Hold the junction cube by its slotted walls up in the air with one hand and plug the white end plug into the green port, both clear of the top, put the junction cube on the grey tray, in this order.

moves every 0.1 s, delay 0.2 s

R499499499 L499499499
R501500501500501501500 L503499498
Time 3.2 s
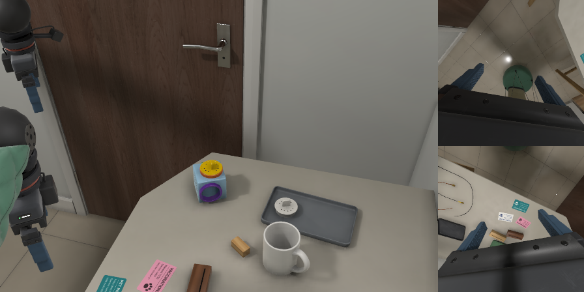C539 R424648371500600500465500594110e419608246 L387647481500600500535500406110e288609557

R503501504501502501500 L508501497500500499495
R507504509502505503500 L518504495501501498500
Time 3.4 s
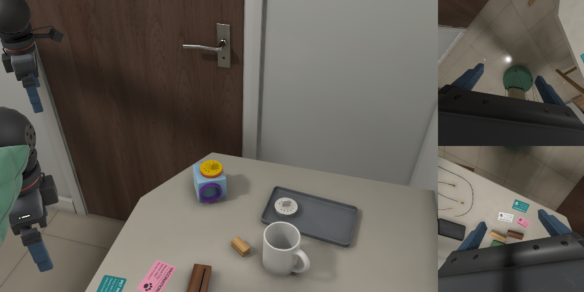C539 R424648371499600500465500594110e419608246 L387647481500600500535500406110e289609557

R511507514503509506500 L529508492501502497495
R515509519504511508500 L540511489501502496500
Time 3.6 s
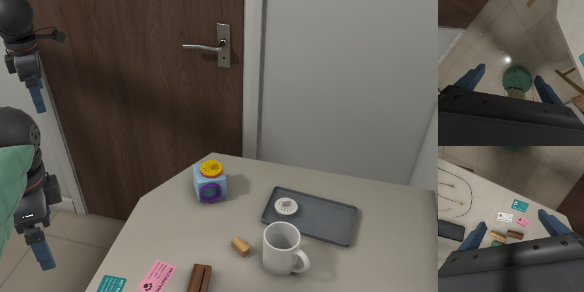C539 R426649373498600501468498595110e420609247 L391648480501600500535500406105e292610556

R518511524505513509500 L547514487501502495495e541505488
R520511526506515509500 L550514486501503494500e545504484
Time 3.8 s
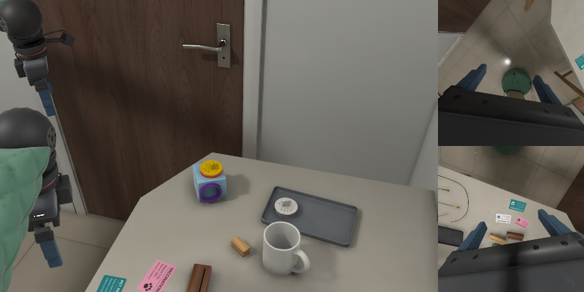C539 R429651377492600504477494597110e422611250 L400651478504600501533500406100e299611554

R520511525506515509500 L550513486502503494495e543506484
R519511526506515509500 L551514486502503494500e544509482
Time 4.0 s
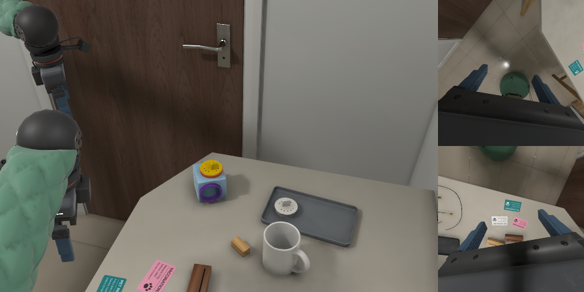C539 R434654383485598510488489599110e424614254 L411655475507600501531499405095e307611552

R520511527506515509500 L551514486501503494496e542509481
R520510527506514509500 L551514487501503494500
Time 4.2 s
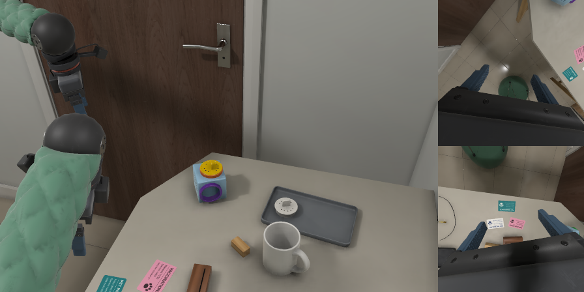C539 R438657389480597516500484599110e425617257 L422658472511599502529499404090e316612548

R520511527506514509500e508514520 L551514487501502494496
R520510527506515509500 L548513487501502494500
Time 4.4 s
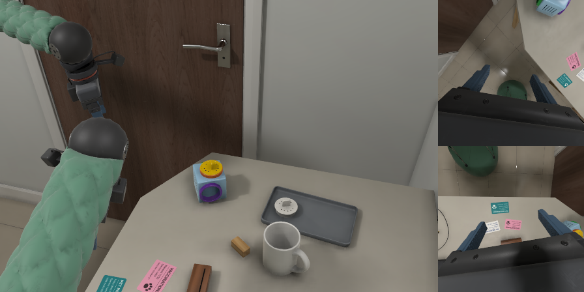C539 R443660395475594522512481597110e427620260 L433661469515599503527499404086e324614544

R521511527505515509500 L542511489502502494500
R521511527505515510500 L531508492
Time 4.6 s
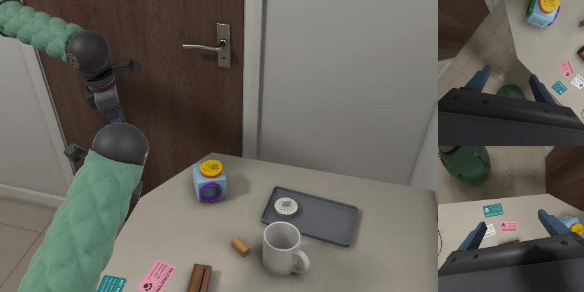C539 R448662401471591529524478594110e428622264 L444665466518598503526498403082e332615539

R520510528506515510500 L520504495501501497500
R521510528506515509500 L510502498
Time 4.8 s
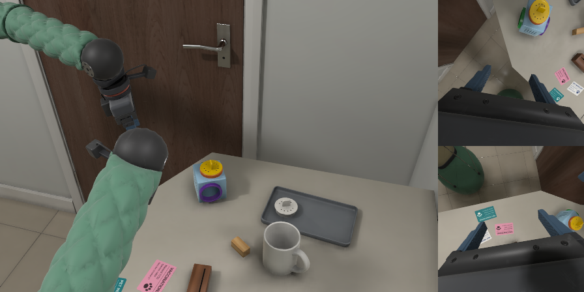C539 R453665407468588535536477590110e430625268 L452667464521598504525499403082e337616536

R520510527506514508500
R521510528506515509500
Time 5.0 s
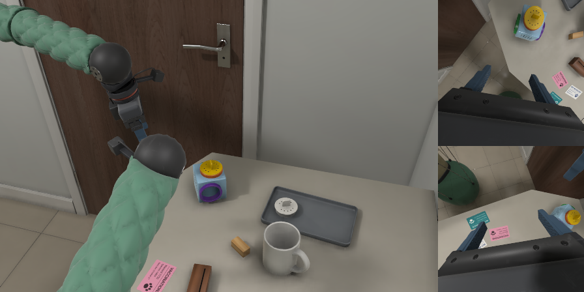C539 R458668413466584543548477584110e431629271 L454668463522597504524499403082e339617535

R522511528506515509500e505519525
R522511528505515509500e504517524
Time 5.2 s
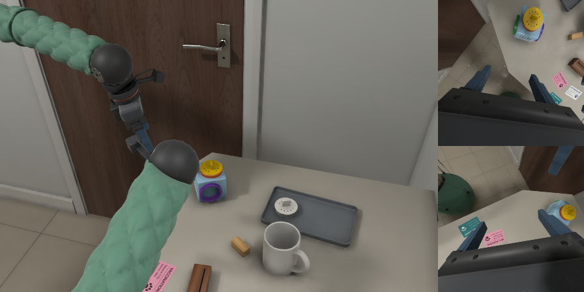C539 R463670419465579550559477578110e431633275 L454668463523597504524499403082e339617535

R522510527505515509500e504519526 L499499500
R522510527506515509500e503520525
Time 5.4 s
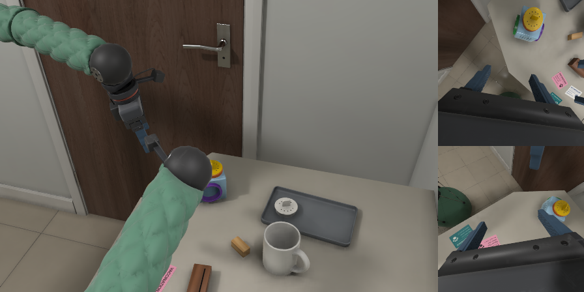C539 R468673425465575557569479570110e432636279 L454668464523597504524499403082e339617535

R523511527506515509500 L499498499
R523510527506515509500
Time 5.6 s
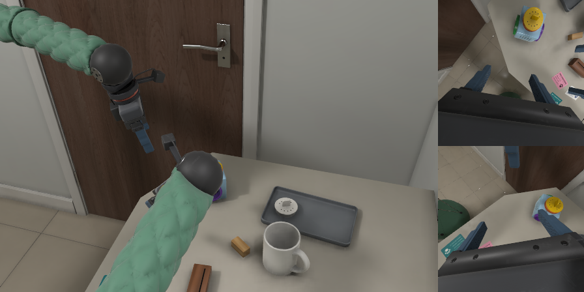C539 R473676431467570564577481561110e433639283 L454668464523597504524499403082e339617535

R522509527506514509500
R522509526505515509500
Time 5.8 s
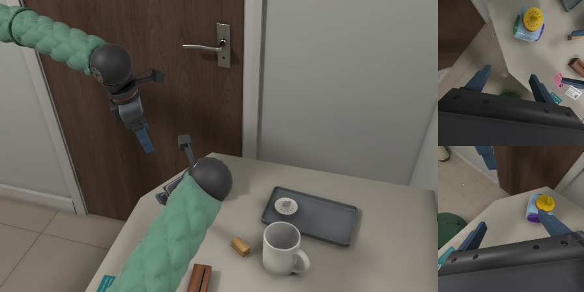C539 R479678437469564570585485551110e433643287 L454668463523597504524499403082e339617535

R522510526505515509500
R522509525505514509500
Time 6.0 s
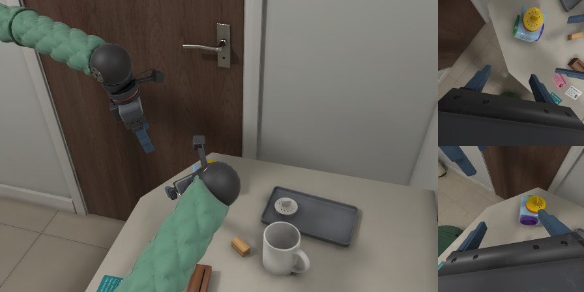C539 R484681443473560575591490541110e433646291 L455668463523597504524499403082e339617535

R519508522505512508500
R514506516504510505500
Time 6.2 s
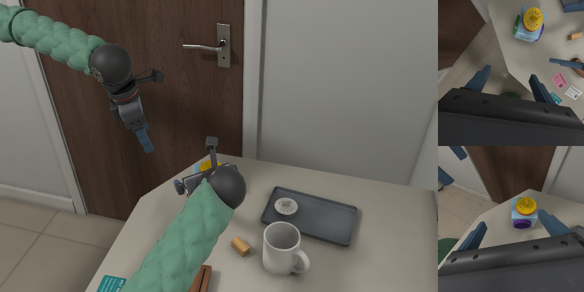C539 R489683448477555580595495531110e433650296 L454668463523597504524499403082e339617535

R508503510502506503500
R504499504501503501500
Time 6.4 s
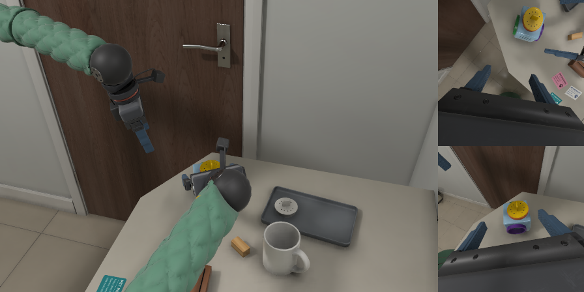C539 R492685452480551583597499524110e433652299 L455668464523597504524499403082e339617535

R501499501501502500500
R499498500
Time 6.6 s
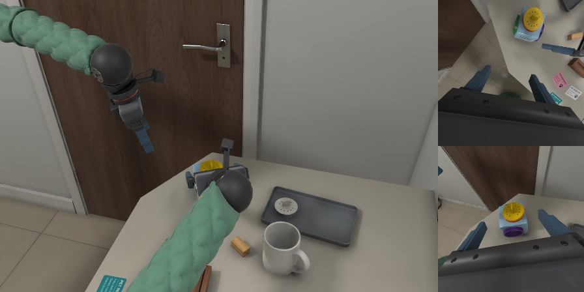C539 R494685453482551584598500521110e433653301 L454668464523597504524499403082e339617535

R499498500500500500500
hold
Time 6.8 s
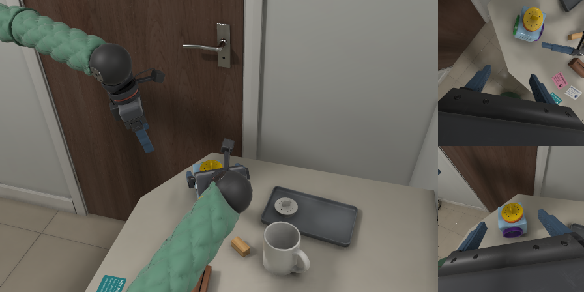C539 R494685453482550585598500520110e433653300 L454668464523597504524499403082e339617535

hold
R498498499
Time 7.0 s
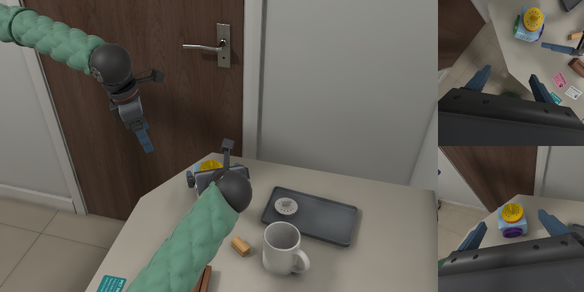C539 R494685453482550585598500521110e433653301 L454668464523597504524499403082e339617535

hold
hold
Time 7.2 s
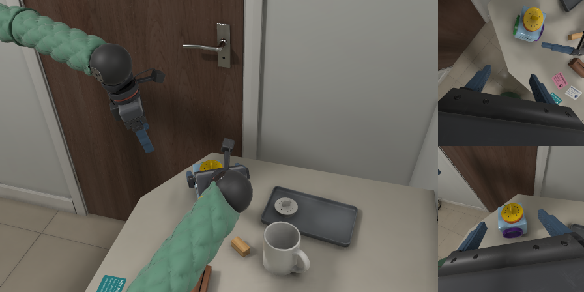C539 R494685453482550585598500521110e433653301 L454668464523597504524499403082e339617535

L498497499
hold
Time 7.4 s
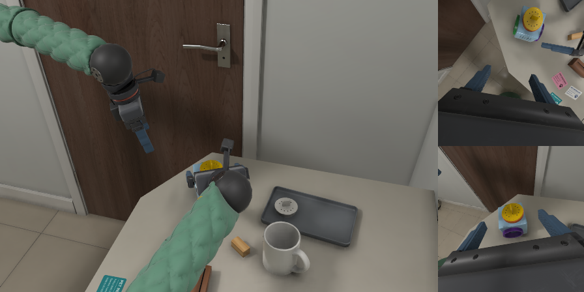C539 R494685453482550585598500521110e433653300 L454668463523597504524499403082e339617535

L498497499
hold
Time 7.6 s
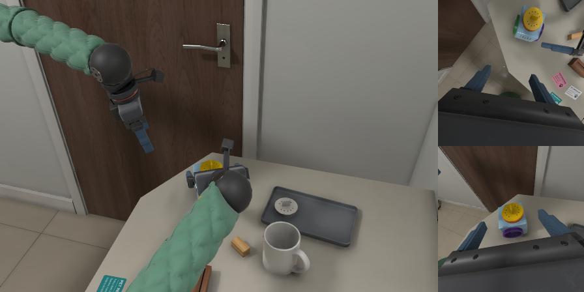C539 R494685453482550585598500521110e433653300 L454667463523597504524499403082e339617535

hold
R499502502
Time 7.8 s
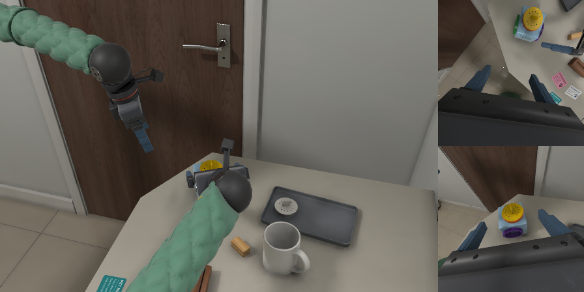C539 R494685453482550585598500521110e433653300 L454667463523597504524499403082e338617535

R498506506
R495512511
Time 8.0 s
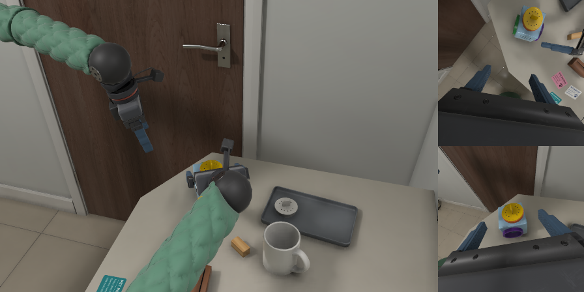C539 R494686454482550585598500521110e433653301 L454667463523597504524499403082e338617535

R494516514e498511523
R494519516e498512527
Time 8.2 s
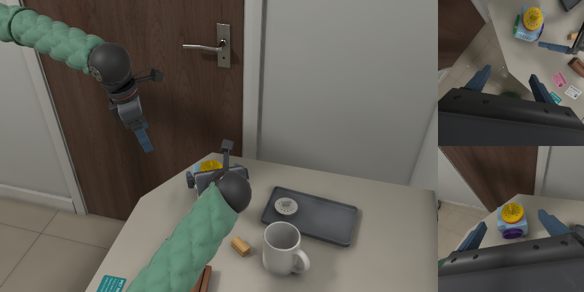C539 R493689456482550585598500521110e433655303 L454667463523597504524499403082e338617535

R495518516e497513527
R495514512
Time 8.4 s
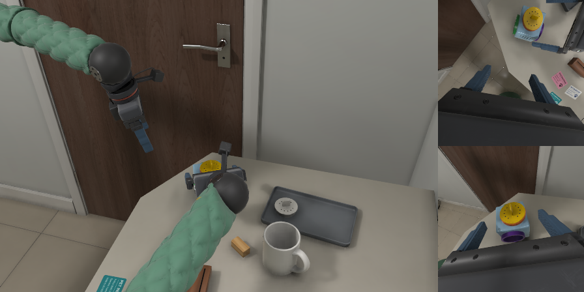C539 R492693460482550585598500521110e432656306 L454667463523597504524499403082e339617535

R497507507
R498502502
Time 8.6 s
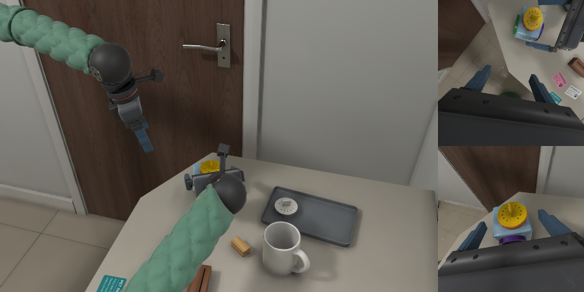C539 R491697463482550585598500521110e432658309 L454667463523597504524499403082e339617535

hold
R499498499
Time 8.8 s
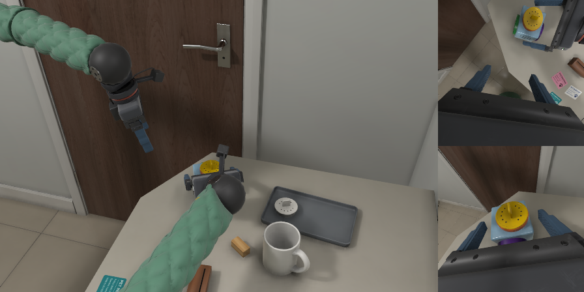C539 R491698464482550585598500521110e432658310 L454667463523597504524499403082e338617535

R499498499500499500500
L500499499
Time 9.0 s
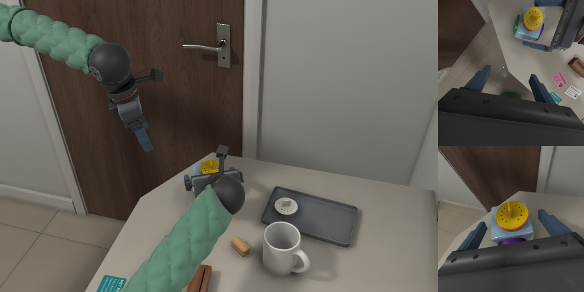C539 R491698464482550585598500521110e432659310 L454667463523597504524499403082e338617535

R499498499
hold
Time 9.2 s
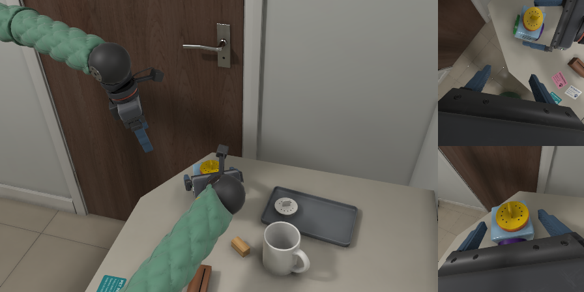C539 R491698464481550584598500522110e432659311 L454667464523597504524499403082e338617535

hold
hold
R498496498
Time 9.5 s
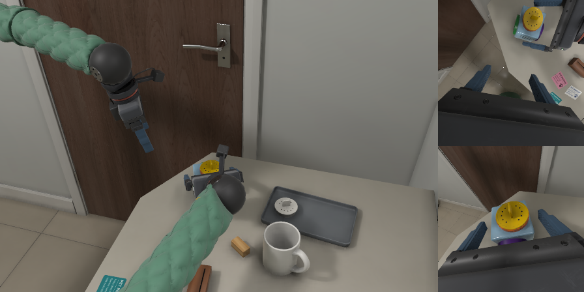C539 R491698464481550584598500522110e432659311 L454667463523597504524499403082e339617535

hold
hold
hold
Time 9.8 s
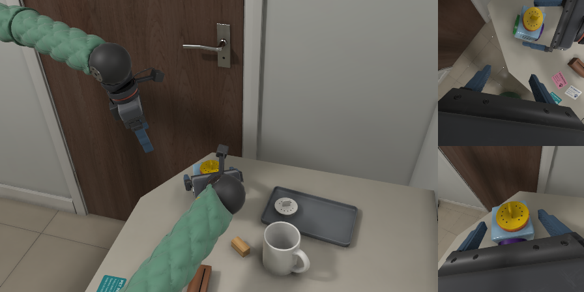C539 R491697464481550584598500521110e432658310 L454667463523597504524499403082e339617535

R499500502500500500497
R498502505501500499488
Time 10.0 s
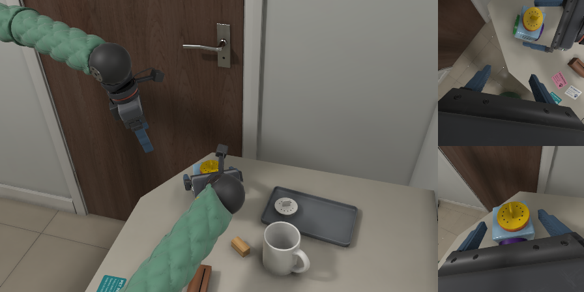C539 R490697464481550584598500522110e432658310 L454667463523597504524499403082e339617535

R497504508
R497506510500501500497
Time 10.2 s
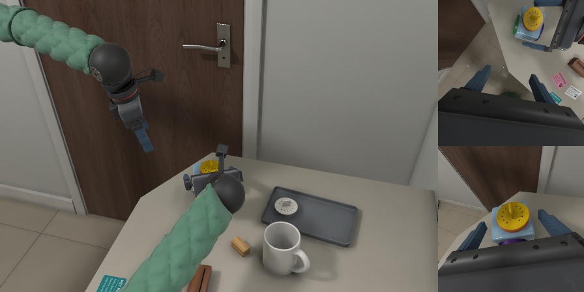C539 R490698465481550585598500522098e432659311 L454667463523597504524499403082e339617535

R498505510
R498503507
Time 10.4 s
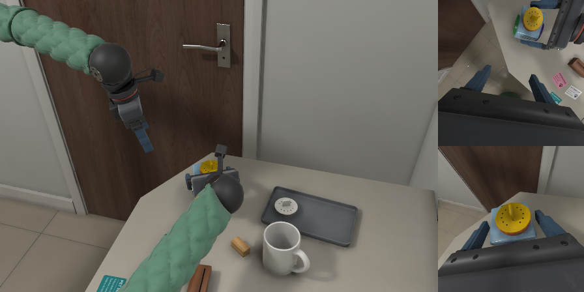C539 R490700467482550585598500521095e431660313 L454667463523597504524499403082e339617535

hold
hold
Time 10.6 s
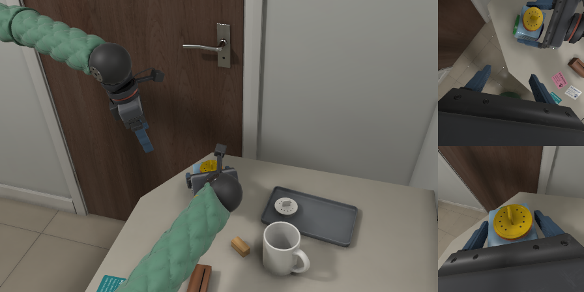C539 R490701469482550585598500521095e431660315 L454667464523597504524499403082e339617535

R499497498500500500460
R499498499500500500460
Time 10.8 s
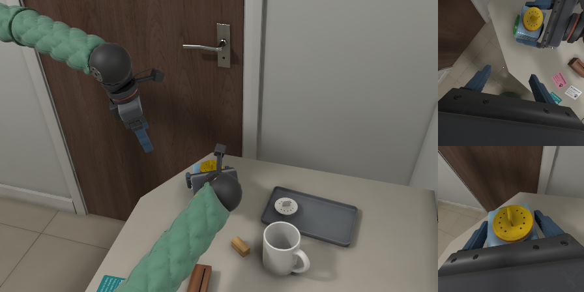C539 R490701469482550585598500521095e431660315 L454667463523597504524499403082e339617535

R500498499500500499460
R500498499500500499490
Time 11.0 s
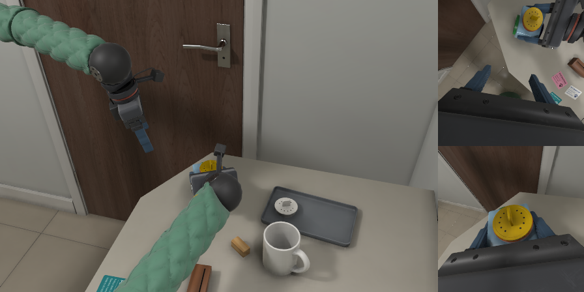C539 R490701469482550585598500521075e431660315 L454667463523597504524499403082e339617535

R499498499500500500490
R499498499500500500490
hold
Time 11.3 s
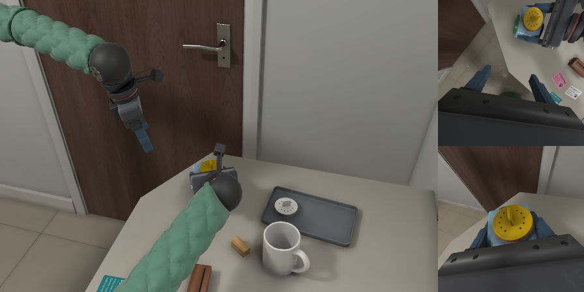C539 R490701469482550585598500521075e431660315 L454667464523597504524499403082e339617535

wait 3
R499491499
R499483498501500500500
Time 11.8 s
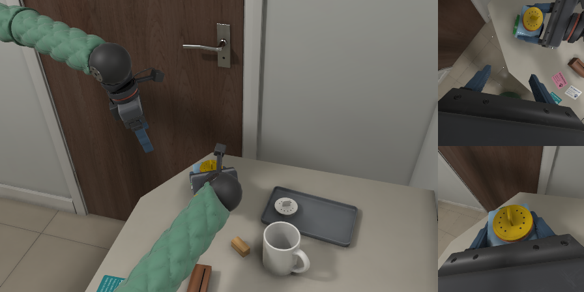C539 R490701469482550585598500521075e431660315 L454667463523597504524499403082e339617535

R500472494502501500500
R501466488503504499500
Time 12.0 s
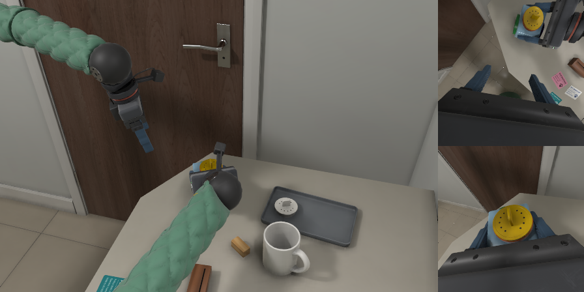C539 R490698469482550585598499521075e432659314 L454667464523597504524499403082e339617535

R501468479506507499500
R502475471510509499500
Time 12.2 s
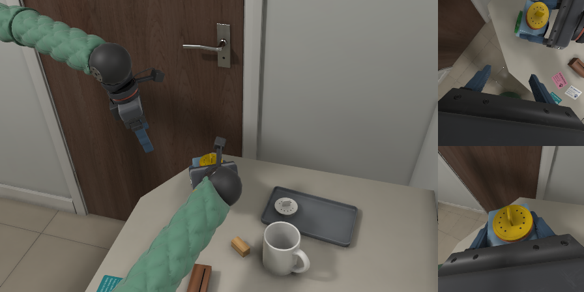C539 R490691467485548586598498518075e432656310 L454667464523597504524499403082e339617535

R504479463512512498500
R504482459513513498500e490515454 L501499498500501500497
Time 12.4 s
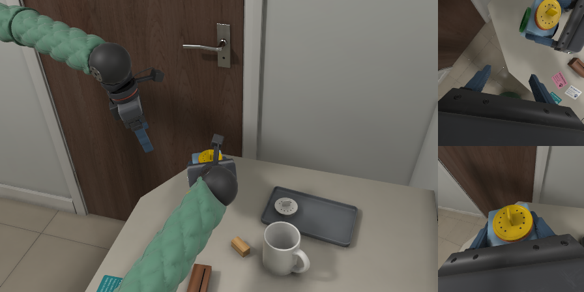C539 R490686461491542590599497511075e432657301 L454667464523597504524499403082e338617535

R504482458514513498500 L505500497500501499500
R504483458514514497500 L512502496500500498497
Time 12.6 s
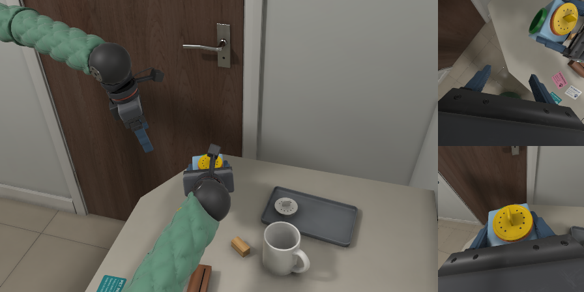C539 R491682452501534594600494501075e430658288 L454667463523597504523499403079e339617535

R503483458513514497500 L524507494500501497500e520506485
R503482457513514498500 L536510491501502496494e528507478
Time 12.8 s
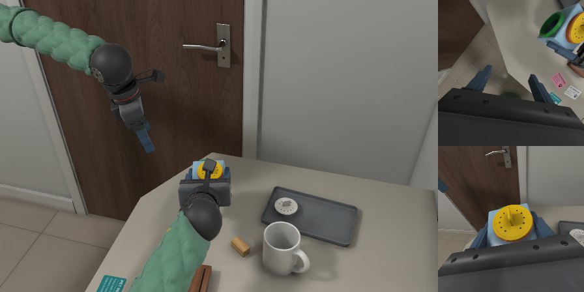C539 R492679443512524596599492489075e426661277 L457668463524597504523498403076e340618534

R504481457514514498500 L545513488502503496500e534511472
R504482457514514498500 L550514486501503495495e538513468
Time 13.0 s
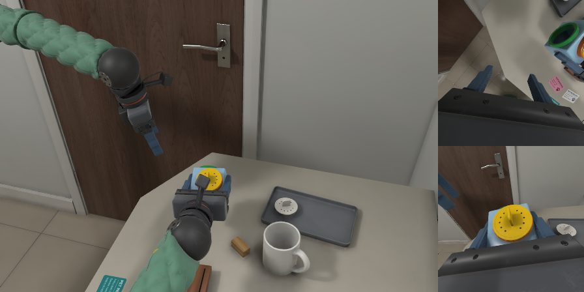C539 R493675433523514596597492478075e423662267 L465671461527596504522498402070e345618530

R503481457513514497500 L552514486501503494500
R501482459513513497500 L551515487502503494495
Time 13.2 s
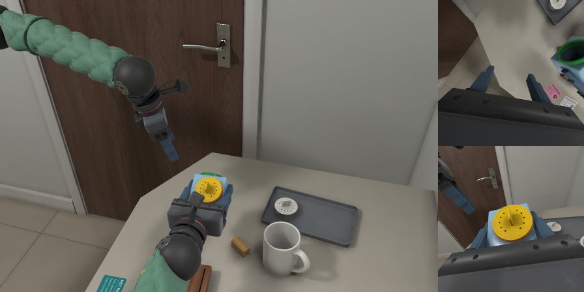C539 R495671423534504594594494467075e418665259 L476674458530595504519498402065e352620524

R501483463512512498500 L551515487502502494500
R501485468510511498500 L552514488501502493495e535514458
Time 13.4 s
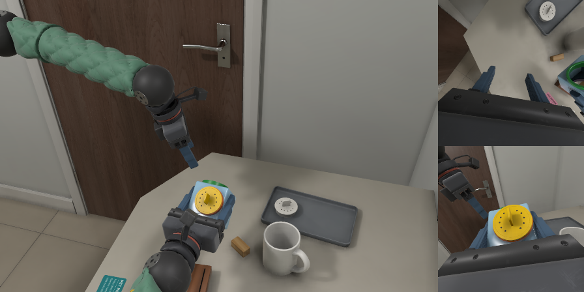C539 R495668414543494590590496457075e413669252 L487678454533594505517499401060e359622517

R500488478508508498500 L552514488501503493500
R499492487505505499500 L552515487501503493495
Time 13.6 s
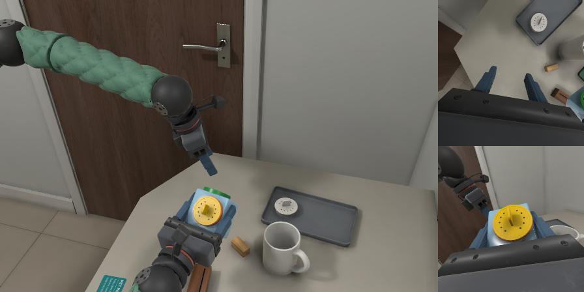C539 R496665406550487586586498449075e409672247 L499681452537593505516499401055e366625509

R498494495 L552515486501503494500
R498496500501501499500 L551514488502503494496e532515441
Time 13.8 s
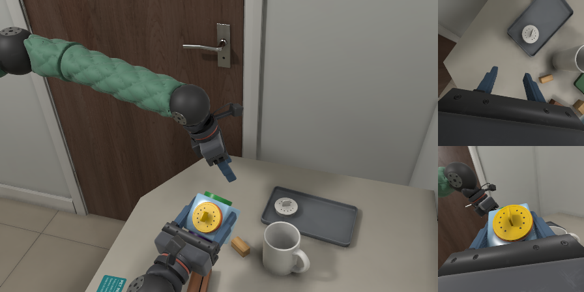C539 R496664403554483583584500446075e407675245 L511685448541591504513499401050e372628500

L546513488502502494500
L540510489501502494500
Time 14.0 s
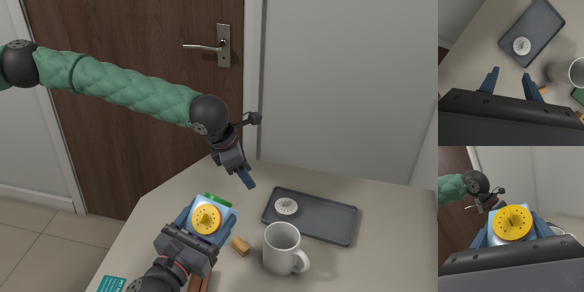C539 R496664402554483582584500445075e407675245 L522689446544590504511499401046e378630489

L527506493501502495500
L516503496
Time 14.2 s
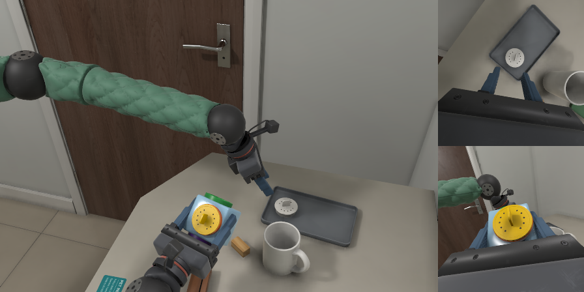C539 R496664402554482582583500445075e407676245 L531692443547588504509500400046e383632479

L506500499500500498500
hold
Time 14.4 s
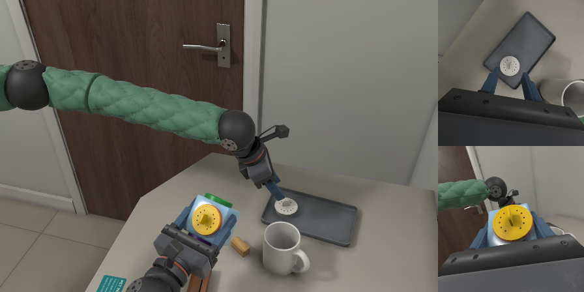C539 R496664402554482582583500445075e407675246 L536693442549587504508500400046e385633473

hold
hold
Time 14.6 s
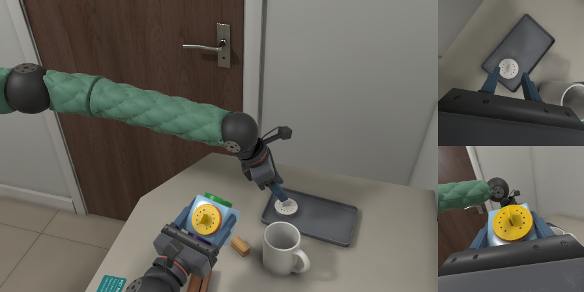C539 R496664402554482582583500445075e407675246 L536693442550587504509500400046e385634473

hold
hold
L498497500
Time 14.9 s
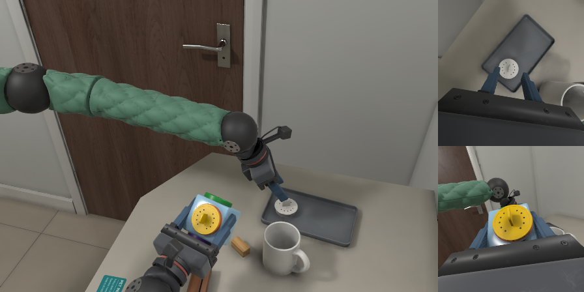C539 R496664402554482582583500445075e407675245 L536693442550587504509500400046e385634473

R498496503
R497496504
hold
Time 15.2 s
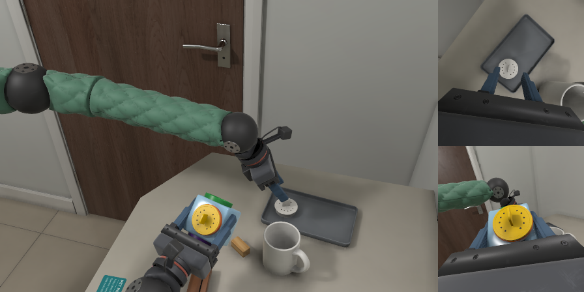C539 R496664402554482582583500445075e407675246 L536693442550587504509500400046e385634473

hold
L498498500
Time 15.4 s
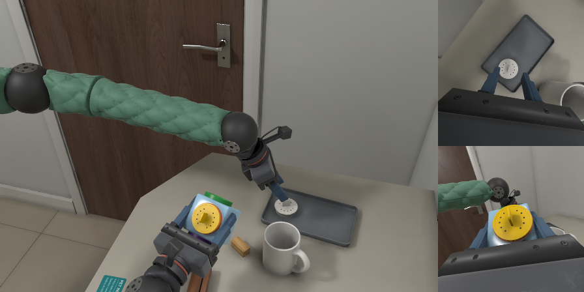C539 R496664403554482582583500445075e407675246 L536693442550587504509500400046e385634473

hold
L499500501500500500495
L501504501
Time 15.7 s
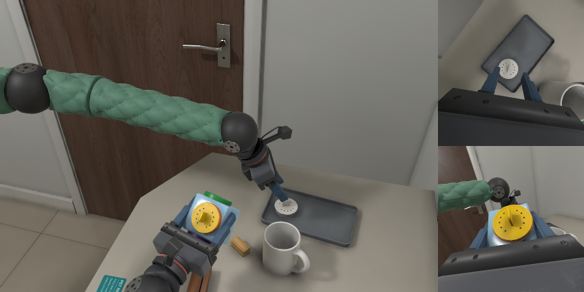C539 R496664403554482582583500445075e407675246 L536693442550587504509500400046e385634473

L503510502500500500490
L505517503
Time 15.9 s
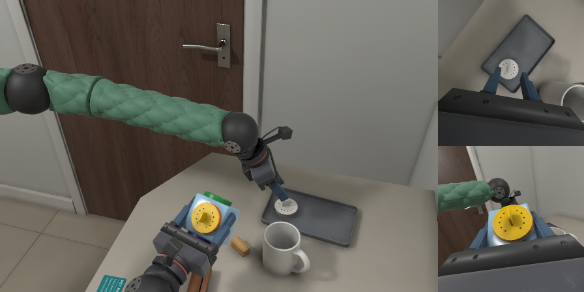C539 R496664403554482582583500445075e407675246 L537694442550587504509500400041e386634471

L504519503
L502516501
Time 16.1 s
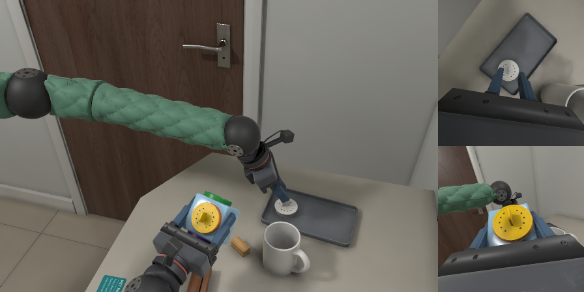C539 R496664403554482582583500445075e407675246 L538698443550587504509500400031e387637468

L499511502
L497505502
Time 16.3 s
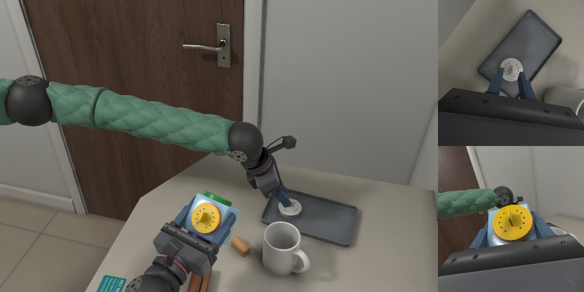C539 R496664403554482582583500445075e407675246 L540702443550587504509500400031e387639465

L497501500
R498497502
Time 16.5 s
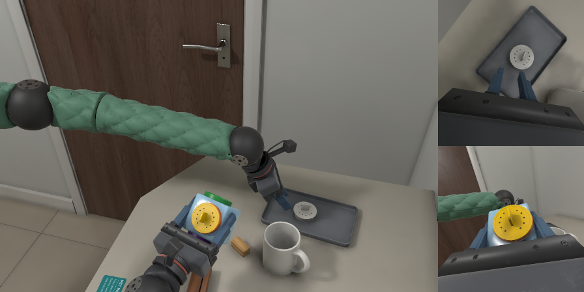C539 R496664403554482582583500445075e407675246 L540704443550587504509500400031e387640465

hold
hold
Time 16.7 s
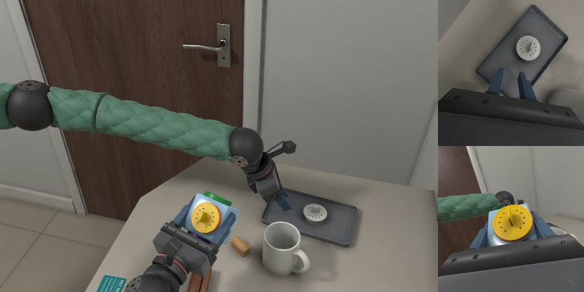C539 R496664403554482582583500445075e407675246 L540705443550587504509500400031e387641465

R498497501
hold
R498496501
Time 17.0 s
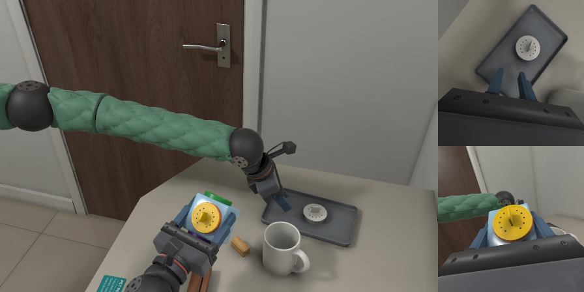C539 R496664403554482582583500445075e407675246 L540705443550587504509500400031e387641465

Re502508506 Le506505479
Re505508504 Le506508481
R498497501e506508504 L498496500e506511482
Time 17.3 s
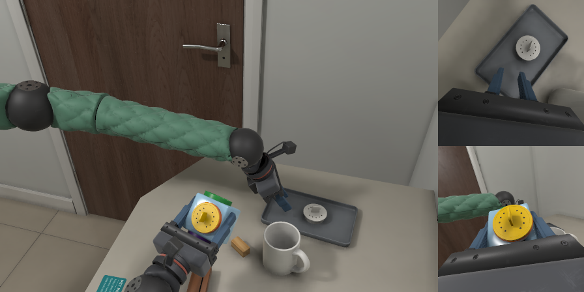C539 R496664403554482582583500445075e407675246 L540705443550587504509500400031e387640465

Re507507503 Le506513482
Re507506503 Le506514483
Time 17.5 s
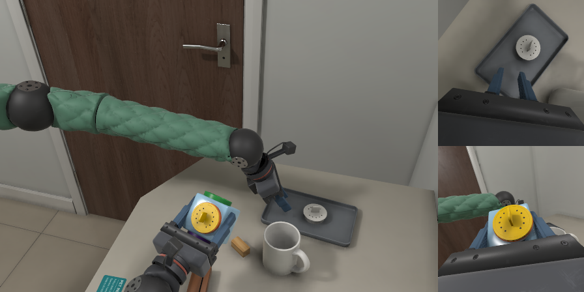C539 R496664403554482582583500445075e409675245 L540705443550587504509500400031e387642466

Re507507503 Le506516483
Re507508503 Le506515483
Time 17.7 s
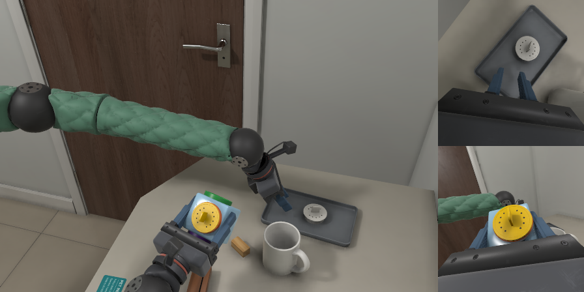C539 R496664403554482582583500445075e410674244 L540705443550587504509500400031e387644466

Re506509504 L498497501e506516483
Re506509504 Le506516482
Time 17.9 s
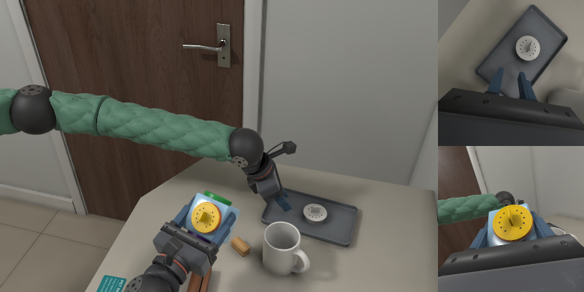C539 R496664403554482582583500445075e412674244 L540705443550587504509500400031e387646467

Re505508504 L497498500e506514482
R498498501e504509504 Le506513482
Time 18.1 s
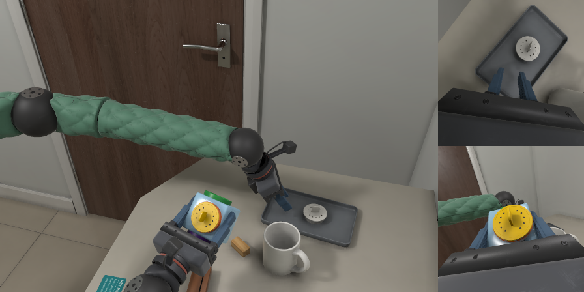C539 R496664403554482582583500445075e413674243 L540705443550587504509500400031e387648468

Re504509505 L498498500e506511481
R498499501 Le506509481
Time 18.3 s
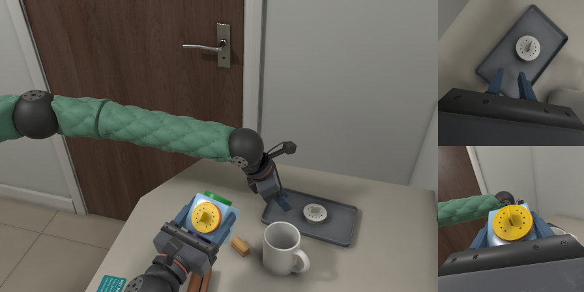C539 R496663403554482582583500445075e413674243 L540705443550587504509500400031e387649468

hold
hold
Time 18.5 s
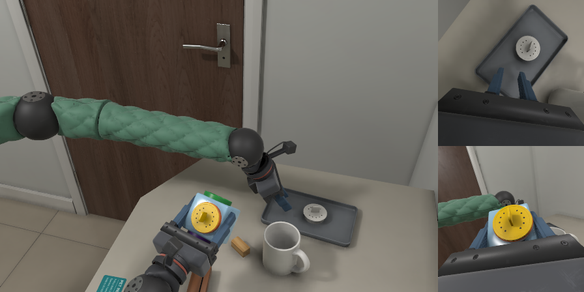C539 R496664403554482582583500445075e414675243 L540705443550587504509500400031e387650468

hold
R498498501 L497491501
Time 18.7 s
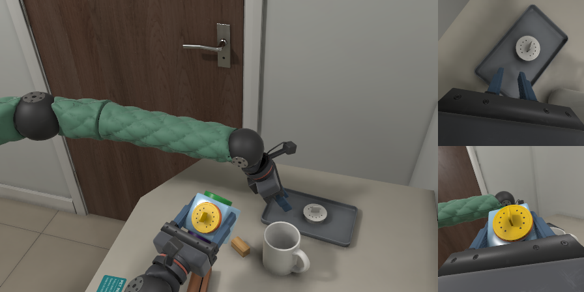C539 R496664403554482582583500445075e414675243 L540705443550587504509500400031e387650468

L499484500500500499500
L502478499500501497500
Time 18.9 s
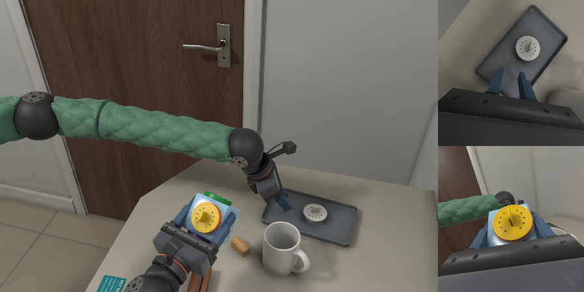C539 R496664403554482582583500445075e414675243 L540704443550587504509500400031e387650468

L506477496500502494507
L512482494501504489500
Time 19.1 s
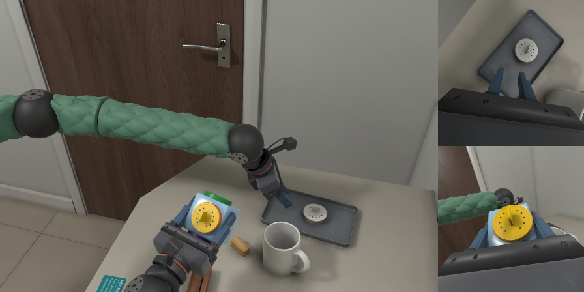C539 R496664403554482582583500445075e414675243 L541700443551586504508500400031e387648469

L517489491501506486512
L519493492500506485500
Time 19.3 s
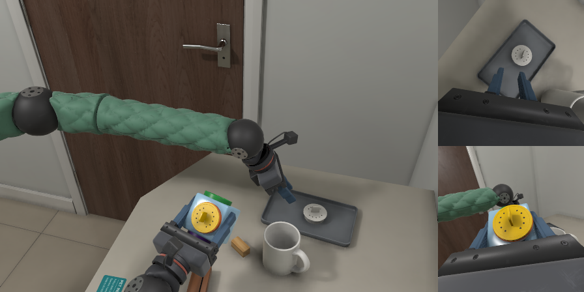C539 R496664403554482582583500445075e414675243 L543696441558582503505500400038e387647469

L518493492500506486500
L512494494500505489500
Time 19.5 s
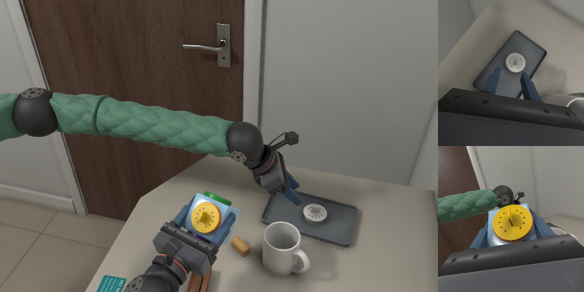C539 R496664403554482582583500445075e414675243 L548694439566575500501500400043e387649469

L505495496500503493500
L501497499500501496500
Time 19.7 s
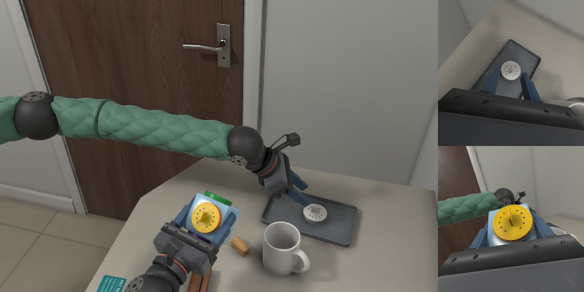C539 R496664403554482582583500445075e414675243 L552694438572569497497500400043e387651468

L498497499
hold
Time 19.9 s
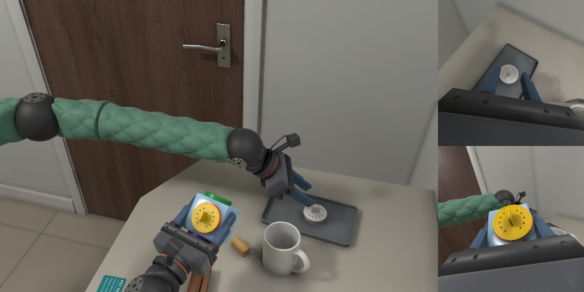C539 R496664403554482582583500445075e414675243 L553693438574567497496500400043e387651469

hold
hold
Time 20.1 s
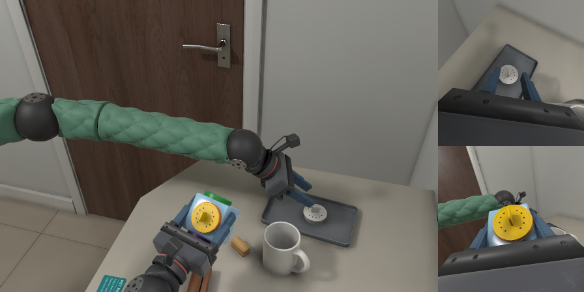C539 R496664403554482582583500445075e414675243 L552693437574567497496500400043e387651469

L501502500500500500497
L504507500
L507513499
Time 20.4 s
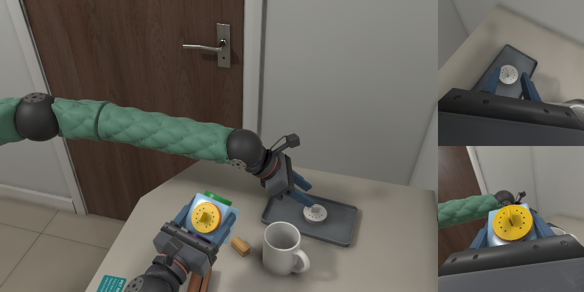C539 R496664403554482582583500445075e414675243 L553693437574567497496500400043e387652467

L509517500500500500489
L505516499
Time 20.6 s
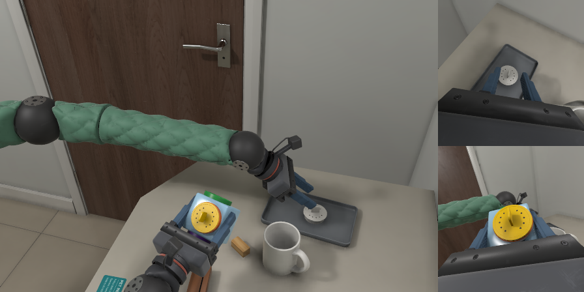C539 R496664403554482582583500445075e414675243 L555696437574567497496500400040e389653463

L499513500
L496507501
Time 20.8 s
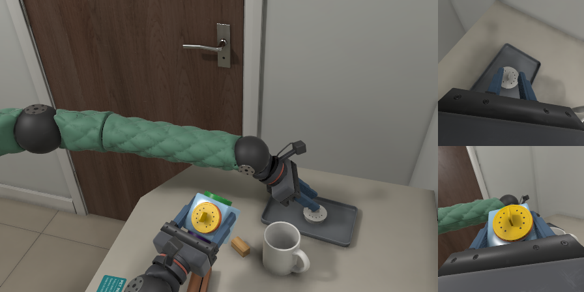C539 R496664403554482582583500445075e414675243 L558701437574567496495500400030e390656456

L495502501
R498497501
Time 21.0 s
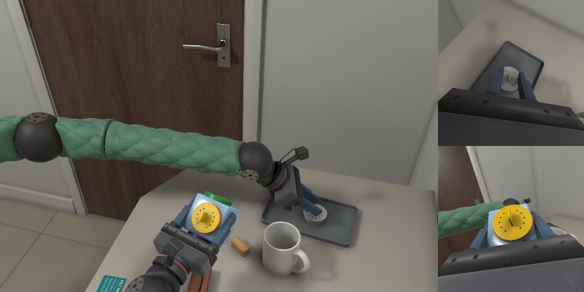C539 R496664403554482582584500445075e414675243 L558704437574567496495500400030e391657454

hold
hold
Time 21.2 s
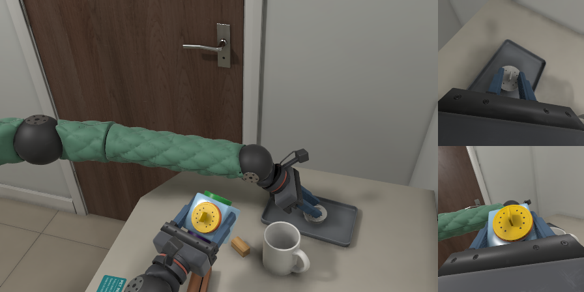C539 R496664403554482582583500445075e414675243 L558705437574567497495500400030e391657454

hold
L494496500500500499470
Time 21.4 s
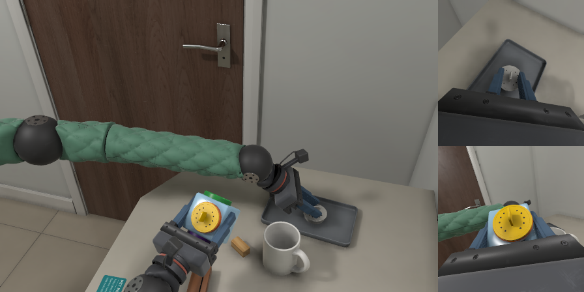C539 R496664403554482582583500445075e414675243 L558705437574567497495500400030e391657454

hold
L495497500
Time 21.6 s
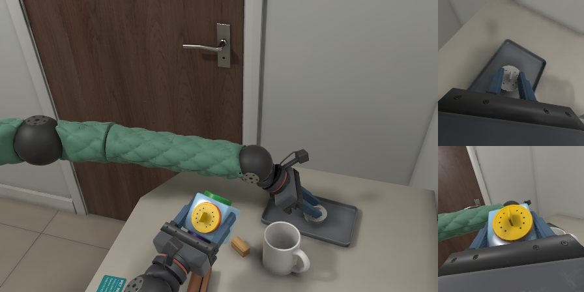C539 R496664403554482582583500445075e414675243 L558705437574567497495500400030e390658455

hold
hold
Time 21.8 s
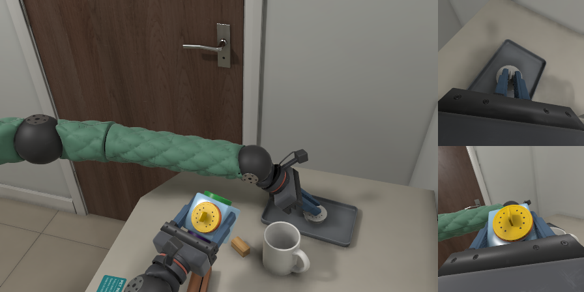C539 R496664403554482582583500445075e414675243 L558705437574567497495500400002e390658455

hold
hold
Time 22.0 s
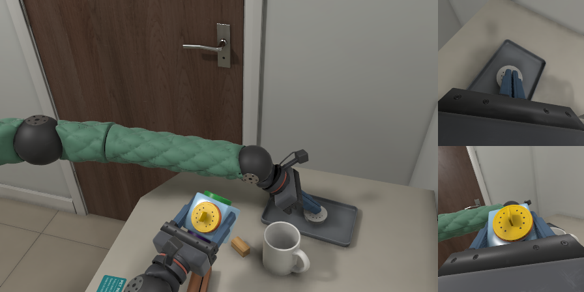C539 R496664403554482582583500445075e414675243 L558705437574567497495500400002e391658454

hold
L494491500
L493483500499500500500
L490471499497500501500
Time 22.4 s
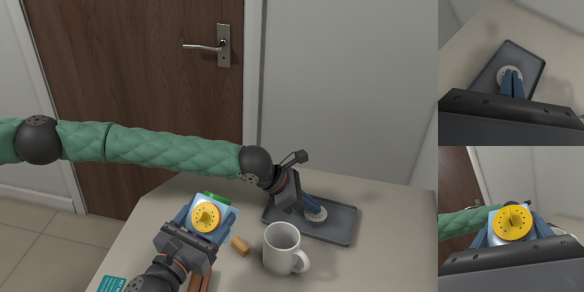C539 R496664403554482582583500445075e414675243 L558704437574567497495500400002e390657455

L485463497495500503500e501485502
L478461495492500505500
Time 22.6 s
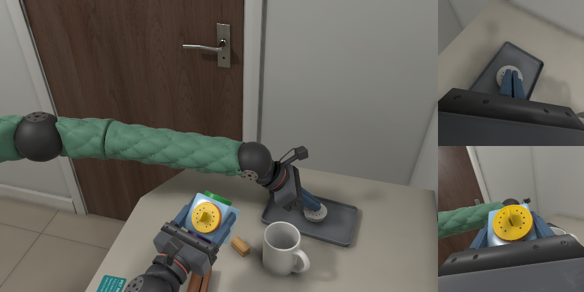C539 R496664403554482582583500445075e414675243 L557699437574567495495498400002e390655458

L472463493489500507500
L467466491487500509500
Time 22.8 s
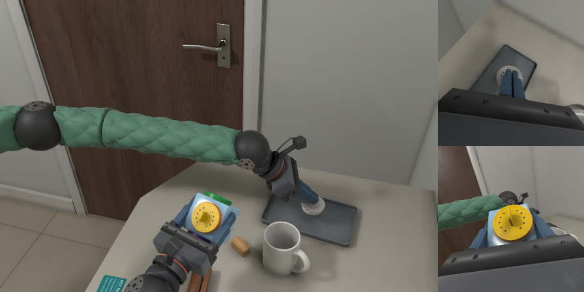C539 R496664403554482582583500445075e414675243 L553691436571569492496493400002e388650466

L464466489485500510500
L463466489484501510500e493496517
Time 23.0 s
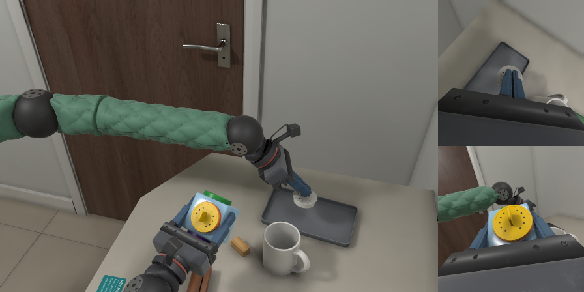C539 R496664403554482582583500445075e414675243 L546684434567573486497483401002e386648473

L462464490484501510500e493493517
L462463490484501510500
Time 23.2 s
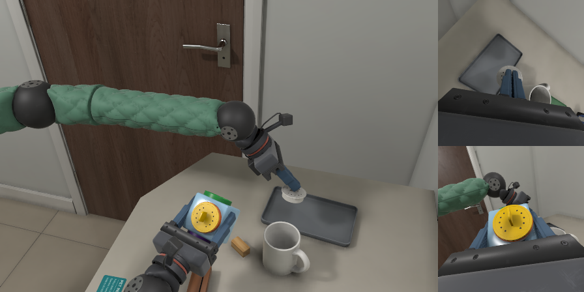C539 R496664403554482582583500445075e414675243 L539677431562575477499472404002e383646480

L463465489484500510500
R499497500 L462465489484500510500
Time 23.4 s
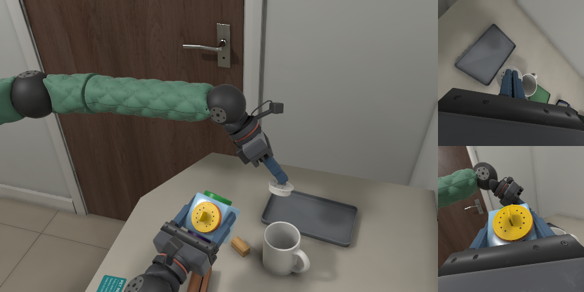C539 R496664403554482582583500445075e414675243 L531670429556577468501461408002e380644487

R499498500 L462465489484501510500
L465468489485501510500e496501507
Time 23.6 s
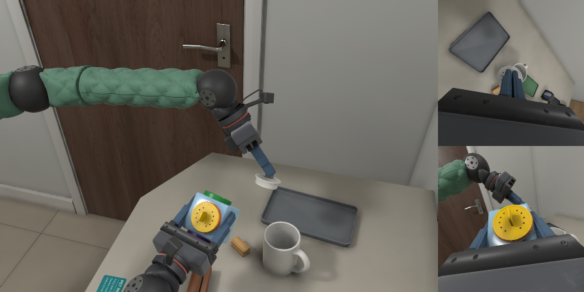C539 R496664403554482582583500445075e414675243 L523662427551576460505451413002e377644492

L467472488487501509500
L472482487490500507500
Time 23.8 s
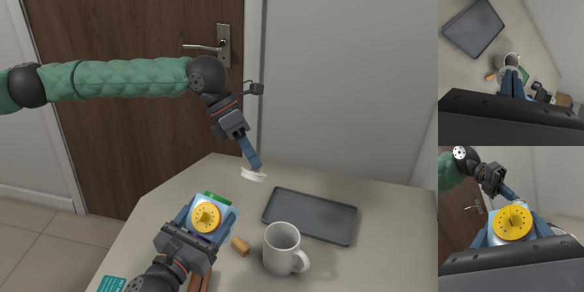C539 R496664403554482582583500445075e414675243 L515656425545575451508442419002e375644496

L476493486492500505500
L483503486
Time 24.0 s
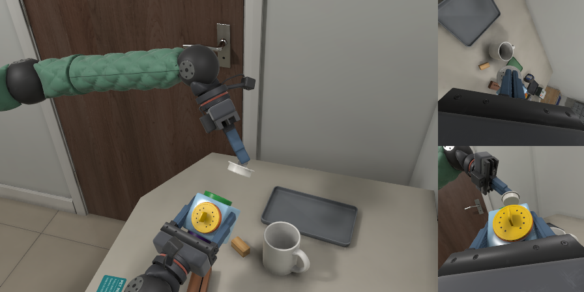C539 R496664403554482582583500445075e414675243 L509651422541573446511437423002e373644498

L489507488
L493506491
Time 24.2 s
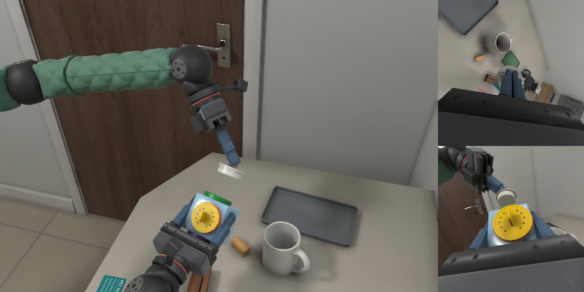C539 R496664403554482582583500445075e414675243 L506652419540572443513435425002e372646500

L495503495
hold
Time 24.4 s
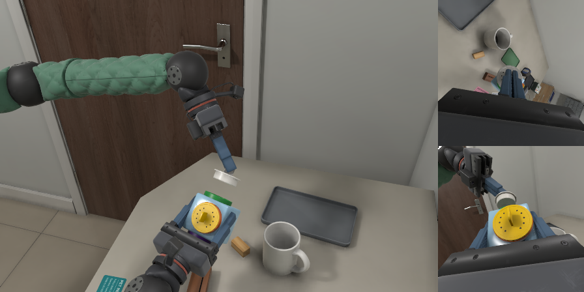C539 R496664403554482582583500445075e414675243 L504654417540572443513435425002e372647500

hold
hold
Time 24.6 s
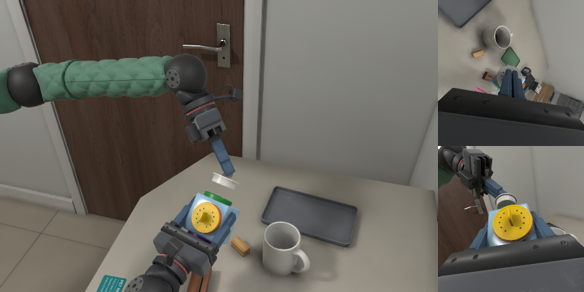C539 R496664403554482582583500445075e414675243 L504654416539572443513435425002e372648501

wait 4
L498498501
L498498502
hold
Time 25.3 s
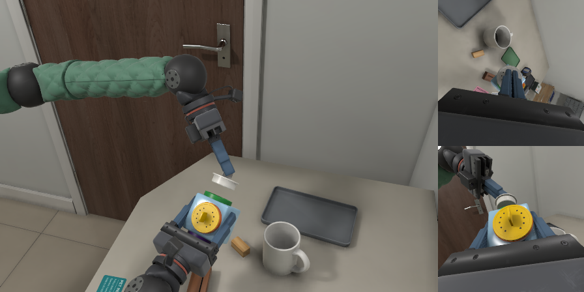C539 R496664403554482582583500445075e414675243 L504654416539572443513435425002e372648501

hold
hold
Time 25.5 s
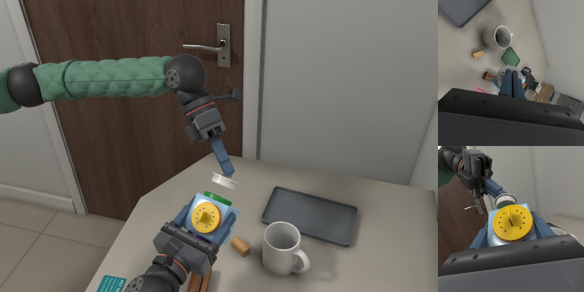C539 R496664403554482582583500445075e414675243 L504654417539572443513435425002e371648501

L497500498
L497502496
L496504495499500500500
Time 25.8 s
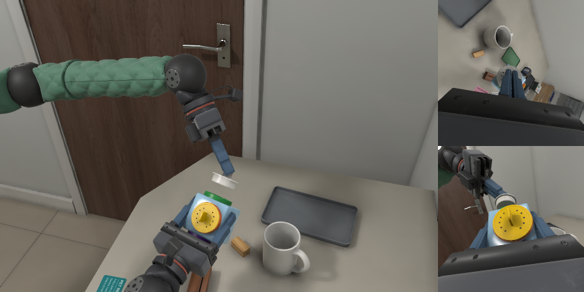C539 R496664403554482582583500445075e414675243 L504654417539572443513435425002e371648501

L495505493
L495505494e504505494
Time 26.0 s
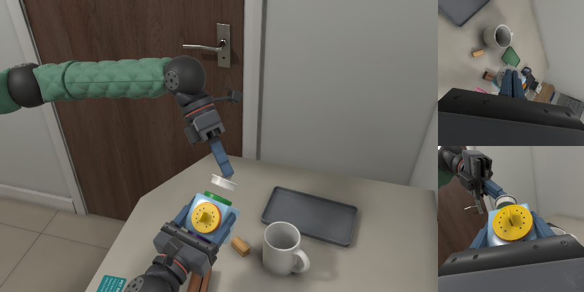C539 R496664403554482582583500445075e414675243 L503656415539572443513434426002e371649501

L496503495e505503493
L496502496e505504493
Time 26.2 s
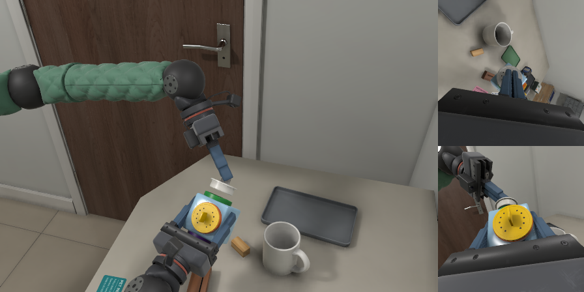C539 R496664403554482582583500445075e414675243 L503657414539572443513434426002e371650501

L495503495500501501500
L495503495
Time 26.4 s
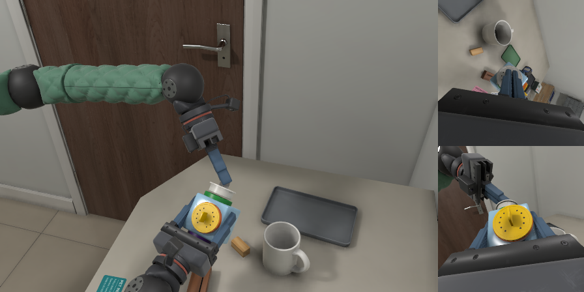C539 R496664403554482582583500445075e414675243 L502658413539572443513434426002e371650501

L495502494
L494503493
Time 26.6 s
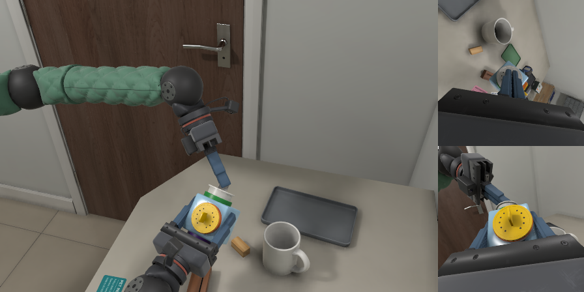C539 R496664403554483582584500445075e414675242 L501659412539572442513434426002e371650501

L494503492499501501500
R500497503500500500500 L494504491
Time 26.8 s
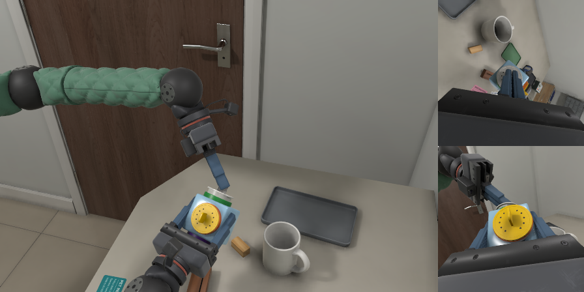C539 R496664403554482582584500445075e413675242 L501660411539572443513434426002e371651501

L494504490
R501495505 L494504489
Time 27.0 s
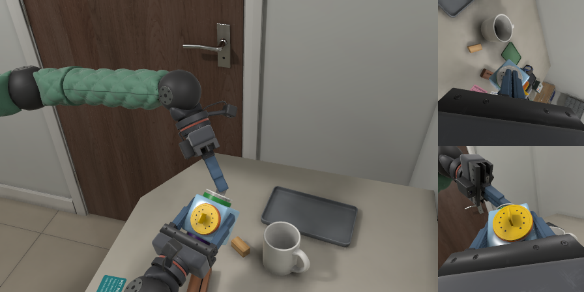C539 R495664402554483582584500445075e413675242 L500660410538572442513434426002e371651501

L494502491499502502500
L495502491
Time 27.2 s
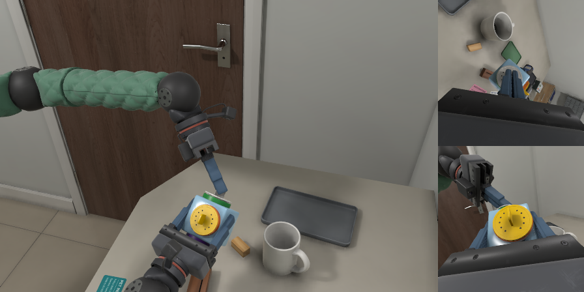C539 R495664402554483582584500445075e413675242 L500661409539572443513434426002e371651501

L495502491499502501500
hold
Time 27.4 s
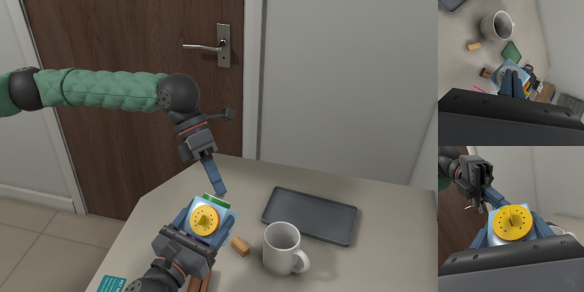C539 R495664402554483582584500445075e413675241 L499661409538573443513434426002e371651501

hold
L496502492
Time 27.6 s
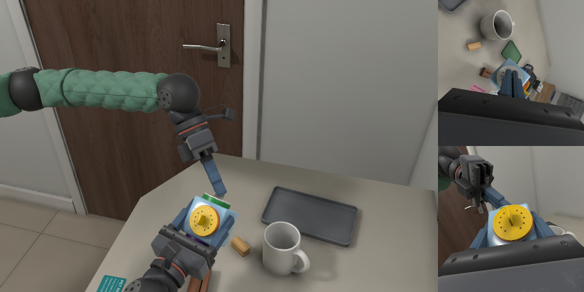C539 R495664402554483582584500445075e413675241 L499661409538572443513434426002e371651501

hold
hold
L496501494
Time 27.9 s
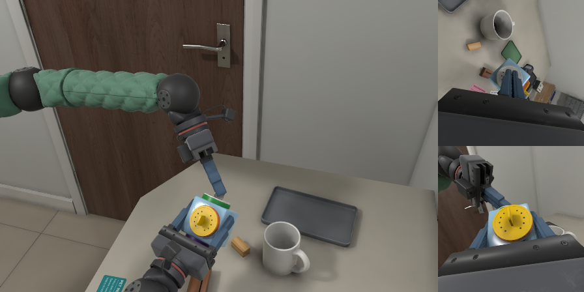C539 R495665402554483582584500445075e413675241 L499661409538572443513434426002e371651501

L498499496
L499498500499501500500
L500497503
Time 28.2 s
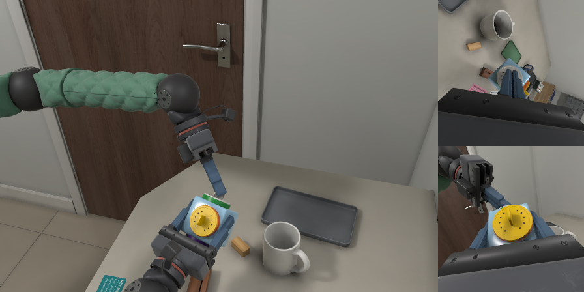C539 R495664402554483582584500445075e413675242 L500661409538572443513434426002e371651501

L501497504500500500500
L501496504
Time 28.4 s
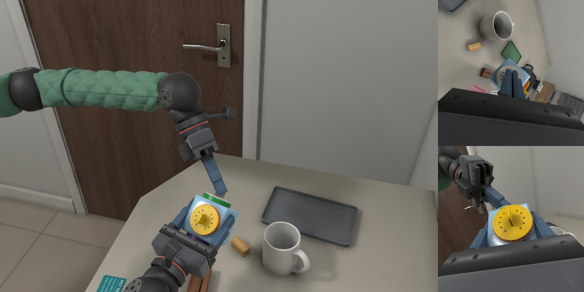C539 R496664403554483582584500445075e414675242 L500661410538572442513434426002e371652501

L500497503
L499497503499499499500
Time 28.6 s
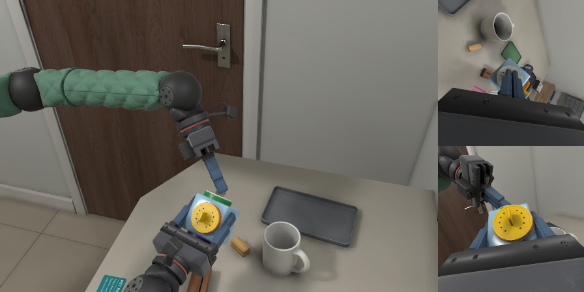C539 R496664403554483582584500445075e414675243 L501660410538572442513434426002e371651501

R497498500
hold
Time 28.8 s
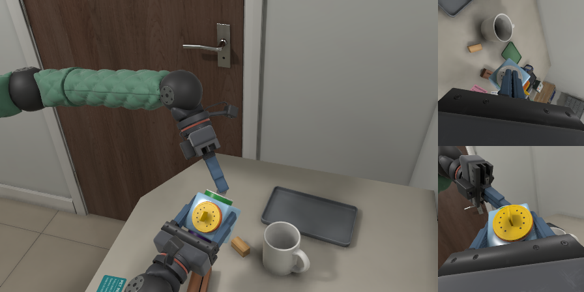C539 R496664403554483582583500445075e414675243 L501660410538572442513434426002e371651501

hold
L498500500
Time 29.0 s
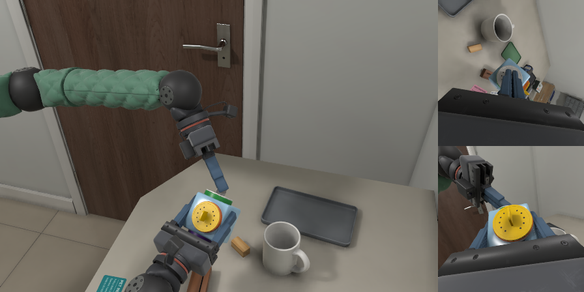C539 R496664404554483582584500445075e414675243 L500660411538572442513434426002e371652501

L497501498500500500528
L498500499
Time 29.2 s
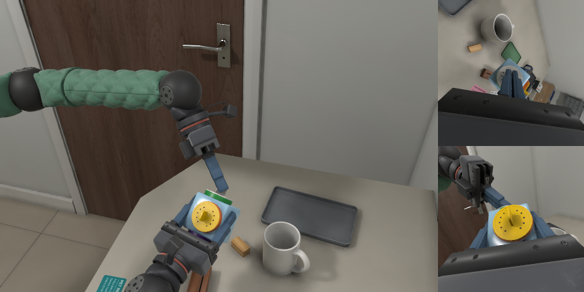C539 R496664403554483582584500445075e414675243 L500660410539572442513434426002e371652501

L499498501
hold
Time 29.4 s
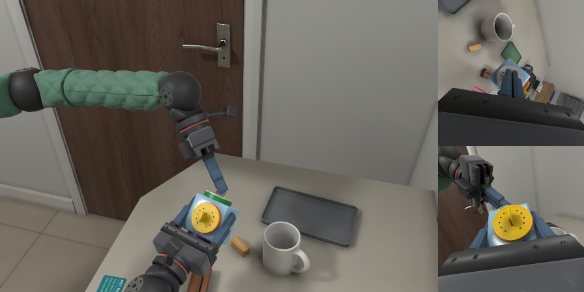C539 R496664403554483582584500445075e414675243 L500661410538572442513434426002e371652501

hold
hold
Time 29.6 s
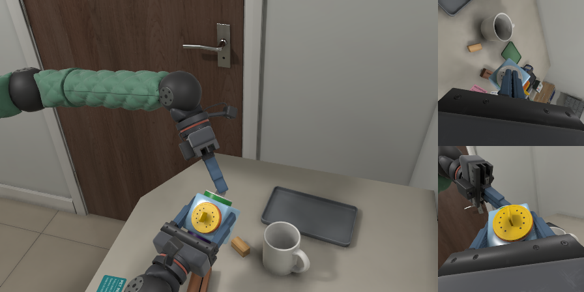C539 R496664403554483582584500445075e414674243 L500661410538572442513434426002e371652501

hold
hold
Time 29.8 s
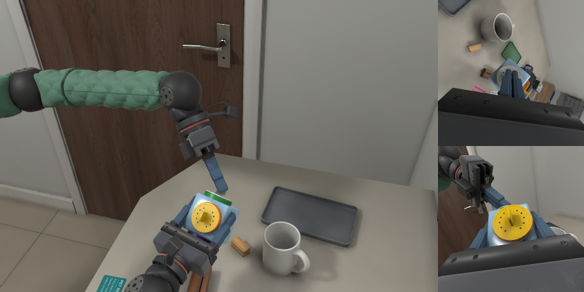C539 R496664403554483582584500445075e414675243 L500661410538572442513434426018e371652501

hold
L500495503
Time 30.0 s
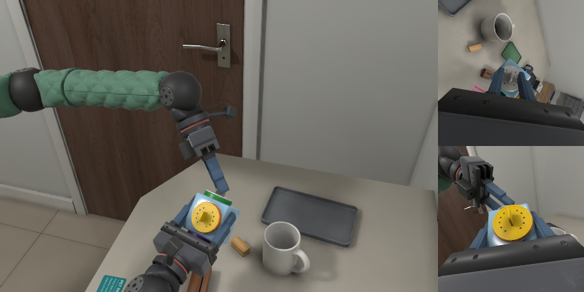C539 R496664403554482582584500445075e414675243 L500661410538572442513434426030e371652501

L502491507
L506486512e505494492
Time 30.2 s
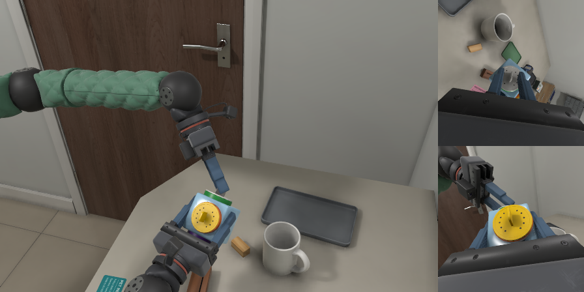C539 R496664403554482582584500445075e414675243 L501660411538572442513434426030e371652501

R499498501 L508481516500500500509e506490491
R502498503499501501500 L508475519
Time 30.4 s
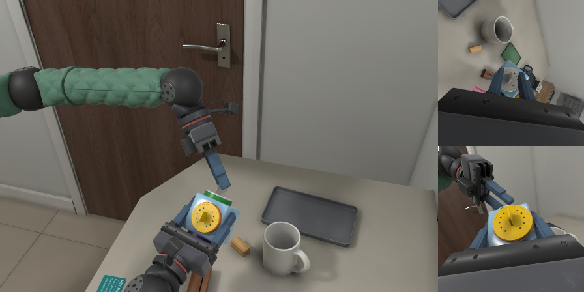C539 R496664403554483582584500445075e414675243 L502658413538572442513434426030e371650501

R506499507499503502500 L507472521500500499522
R513498512497506504500 L504467522
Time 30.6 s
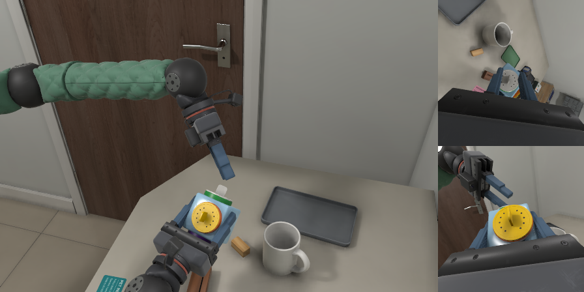C539 R497664404555483582583500445075e414674243 L504653417538572442513434426039e372647500

R519501517496509507500 L503462523500500500518
R526501520495512508500e514480518 L502458525e506477490
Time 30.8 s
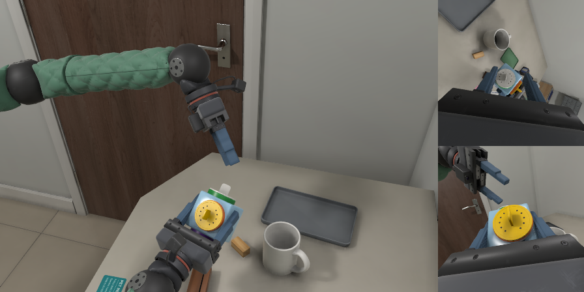C539 R500664406558486580581502441075e417669246 L506647422539572442512434426055e372644500

R529503522493513509500e525458542 L502456526500500500519
R531504523493514510500 L502455526
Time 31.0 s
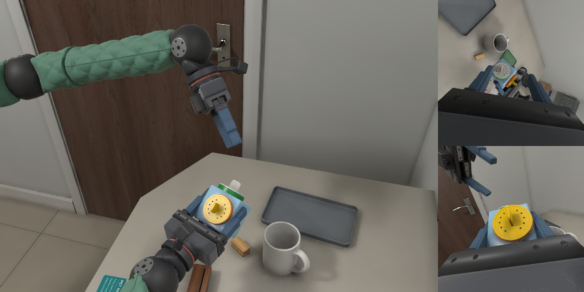C539 R505665410565492575576504435075e421663252 L507638427538572442513434426073e372638500

R535502525492516511500 L502456526500499500513
R532501525492515511500 L502461525
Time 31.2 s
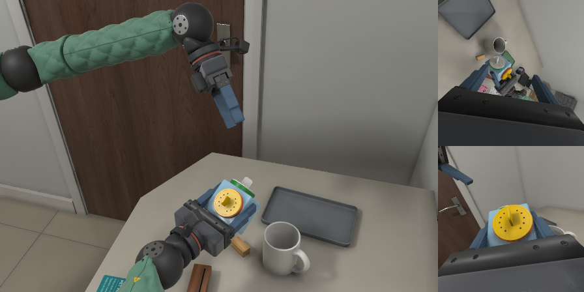C539 R512667415572500569569506428075e426652260 L508628433538572442513434426092e372633499

R530503523493515511500 L501466520500500499505
R530503522493514511500 L500476513e507483486
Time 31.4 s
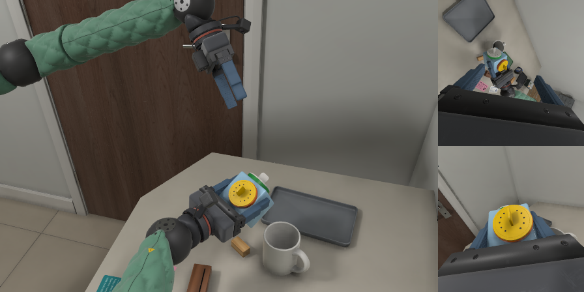C539 R520667420579510560560507420075e430643270 L509620438538572442513434426105e373628497

R530503523493514511500 L499485508e506490488
R530502523493515511500 L499492504
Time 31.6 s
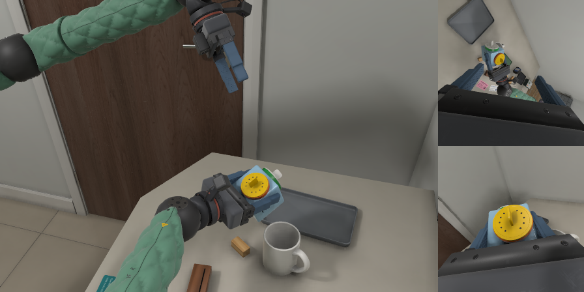C539 R527669425584519551551508414075e433637280 L509615441538572442513433426110e373624497

R529503524493515510500
R528503524494514510500
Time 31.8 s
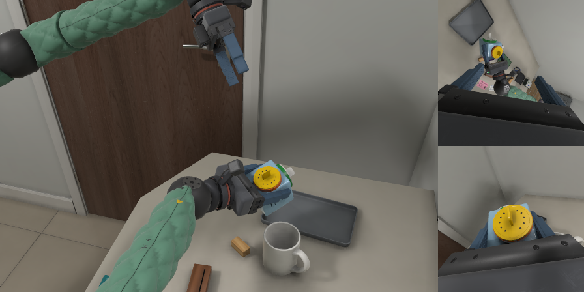C539 R534670430587528541541507409075e435631292 L509613442539572442512433426110e373623496

R527504522494514510500
R524504520494513509500
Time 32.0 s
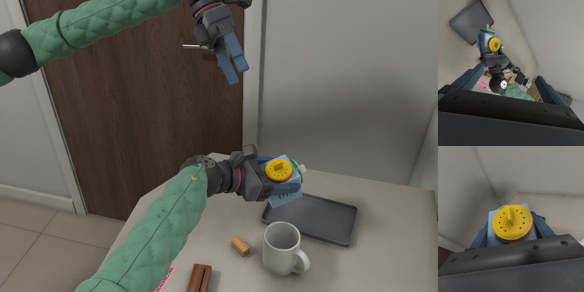C539 R540671435588536531531505405075e436629305 L509613442539572442513433426110e373623496

R520508518495511508500
R514515512497508506500e496516552
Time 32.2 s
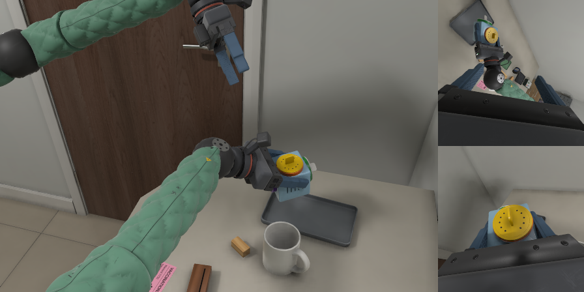C539 R546672439588544520521503402075e436628318 L509613442539572442513433426110e373623496

R508522507498505504500e497519541
R503527502
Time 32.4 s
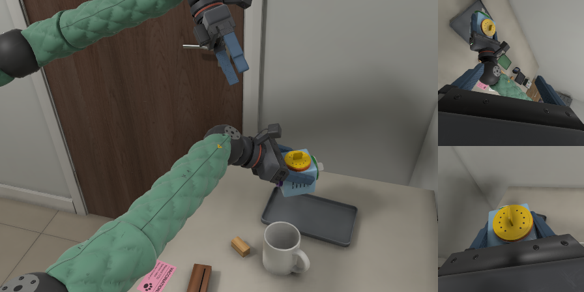C539 R550676442586549513515501401075e435629327 L509613442539572442512433426110e373623496

R500530500
R499528499
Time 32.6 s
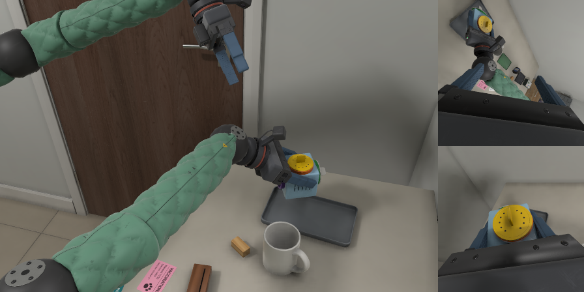C539 R551682443586550511513500401075e435631331 L509613443539572442513433426110e373623496

R498523500
R498515500
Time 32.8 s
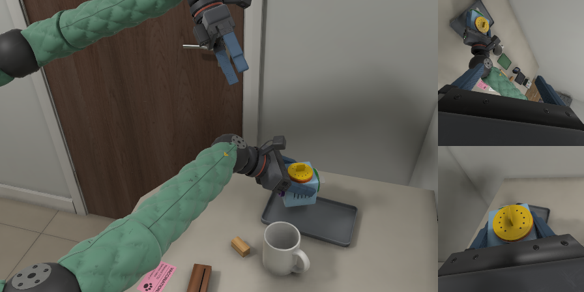C539 R551689443586550511513500401075e435635331 L509613443539572442513433426110e372623496

R498508500 L498498500
hold
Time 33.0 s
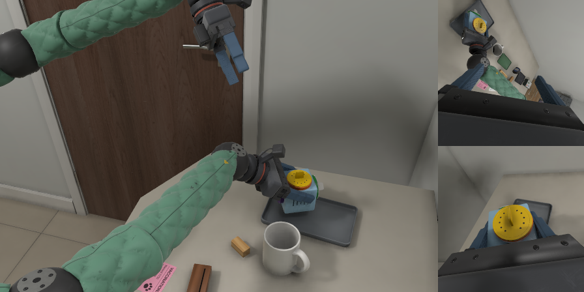C539 R551693443586550511513500401075e436637332 L509613442539572442513433426110e372623496

hold
hold
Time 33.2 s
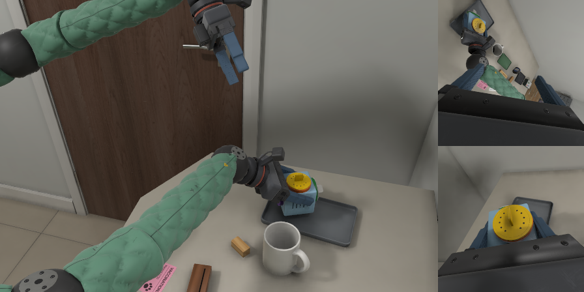C539 R551694443586550511513500401075e436638332 L509613443539572442512433426110e372623496

hold
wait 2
R499499499 L498498499
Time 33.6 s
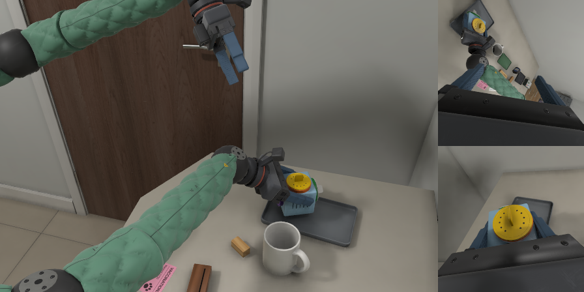C539 R551694443586550511513500401075e436638332 L509613443539572442512433426110e372623496

R499499498
R499499497
L499498499
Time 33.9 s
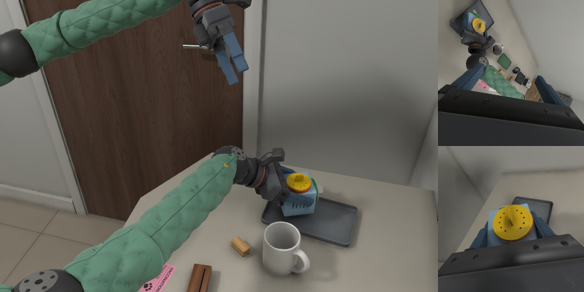C539 R551694443586550511513500401075e436638332 L509613442539572442512433426110e372623496

hold
hold
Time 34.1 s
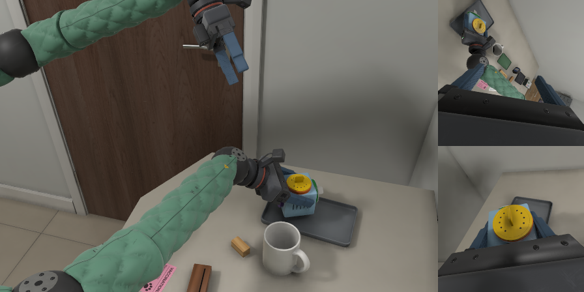C539 R551694443586550511513500401075e436638331 L509613442539572442513433426110e373623496

R498500500
R498503500
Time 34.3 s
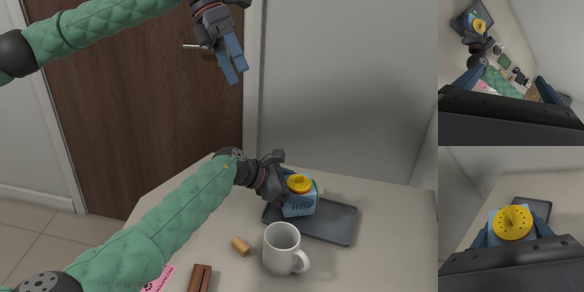C539 R551694443586550511513500401075e436638331 L509613442539572442513433426110e373623496

R499506499500501499500
R499508499
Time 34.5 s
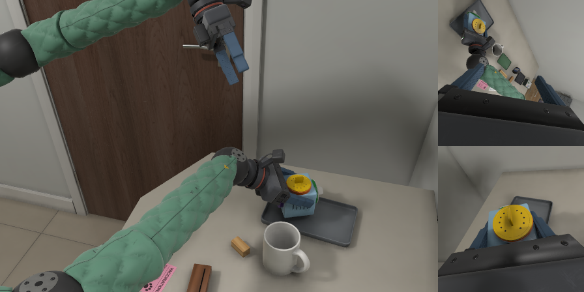C539 R551695443586550511513500401075e436639331 L509613442539572442513433426110e373623496

R499509500
R499506499
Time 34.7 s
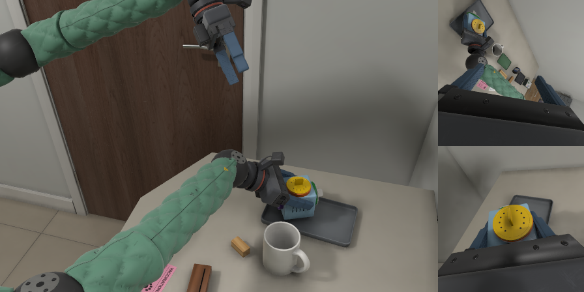C539 R551697443586549511512500401075e436640332 L509613442539572442513433426110e373623496

R498504499
hold
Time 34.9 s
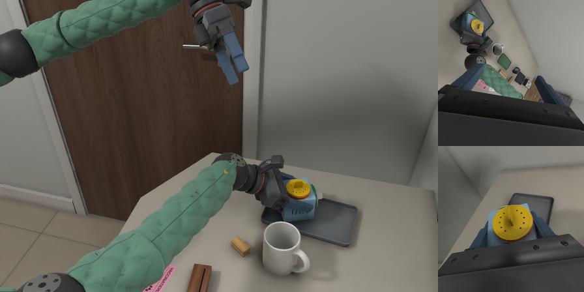C539 R551699443586549511512500401075e436642332 L509613442539572442513433426110e373623496

R499500500
R499500499500500500522
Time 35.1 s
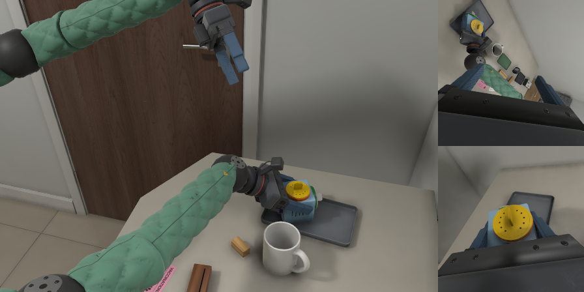C539 R551700443586549511512500401075e436642332 L509613442539572442512433426110e373623496

hold
R499499499
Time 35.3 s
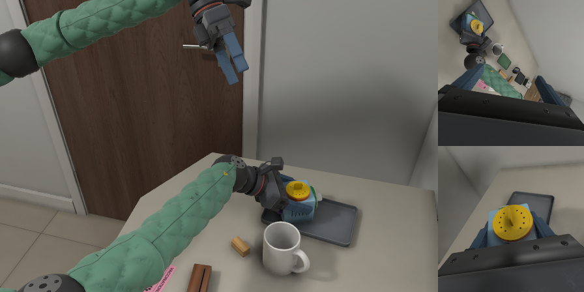C539 R551700443586550511512500401075e436642332 L509613442539572442512433426110e373623496

hold
R499498500 L498498499
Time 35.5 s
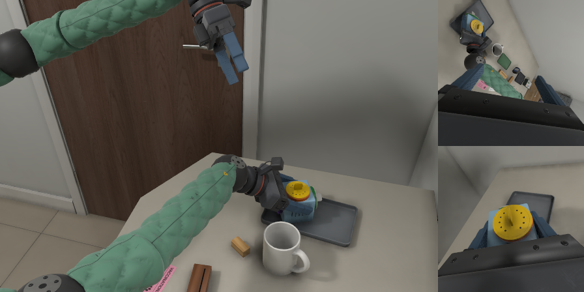C539 R551700443586550511512500401097e436642332 L509613442539572442513433426110e373623496

hold
hold
hold
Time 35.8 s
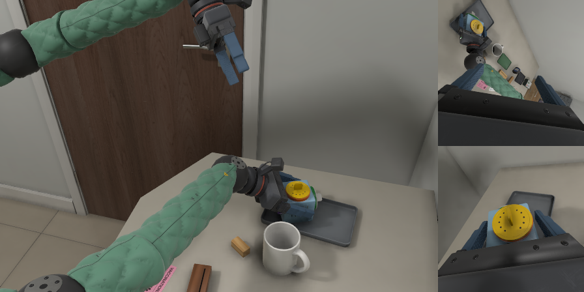C539 R551700443586549511512500401097e436642332 L509613442539572442512433426110e373623496

R494495498e498503510 Le507502489
R489492498500500500503
R483483497
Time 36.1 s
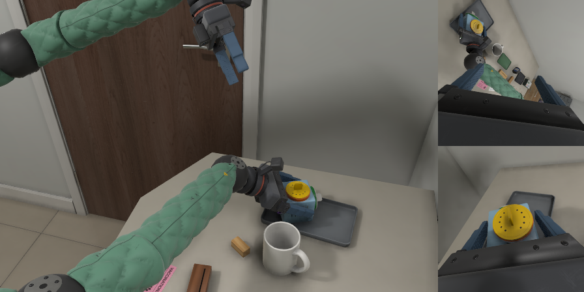C539 R551700443586550511512500401097e436641332 L509613442539572442512433426110e373623496

R478475497500500500507
R479465496
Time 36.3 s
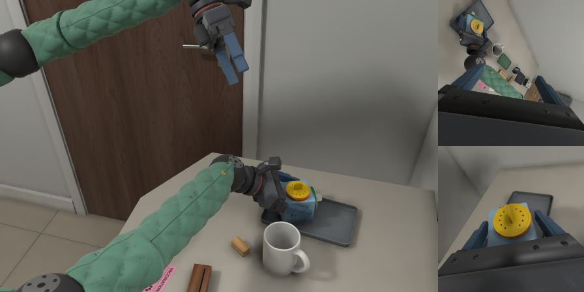C539 R548699442586549511512500401100e436638329 L509613442539572442512433426110e372623496

R480459497500500500504
R482455498
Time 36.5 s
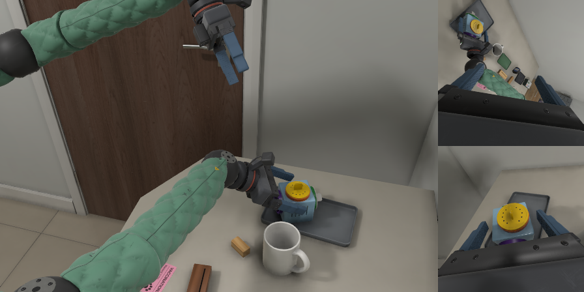C539 R543693442586549511512500401104e436634325 L509613442539572442512433426110e372623496

R483458498e498482499
R487469499
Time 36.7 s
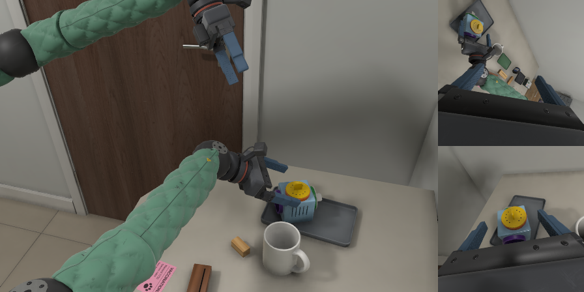C539 R539683441587549511512500401108e436629322 L509613442539572442512433426110e372623496

R492479499
R496491499
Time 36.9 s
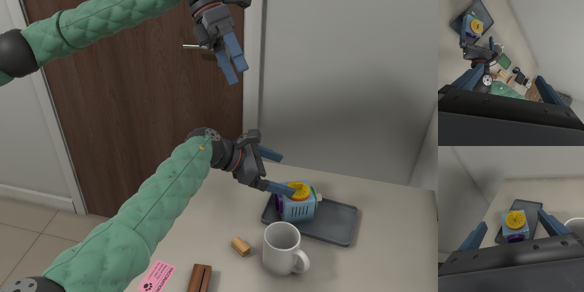C539 R536675441587549511512500401108e435624320 L509613442539572442512433426110e373623496

hold
hold
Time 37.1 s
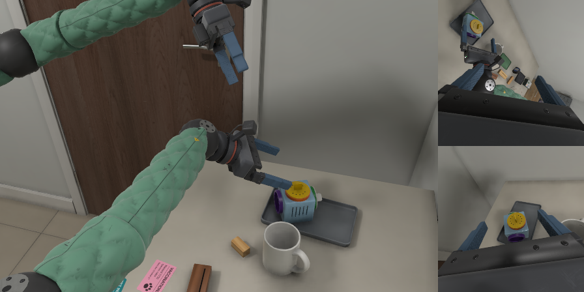C539 R535672441586549511512500401108e435623320 L509613442539572442512433426110e373623496

hold
hold
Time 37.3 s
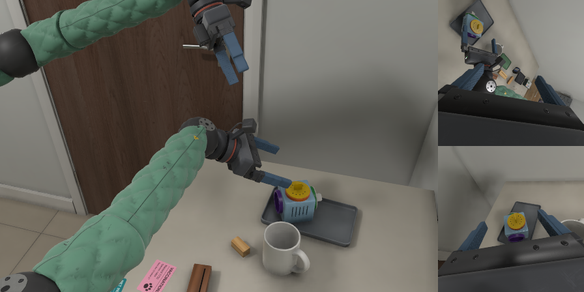C539 R535672441586549511512500401108e435623320 L509613442539572442513433426110e373623496

hold
hold
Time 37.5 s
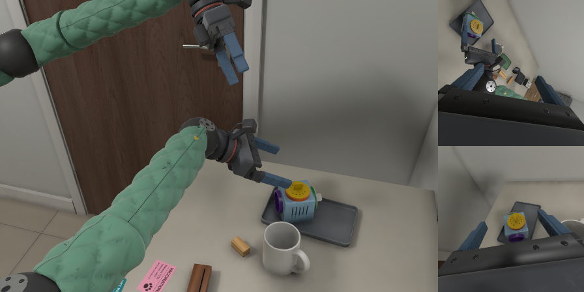C539 R535672441586549511512500401108e435623320 L509613442539572442513433426110e373623496

hold
hold
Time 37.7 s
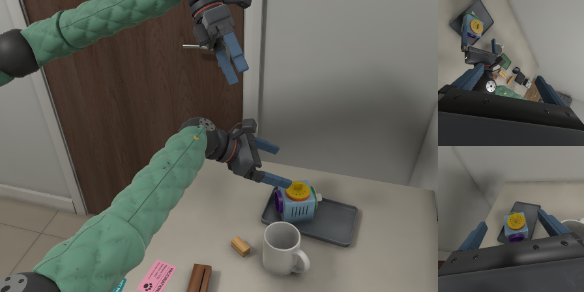C539 R535672441586549511512500401108e435623320 L509613442539572442512433426110e373623496

hold
hold
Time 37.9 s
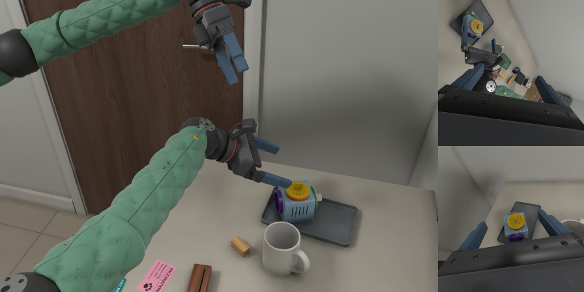C539 R535672441586549511512500401108e435623320 L509613442539572442512433426110e373623496

hold
hold
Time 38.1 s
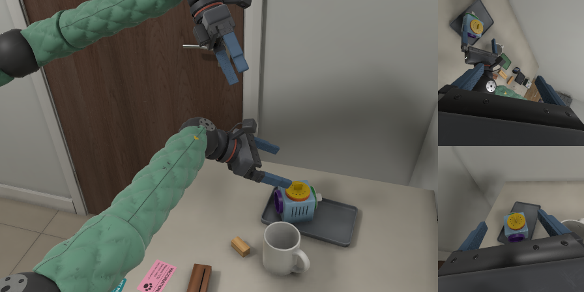C539 R535672441586549511512500401108e435623320 L509613442539572442513433426110e373623496

done
